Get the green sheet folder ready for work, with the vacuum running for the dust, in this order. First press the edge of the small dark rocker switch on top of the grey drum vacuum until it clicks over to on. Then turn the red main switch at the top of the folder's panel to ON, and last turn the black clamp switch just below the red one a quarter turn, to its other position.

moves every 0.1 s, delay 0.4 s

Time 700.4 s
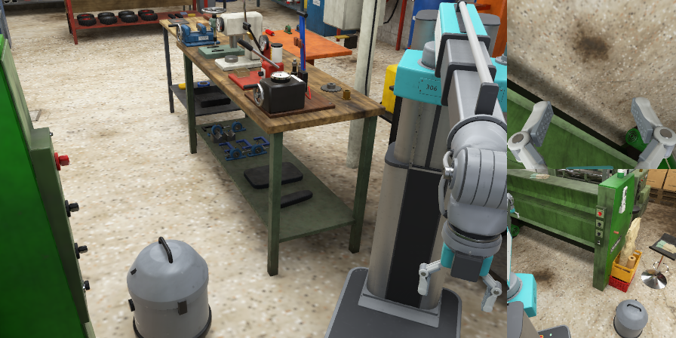C529 R569616374500600500592500461070e577568398

hold
R495500506
R488500516500501500500
R479499528500502500500
R472499538500503500500
R469500542500503500500
R467500543500503500500
R467500543500503500500
R468500543500504500500
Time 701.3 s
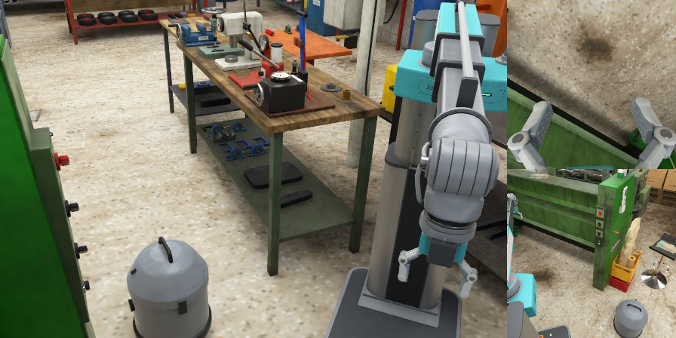C529 R562617383500600500591500459070e573568404

R468500543500504500500
R468500542501504501500
R467500542501504501500
R467500543500504500500
R468500543500505500500
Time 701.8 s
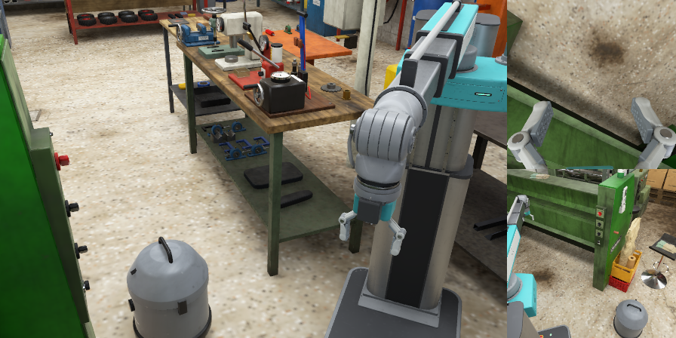C529 R544616407501600499588499453070e558568427

R468500543500505500500
R468500542501505500500
R467500542501505501500
R467500543500505501500
R468500543500505500500
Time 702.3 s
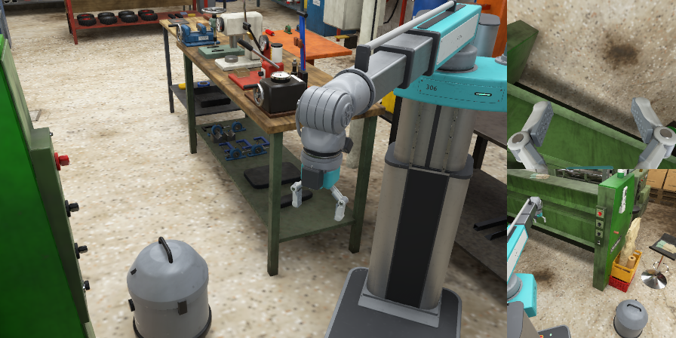C529 R526616431501600499584499446070e543568449

R468500543500505500500
R468500542501505500500
R468500542501505500500
R468500542500505501500
R468500542500506501500
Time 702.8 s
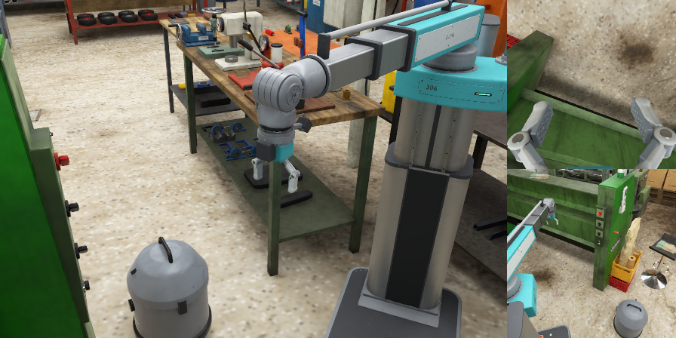C529 R508616455501600499578499438070e527568470

R468500542501506500500
R467500542501505500500
R467500542500505500500
R468500543500505500500
R468500543501505501500
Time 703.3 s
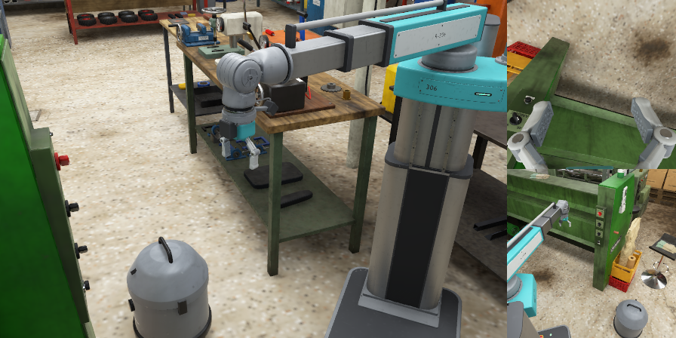C529 R490616479500600499571499430070e512568491

R467500542501506501500
R467500542500506500500
R468500542500505500500
R468500543500504500500
R468500542501504500500
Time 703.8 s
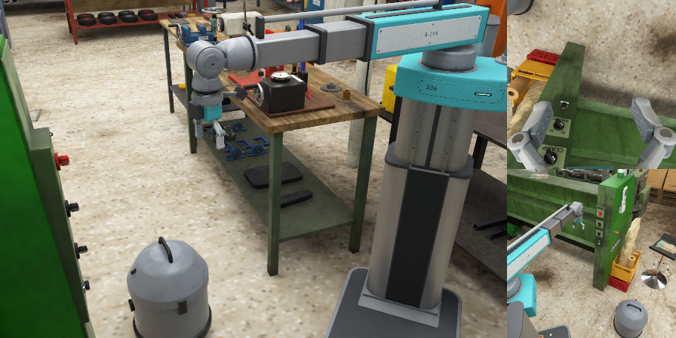C529 R472616503500600500564500423070e496568511

R468500542501505501500
R467500543500505501500
R468500543500504500500
R468500542501504500500
R468500542501504500500
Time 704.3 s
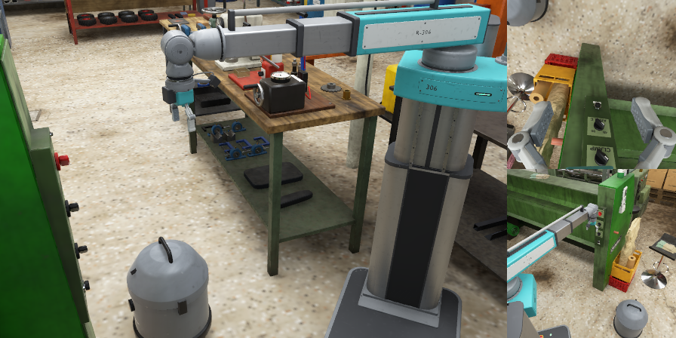C529 R455616524501600499558499418070e479568531

R467500542500503500500
R468500542500503500500
R468500543501504501500
R468500542501504501460
R467500542500503500460
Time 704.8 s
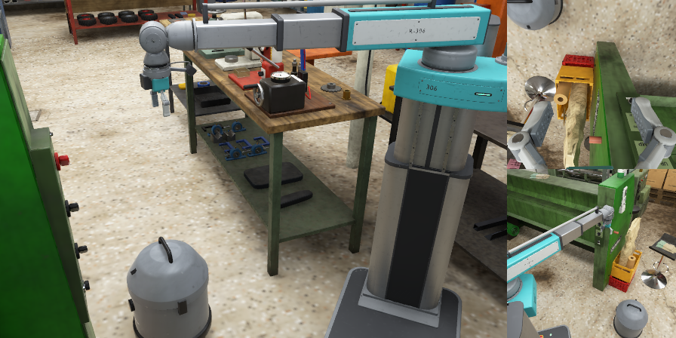C529 R436616550501600499550499413070e462568552

R467500543500502500460
R468500542500502500460
R468500542500503500460
R468500542501503500460
R467500543501502500460
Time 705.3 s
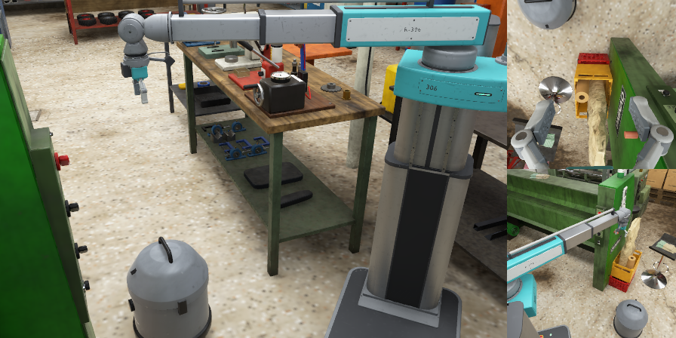C529 R417616574500600499545499411064e444568572

R468500543500502501466
R468500542
R468500542500501500500
R467500543501502500500
R467500543
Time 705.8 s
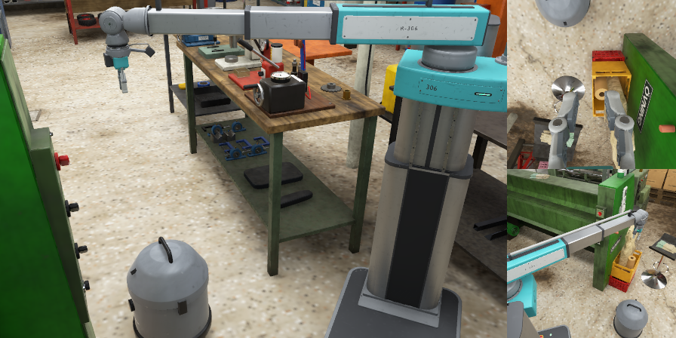C529 R399616598501600500541499409020e426568593

R468500542500501500500
R472500537
R478500529
R487500518
hold
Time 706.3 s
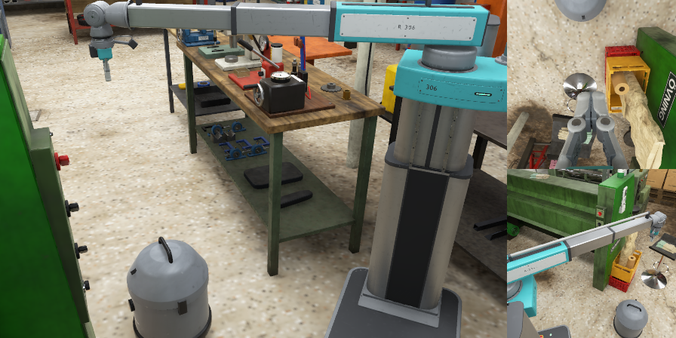C529 R381616622500600500538500407000e408568615

R500500500
hold
hold
hold
R500503500e500503500
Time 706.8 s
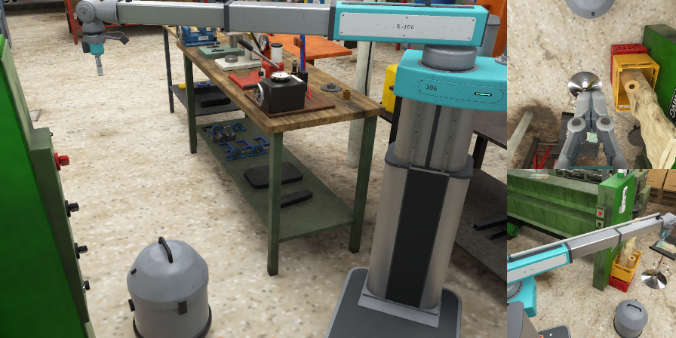C529 R373616633500600499538499407000e398568627

R500507500e500507500
R500510500e500511500
R500513500e500513500
R500516500e500516500
R500519500e500519500
R500522500e500520500
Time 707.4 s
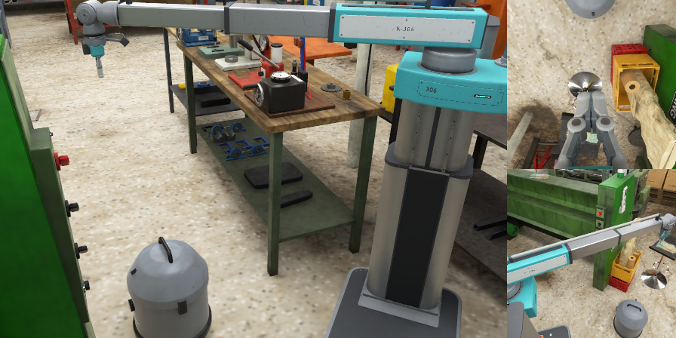C529 R373619633500600500538500407000e398569627

R500525500e500521500
R500528500e500522500
R500527500e500521500
R500529499e500521499
R500527499e500521499
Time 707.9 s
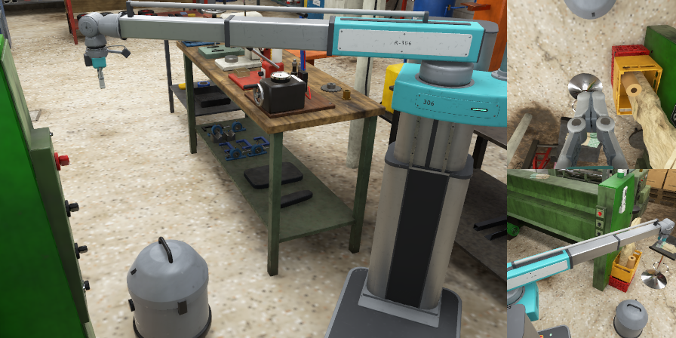C529 R373627633500600500538500407000e398578627

R500528500e500521500
R500528500e500521500
R500527500e500521500
R500527500e500521500
R500527500e500522500
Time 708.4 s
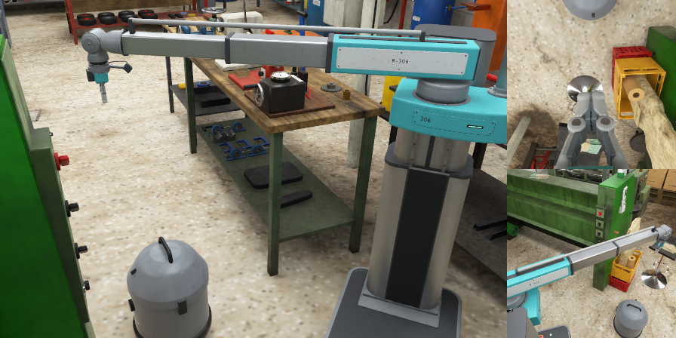C529 R373641633500600500538500407000e398591627

R500527500e500522500
R500528500e500521500
R500528500e500522500
R500528500e500521500
R500529500e500521500
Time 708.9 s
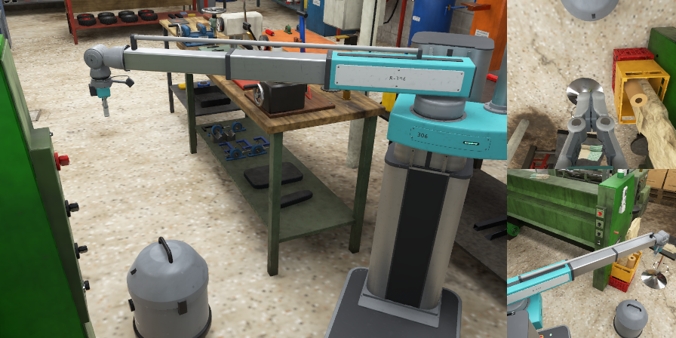C529 R373654633500600500538500407000e398604627

R500527500e500522500
R500528500e500521500
R500528500e500521500
R500528500e500522500
R500528500e500522500
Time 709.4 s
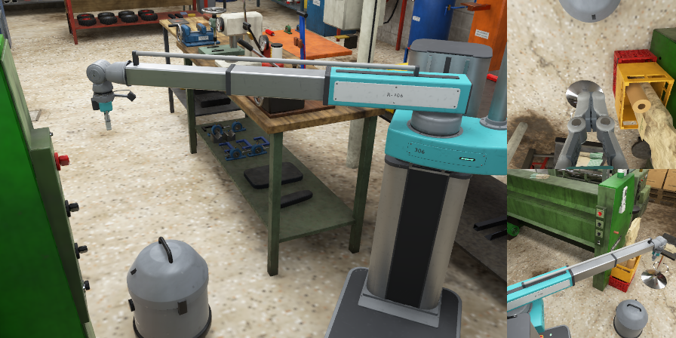C529 R373665633500600500538500407000e398616627

R500528500e500521500
R500528500e500521500
R500527500e500521500
R500528500e500521500
R500528500e500522500
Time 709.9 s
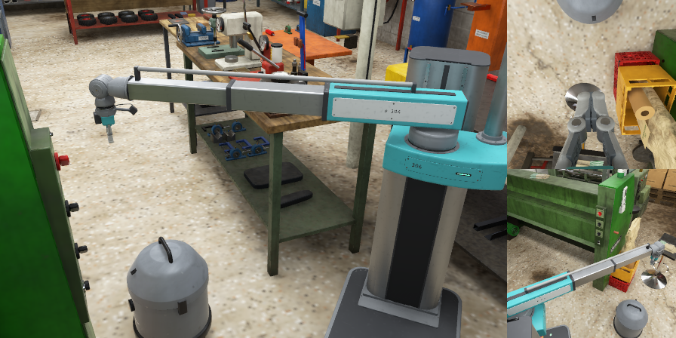C529 R373679633500600500538500407000e398629627

R500528500e500521500
R500528500e500521500
R500528500e500521500
R500528500e500521500
R500528500e500521500
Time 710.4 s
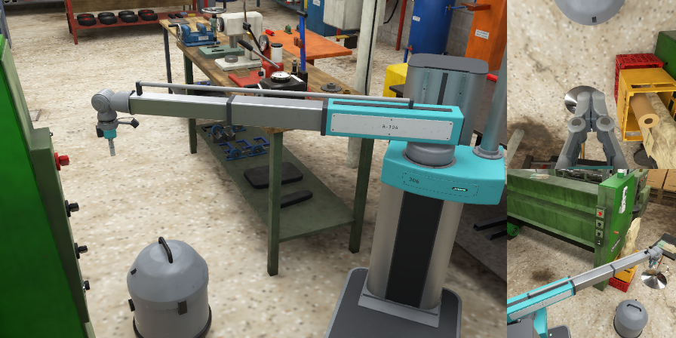C529 R373691633500600500538500407000e398641627

R500528500e500522500
R500527500e501521500
R500525500e501522500
R500522500e501521500
R500518500e501518499
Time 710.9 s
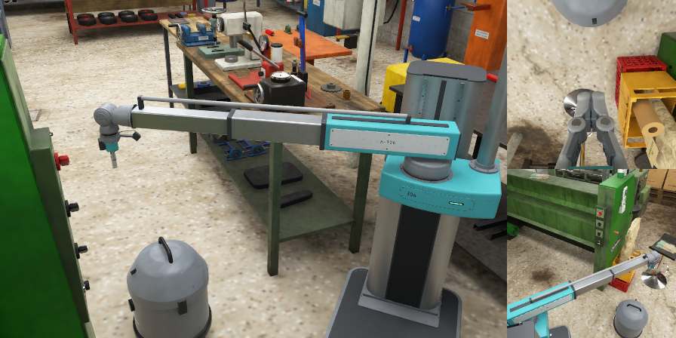C529 R373702633500600500538500407000e398654627

R500512499e501513499
R500507499e501508499
R501504500e501504500
hold
R500500500
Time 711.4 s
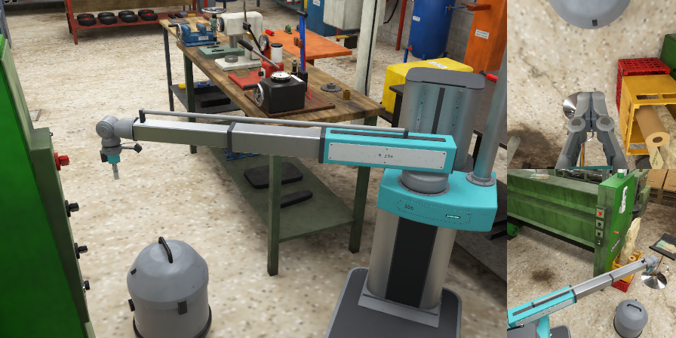C529 R373715633500600500538500407000e398665627

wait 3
R500501500
R500504500
R500507500e500508500
R500511500e500511500
R500514500e500514500
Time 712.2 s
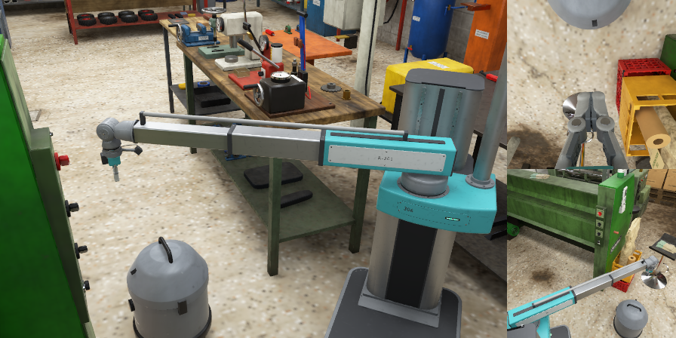C529 R373716633500600500538500407000e398668627

R500517500e500518500
R500520500e500519500
R500523500e500521500
R500526500e500522500
R500528500e500522500
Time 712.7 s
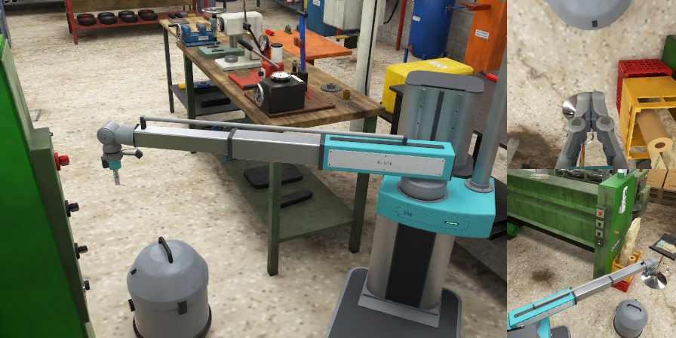C529 R373721633500600500538500407000e398672627

R500528500e500521500
R500528500e500521500
R500527500e500522500
R500528500e500521500
R500528500e500521500
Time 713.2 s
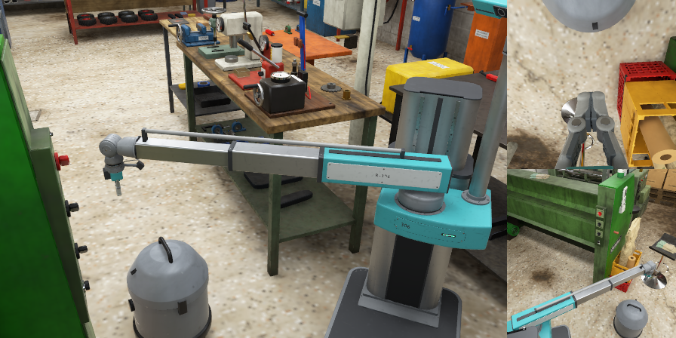C529 R373733633500600500538500407000e398684627

R500528500e500521500
R500528500e500522500
R500528500e500521500
R500528500e500522500
R500528500e500521500
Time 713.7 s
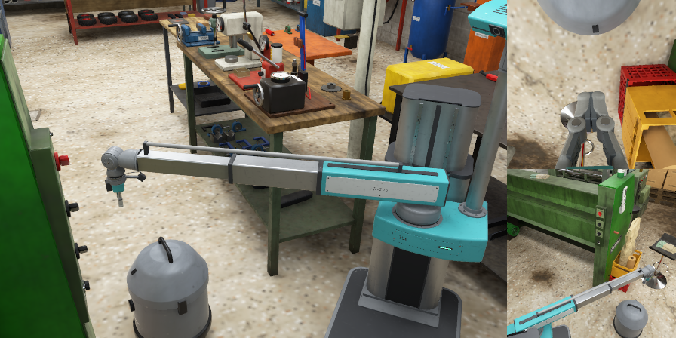C529 R373746633500600500538500407000e398697627

R500529500e500521500
R500529500e500521500
R500527500e500521500
R500528500e500522500
R500528500e500521500
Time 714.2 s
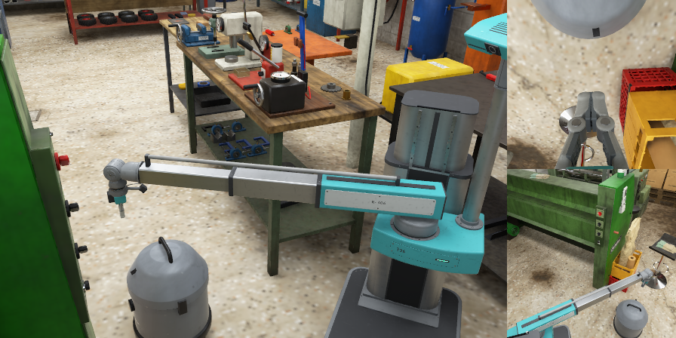C529 R373758633500600500538500407000e398709627

R500528500e500521500
R500528500e500521500
R500528500e500521500
R500529500e500521500
R500528500e500521500
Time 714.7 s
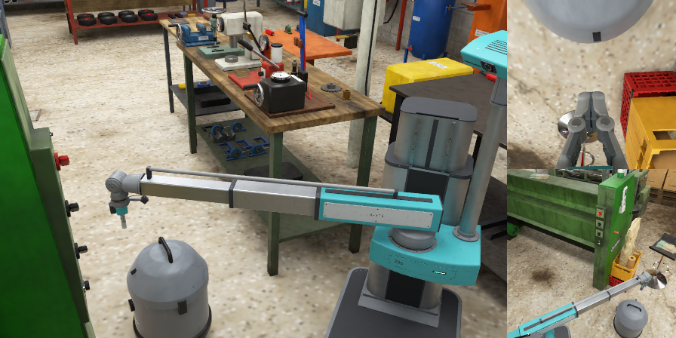C529 R373771633500600500538500407000e398722627

R500528500e500521500
R500528500e500521500
R500528500e500521500
R500528500e500521500
R500528500e500521499
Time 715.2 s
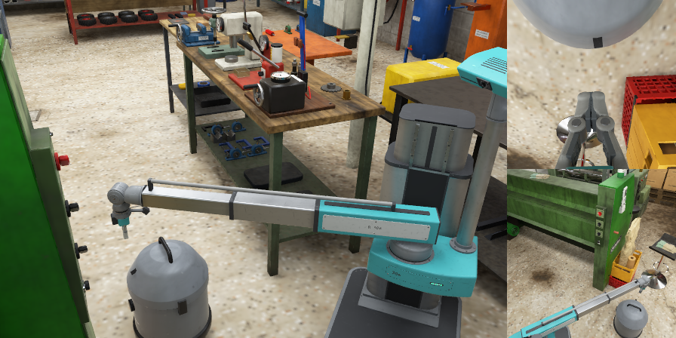C529 R373783633500600500538500407000e398734627

R500528500e500521499
R500528499e501521499
R500526499e501521500
R500524500e501521500
R500519500e500520500
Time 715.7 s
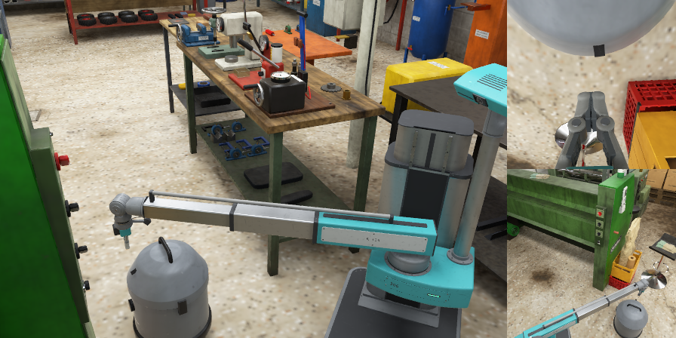C529 R373794633500600500538500407000e398747627

R500514500e500514500
R500508500e501508500
R500504500e501504500
hold
hold
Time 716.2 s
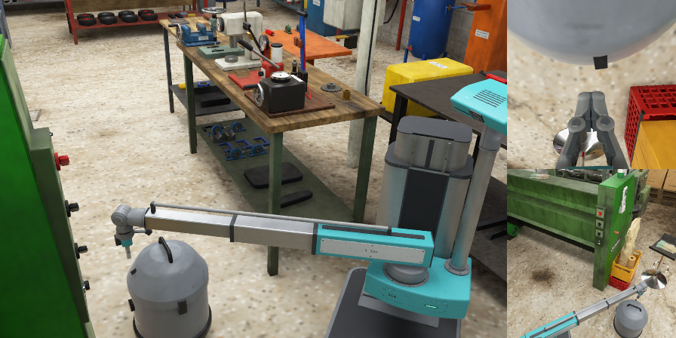C529 R373807633500600500538500407000e398759627

R501500493500496500500
R502500487500492500500
R502500490500493500500
hold
hold
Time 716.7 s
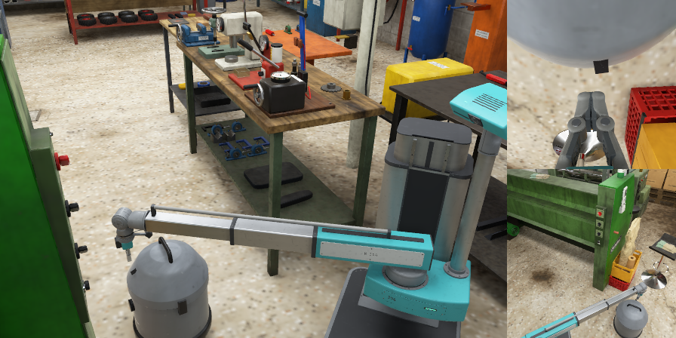C529 R373810632500600500538500408000e398761627

hold
R500505500e500505500
R500513500e500513500
R500521500e500519500
R500524500e500522500
R500523500e500522500
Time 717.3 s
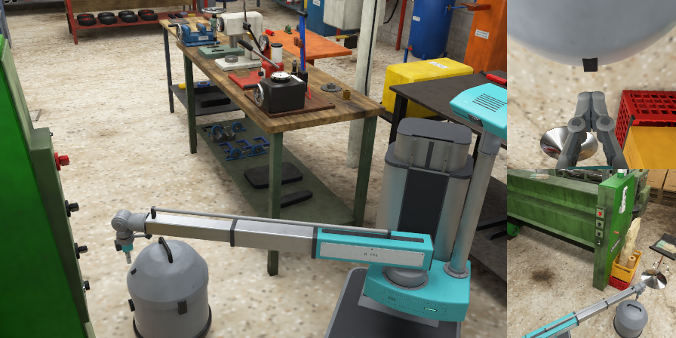C529 R374810629500600500545500411000e398761624

R500519500e500519500
R500510500e500510500
hold
hold
hold
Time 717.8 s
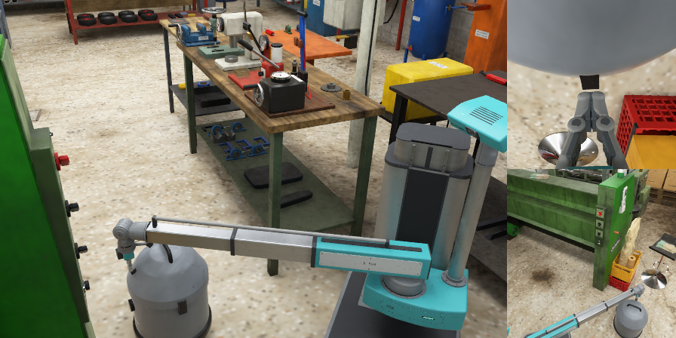C529 R374822629500600500545500411000e398772624

hold
hold
R500501500
R500502500
hold
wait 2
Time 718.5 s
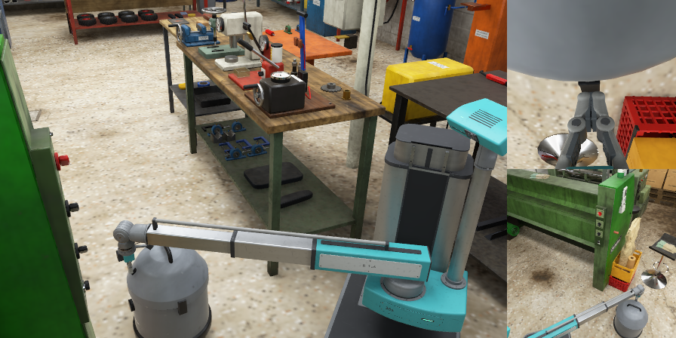C529 R374823629500600500545500411000e398774624

R500500501
R500497501e501497500
R500494501e501493500
R500489500e501490499
R500487500e501487499
R500483500e501484499
R500481500e501481499
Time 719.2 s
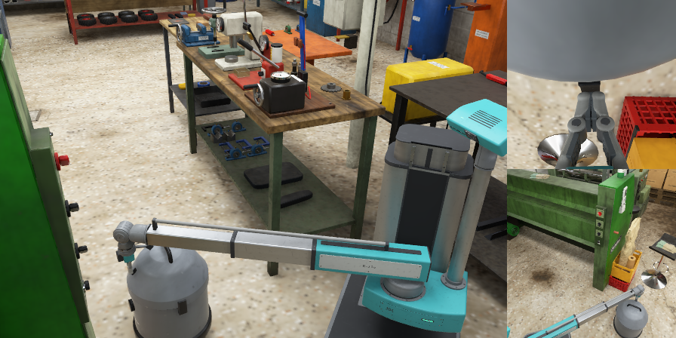C529 R374823629500600500545499411000e398774624

R500478500e501480499
R500475500e501479499
R500472500e501478499
R500472500e501479499
R500472500e501479499
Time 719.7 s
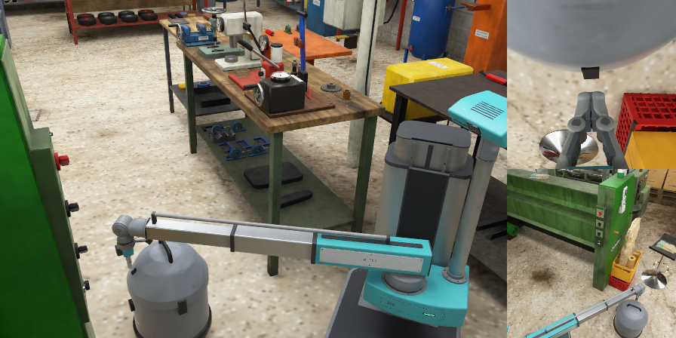C529 R374815629500600500545500411000e398766624

R500471500e501479499
R500472500e501478499
R500471500e501479499
R500471500e501479499
R500472500e501478499
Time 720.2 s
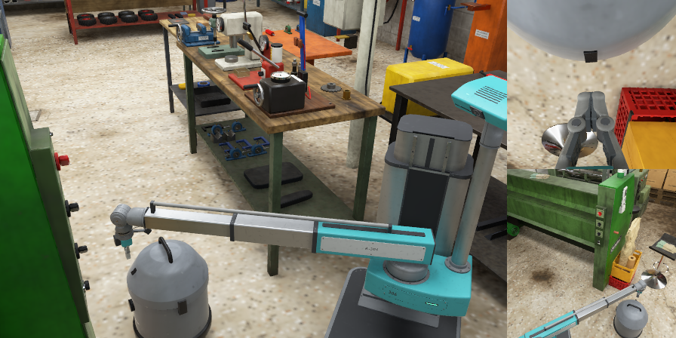C529 R374803629500600500545500411000e398754624

R500472500e501478499
R500471500e501479499
R500471500e501479499
R500471500e501478499
R500472500e501479499
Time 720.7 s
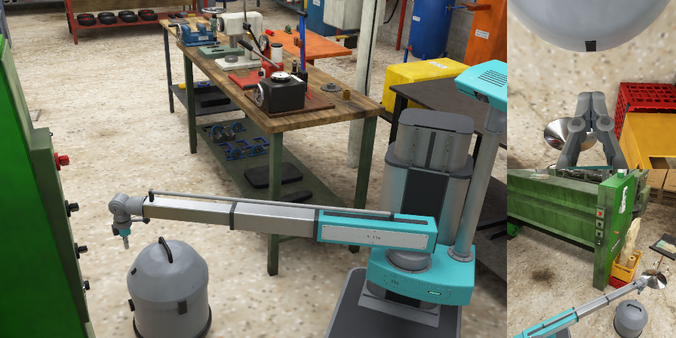C529 R374790629500600500545500411000e398741624

R500472500e501479500
R501472500e501479500
R501471500e501478500
R500471500e501479500
R499471500e500478500
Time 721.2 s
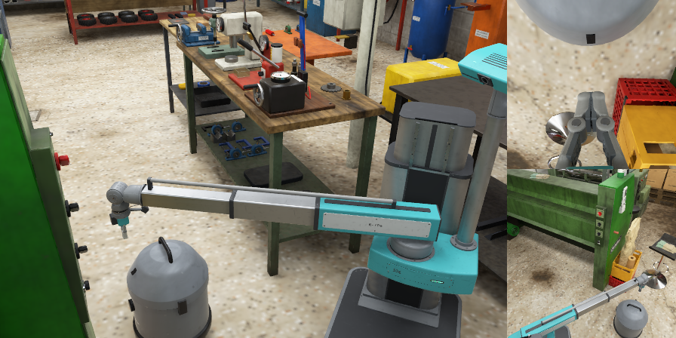C529 R374779629500600500545500411000e398729624

R500472500e500478499
R500472500e501479499
R500471500e501479499
R500471500e501479500
R500472500e501479500
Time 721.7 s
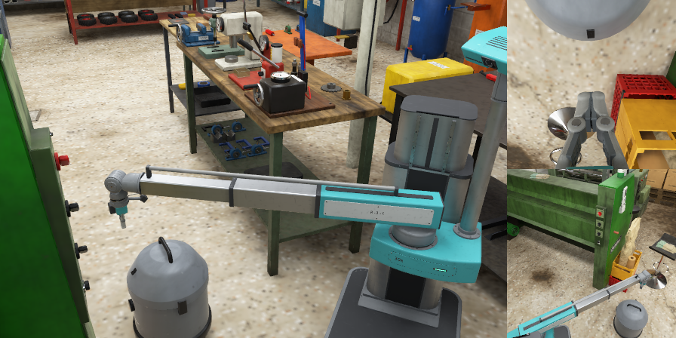C529 R374767629500600500545499411000e398716624

R500471500e501479500
R500471500e501479500
R500471500e501479499
R500472500e501479499
R500472500e501479500
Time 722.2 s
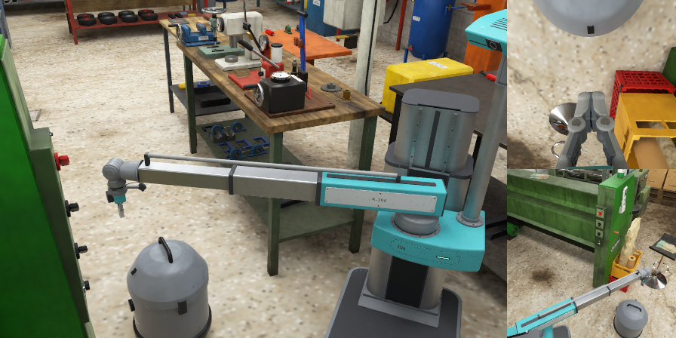C529 R374753629500600500545500411000e398704624

R500472500e501478500
R500471500e501479500
R500472500e501479500
R500474500e501479500
R500477500e501479500
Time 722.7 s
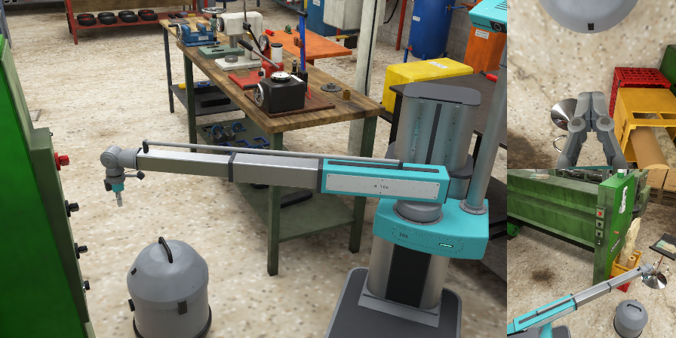C529 R374742629500600500545500411000e398691624

R500481500e501481499
R500487500e501487499
R500492500e501492500
R500495500e501495500
hold
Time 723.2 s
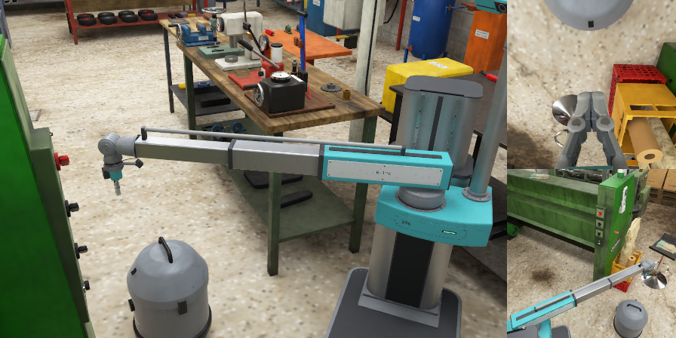C529 R374728629500600500545499411000e398679624

hold
R507500490502503501500
R515500478503506503500
R521499468506509506500
R522498464509511508500
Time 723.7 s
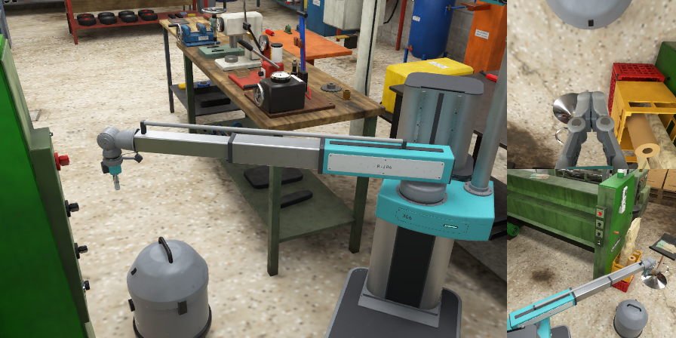C529 R374723629500600500545500411000e398675624

R520497465510511510500
R515495469510509512500
R511493473510507514500
R509491474510506515500
R507489474510505516500
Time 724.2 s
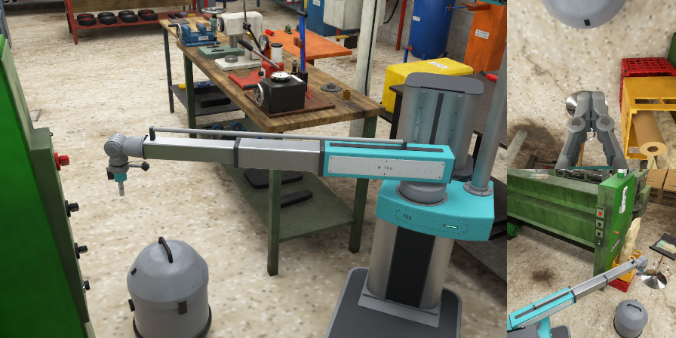C529 R382723616493599509533511406000e410675608

R504487474509503516500
R503485474508501516500
R502483473507500517500
R501481471507499517500
R501479470507497517500
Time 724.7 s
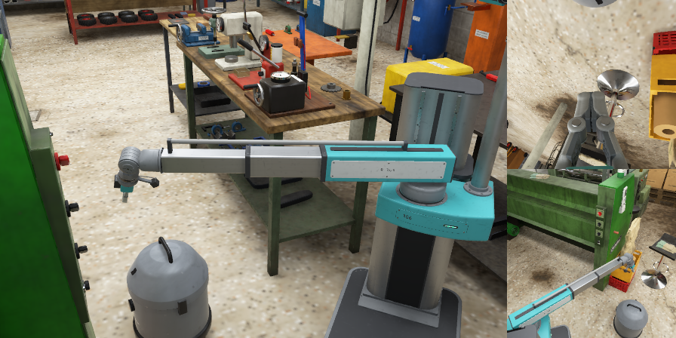C529 R388719601470591530514535407000e428675585

R501478468506496517500
R501477466505495517500
R501477464505493517500
R501476462504492517500
R502476460504491516500
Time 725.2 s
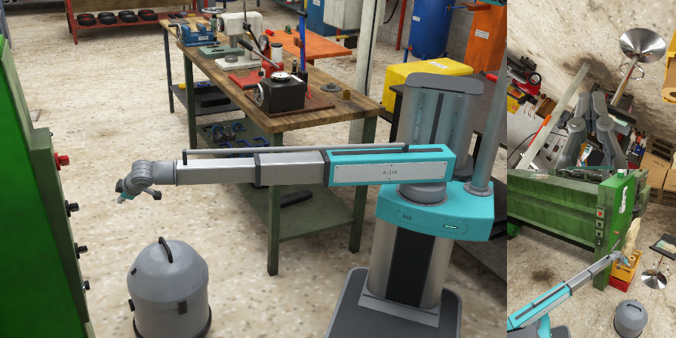C529 R389711587446574541501549413000e442675566

R503476458504489515500
R505476455503488515500
R507477453503487514500
R508478452503487513500
R509479451503486512529
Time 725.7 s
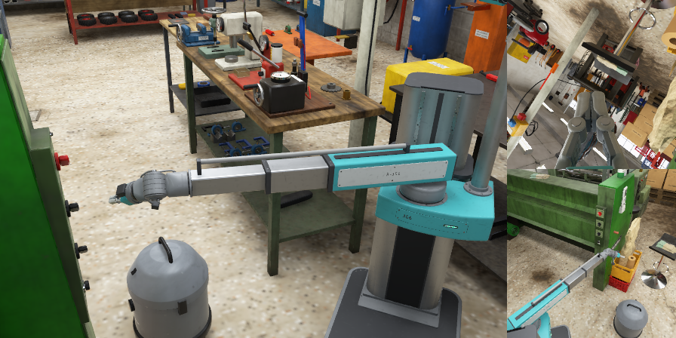C529 R389698567421548538494556417000e454675550

R511481450503485511500
R512483450502485510500
R514485449502485509500
R516486450503484508500
R518488450503484507500
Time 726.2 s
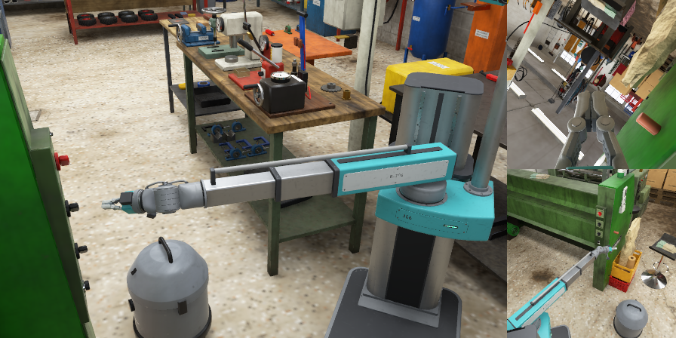C529 R393686541405523520498560420000e465675536

R519490451503484506500
R521492450503483505500
R521494452503484504500
R519497461503487503500
R514498472503490502500
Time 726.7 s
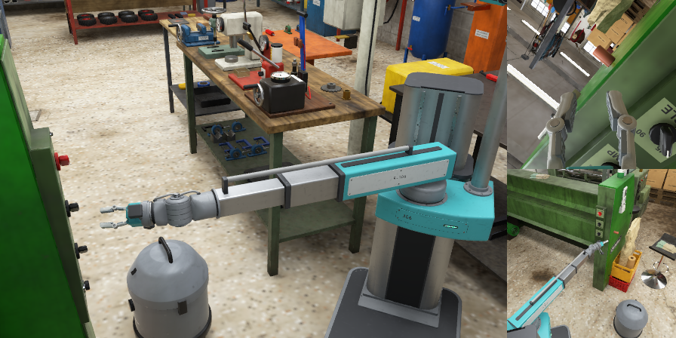C529 R401678513401506492511565424028e474675523

R508499485501494501500
hold
hold
hold
hold
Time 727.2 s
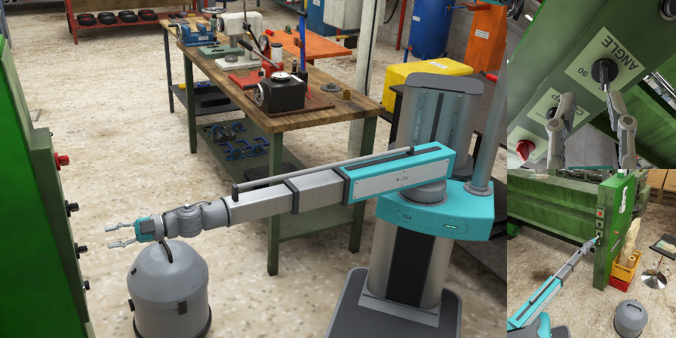C529 R412675487407500464526571434029e481675514

R500497500
R500493500e500493500
R500488500e500488500
R500483501e500483500
R500478501e500480500
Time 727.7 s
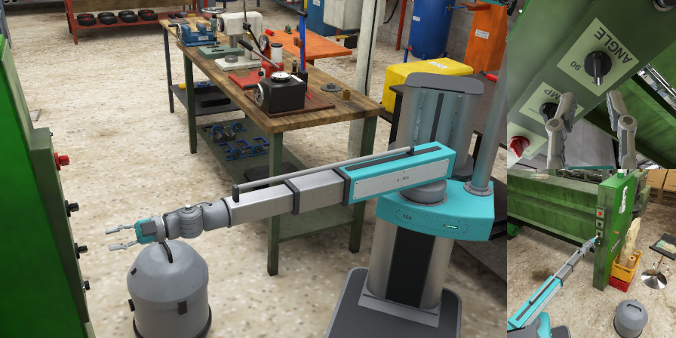C529 R413675486408500462527570434029e481675514

R500474500e500478499
R500471500e500478498
R500472500e500479499
R500474500e500479500
R500474500e500479499
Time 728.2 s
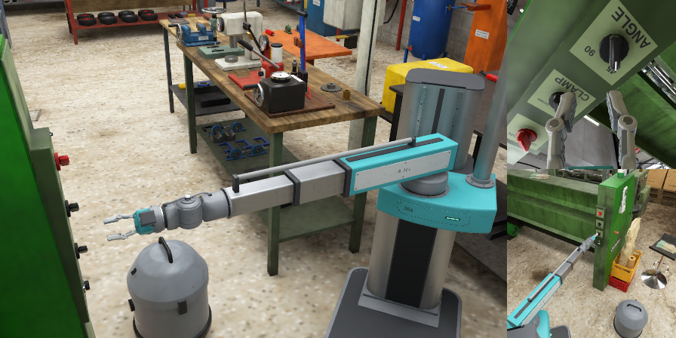C529 R412666486407500462527570434029e481667514

R500475500e500479499
R500475500e500479499
R500475500e500479499
R500476500e500479499
R500474500e501479499
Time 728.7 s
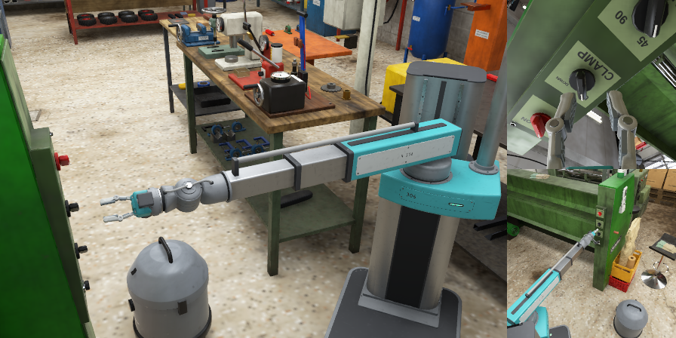C529 R412653486407498462526570434029e481655514

R500475500e501479499
R500476499e501479499
R500475500e501478499
R501475500e501479499
R501474500e501479499
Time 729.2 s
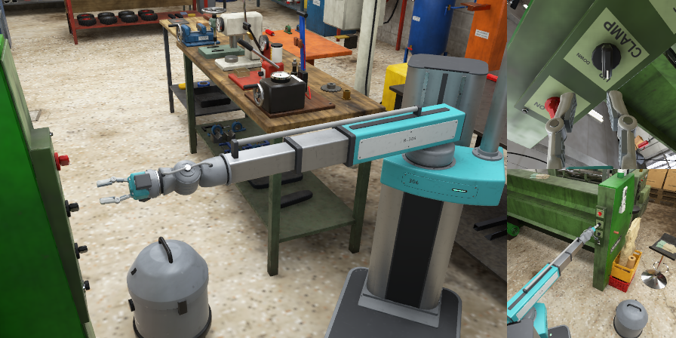C529 R412640486407498462526570434029e481642514

R500475500e500478499
R500475500e500479499
R500476500e500479499
R500479500e500478500
R500484500e500481500
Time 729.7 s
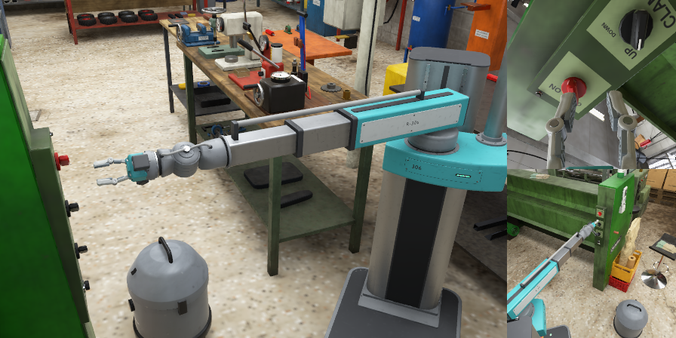C529 R413627486407498462526570434029e481630514

R500490500e500488499
R500496499e501494499
Re500498499
hold
hold
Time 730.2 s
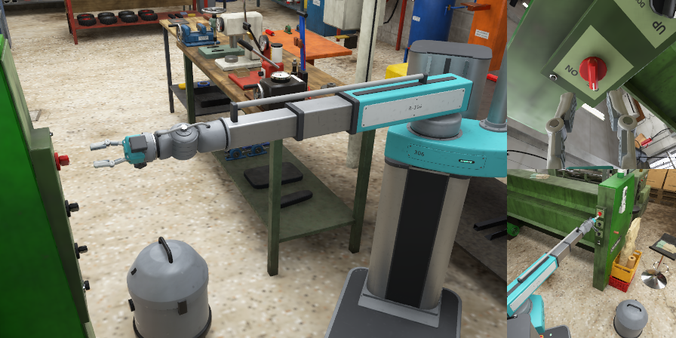C529 R412618486408499461527570434029e481618514

R484500490500499500500
R470500481
R471501483
R481500491
R489499496
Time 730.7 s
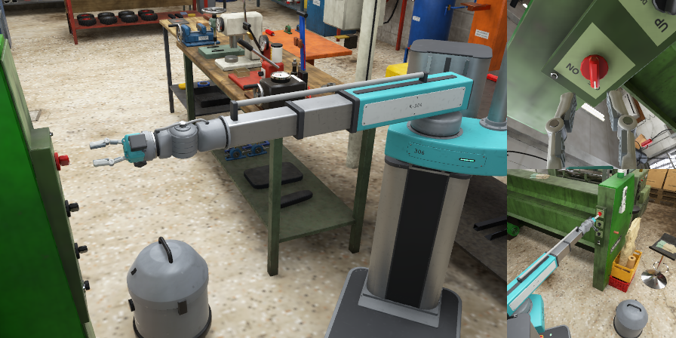C529 R412617486408499462527570434029e481617514

R492500497
R496500498
hold
hold
R500500500500500500471
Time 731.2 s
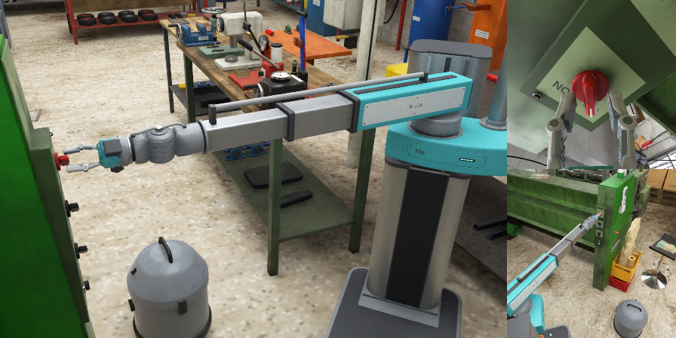C529 R400617479408500461527570435029e469617507

hold
R499500500
hold
hold
hold
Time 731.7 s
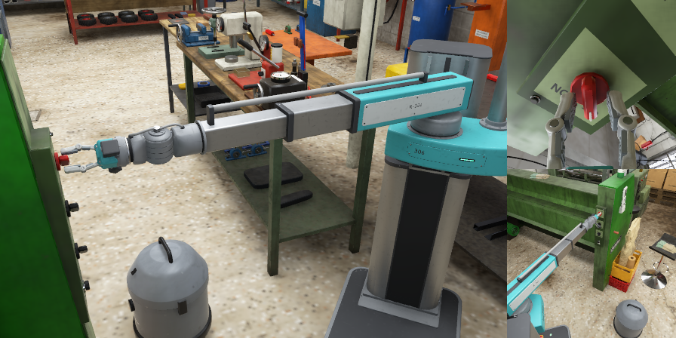C529 R399617478408500461527570435027e468617507

hold
hold
R501501499488500495500
R501501499476500490500
R501501499467500486500
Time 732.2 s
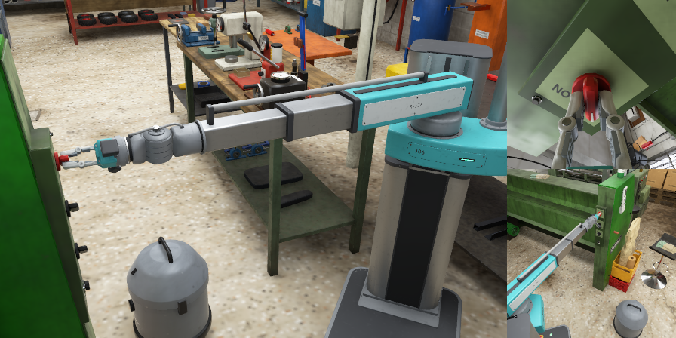C529 R399616478408500461527570435012e467617507

R501501499459500483500
R501501499456500481500
R501501499455499481500
R501501498454499481500
R501501498454500481500
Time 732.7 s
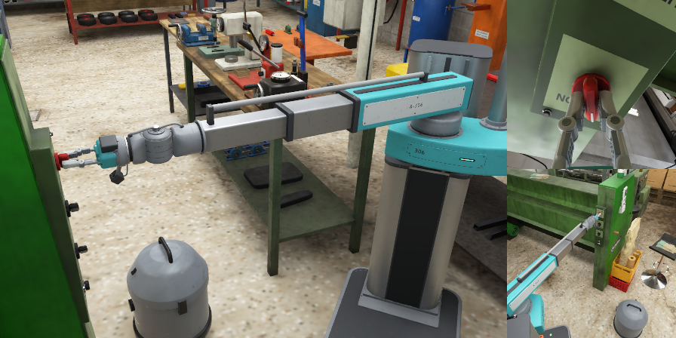C529 R399616478408500462535543417012e467617507

R501501498461500484500
R501501498470500488500
R501501498482500493500
R501501497493501498500
hold
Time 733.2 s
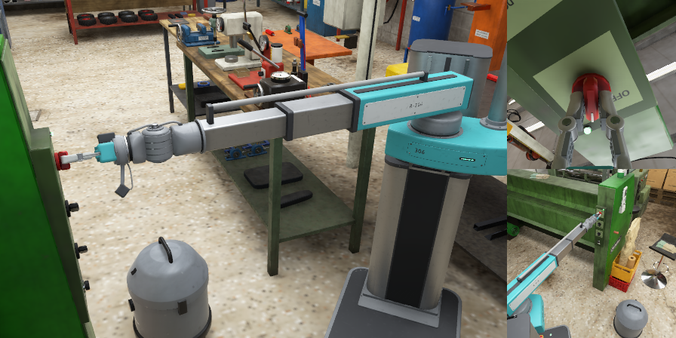C529 R399616479408500461533447422012e467616507

R501501497499500500500
hold
hold
R501501498499499500517
hold
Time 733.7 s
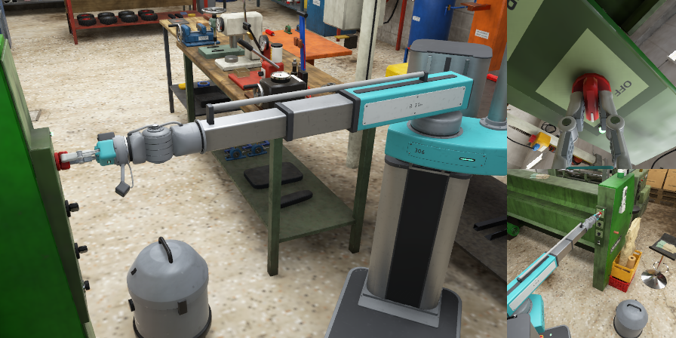C529 R399616479407500462526429435012e467616506

hold
hold
hold
hold
R501500500
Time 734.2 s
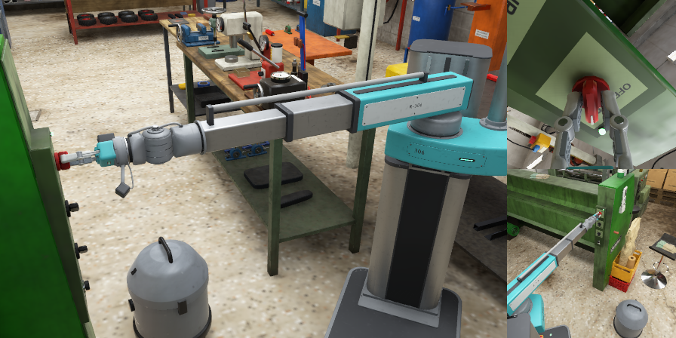C529 R399617478408500462527429435020e467617507

R506500502
R512500505
R519500508
R522500510501500501500
R515500507510500505500
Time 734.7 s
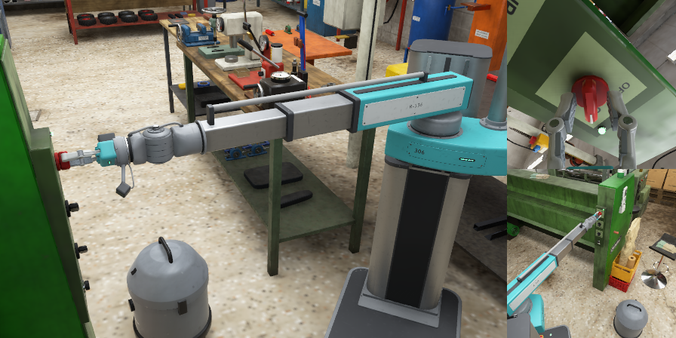C529 R399617478408500461527428436029e468617507

R505500502522500510500
R499500499532500514500
R499500500539500517500
R500500500543500518500
R500500500544500519500
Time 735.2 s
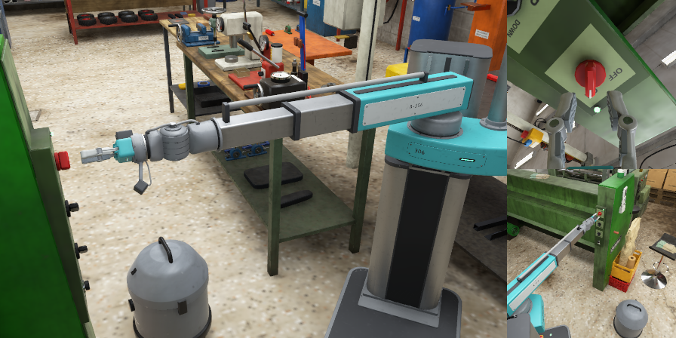C529 R408617482408500461530438428029e476617510

R500499500544500518500
R500499501543501518500
R500500500538501516500
R501500500532500513500
R500500500520500508500
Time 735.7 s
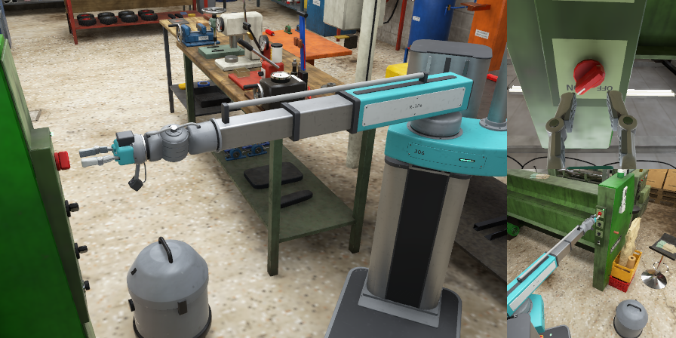C529 R408617482408499461539508408029e476617510

hold
R500500500501501500500
hold
hold
R500500500500500500500
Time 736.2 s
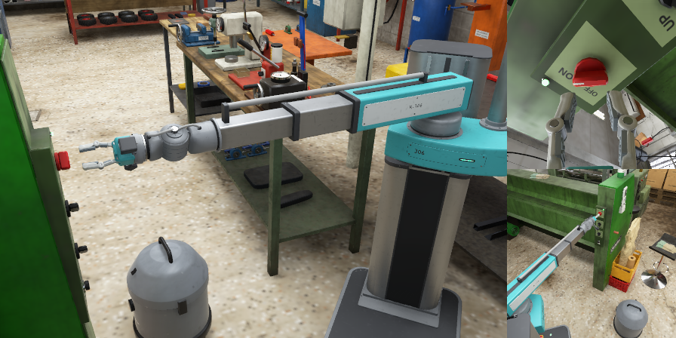C529 R408617482408499460528570434029e476617511

R500502500
R500508500e500508500
R500515500e500516500
R500522500e500520501
R500527500e499522502
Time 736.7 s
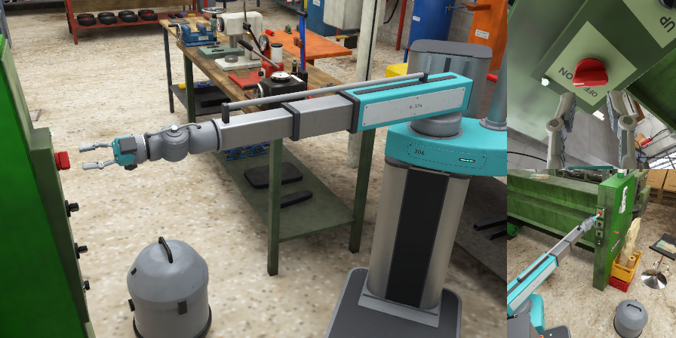C529 R408617482408499461527571435029e476617510

R500528500e499522502
R500527500e500521501
R500527500e500521499
R500526500e501521499
R500526500e500521499
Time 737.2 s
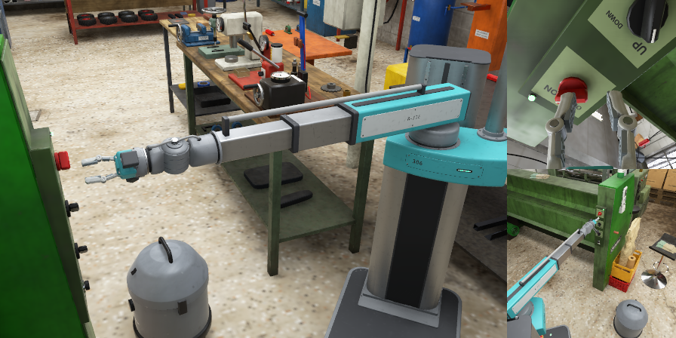C529 R408627482408500460528570435029e476625511

R500525500e500521500
R500524500e500522500
R500519500e500521500
R501512500e501515500
Re501507500
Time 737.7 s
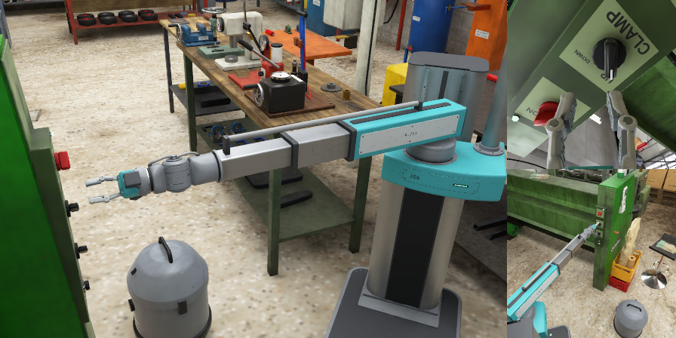C529 R408640482408501461528570435029e476638510

hold
hold
hold
R496500499500500500500
R493501498501500500500
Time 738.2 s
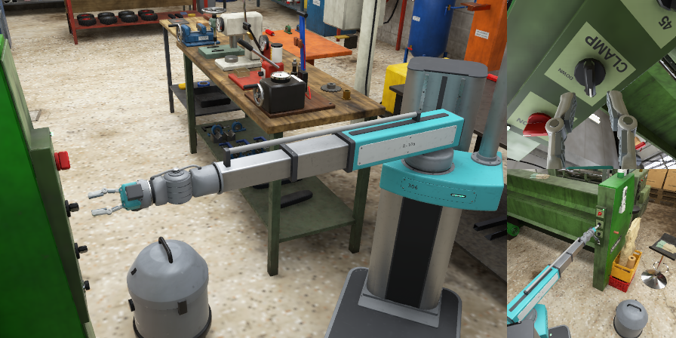C529 R408647482408500461528571435029e476647511

R491501498
R490500497
R487500495
R486500494
R489500495
R493500497
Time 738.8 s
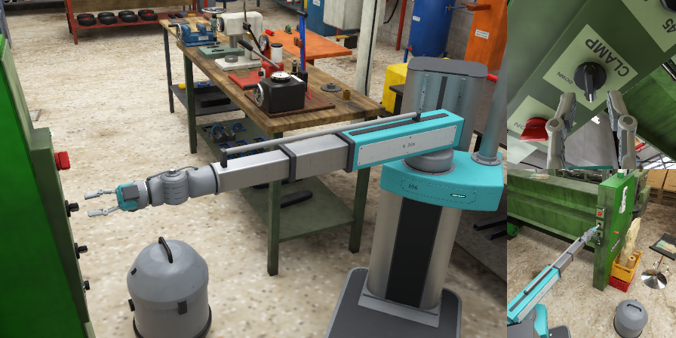C529 R405647481408500461528571435029e474647510

hold
hold
R500499500500500499471
hold
R500500500
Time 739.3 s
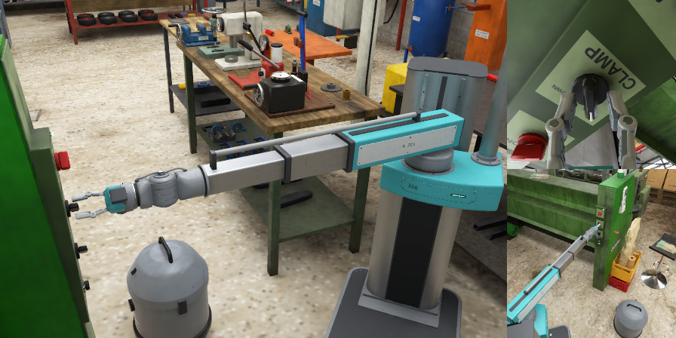C529 R399647479408500461528571435029e468647507

hold
R500500500500500500500
hold
hold
hold
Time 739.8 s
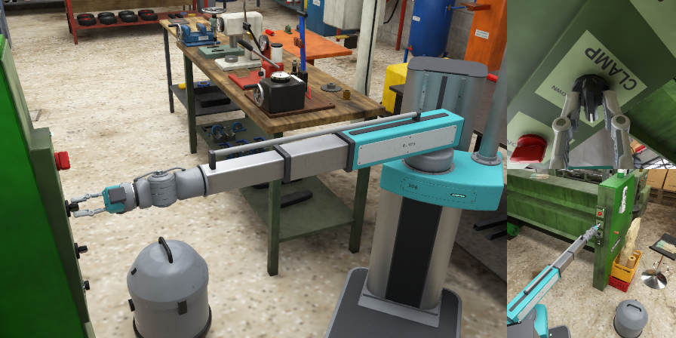C529 R399647479408501461528571435019e467646507

R500500500489500495500
R500500500476500490500
R500500500467500486500
R500500500462500483500
R500500500462500483500
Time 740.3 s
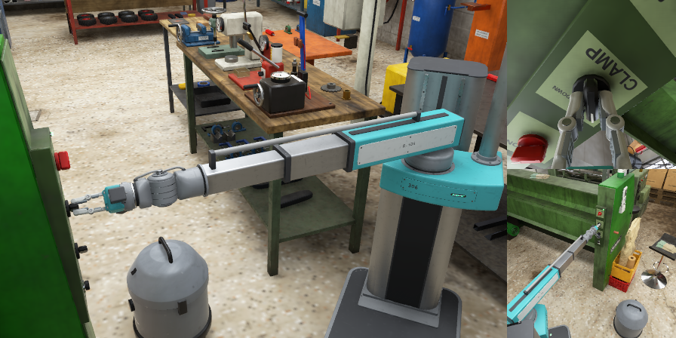C529 R399647479408501461528571435012e467646507

R500500500464501484500
R500499500466501485500
R500499500467501486500
R500499500467500486500
R500499500469500487500
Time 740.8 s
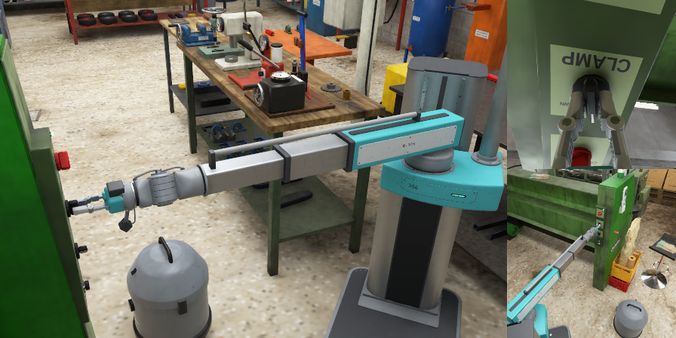C529 R399647479408500460540513409012e467646508

R500499500475501489500
R500499500480501492500
R500499500484501494500
R500499500491501497500
hold
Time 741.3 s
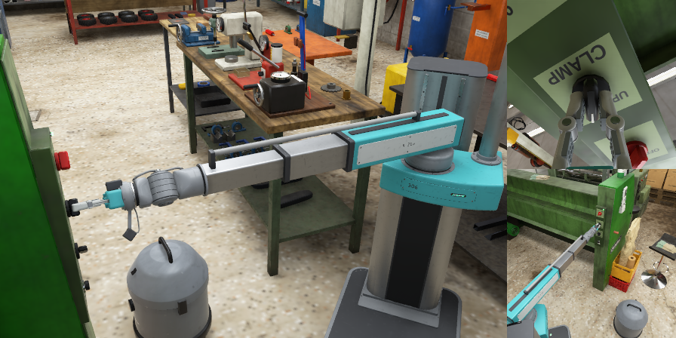C529 R399647479408501460534449421012e467646508

hold
hold
R500499500500501500517
hold
hold
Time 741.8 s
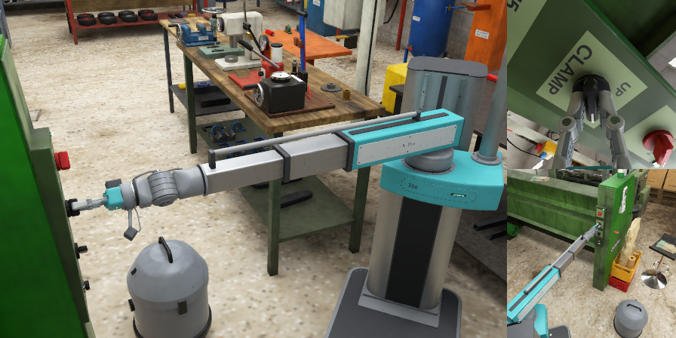C529 R399647479408501460528429435012e467646508

hold
hold
hold
R502500501
R508499504
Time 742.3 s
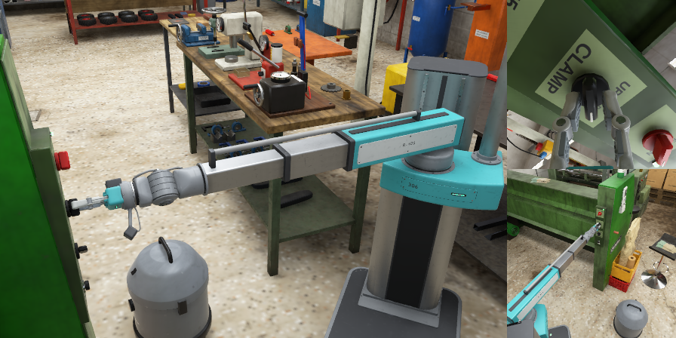C529 R399646479408501460528429435023e467646508

R516499507500500501540
R524499510500500501540
R528500512499501501540
R530500512
R530500512
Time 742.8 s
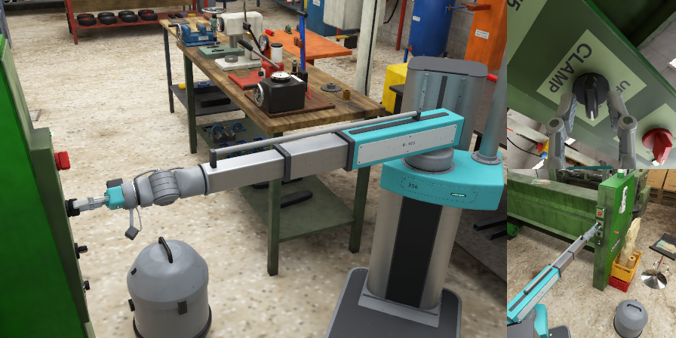C529 R400646479408501460528429435029e469646508

R529500512500501501500
R524500511
R513500505
R503500501
hold
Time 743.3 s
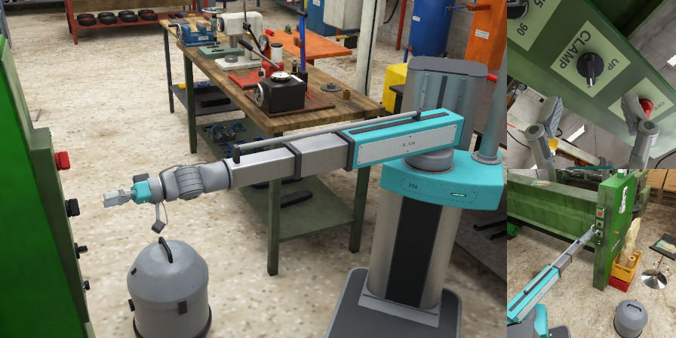C529 R415646486408501460528429436058e483646515

hold
R500500500500500500500
R500500500
hold
hold
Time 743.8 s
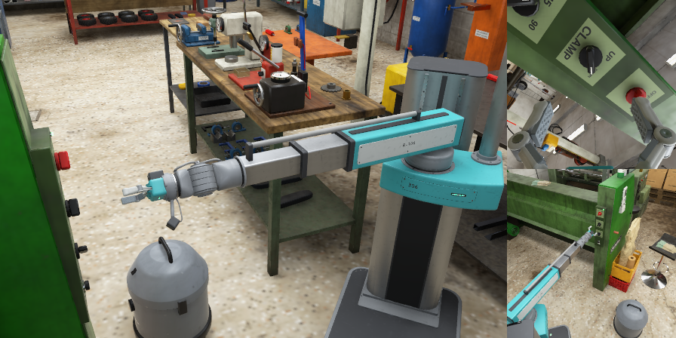C529 R422646488408501460528429435070e490646518

hold
hold
hold
hold
hold
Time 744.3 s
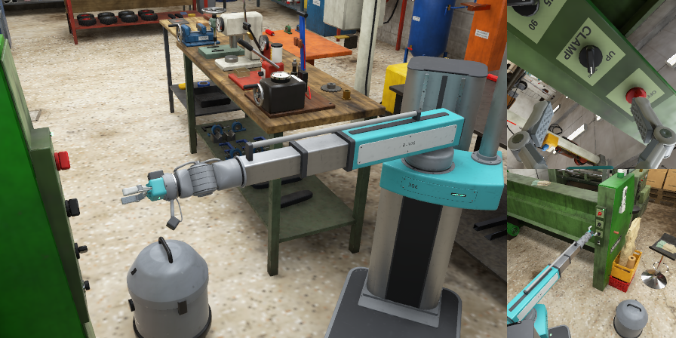C529 R422646488408501460528429435070e490646518

hold
hold
hold
hold
hold
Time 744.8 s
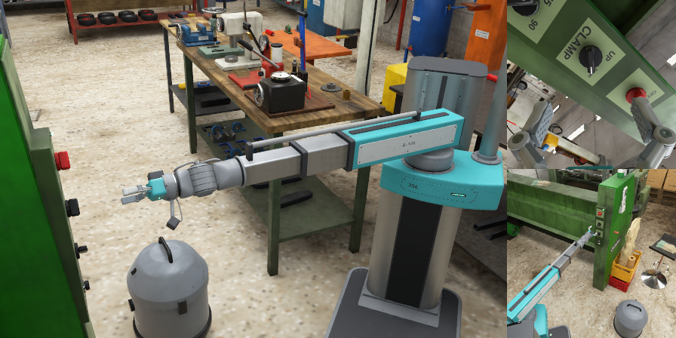C529 R422646488408501460528429435070e490646518

done
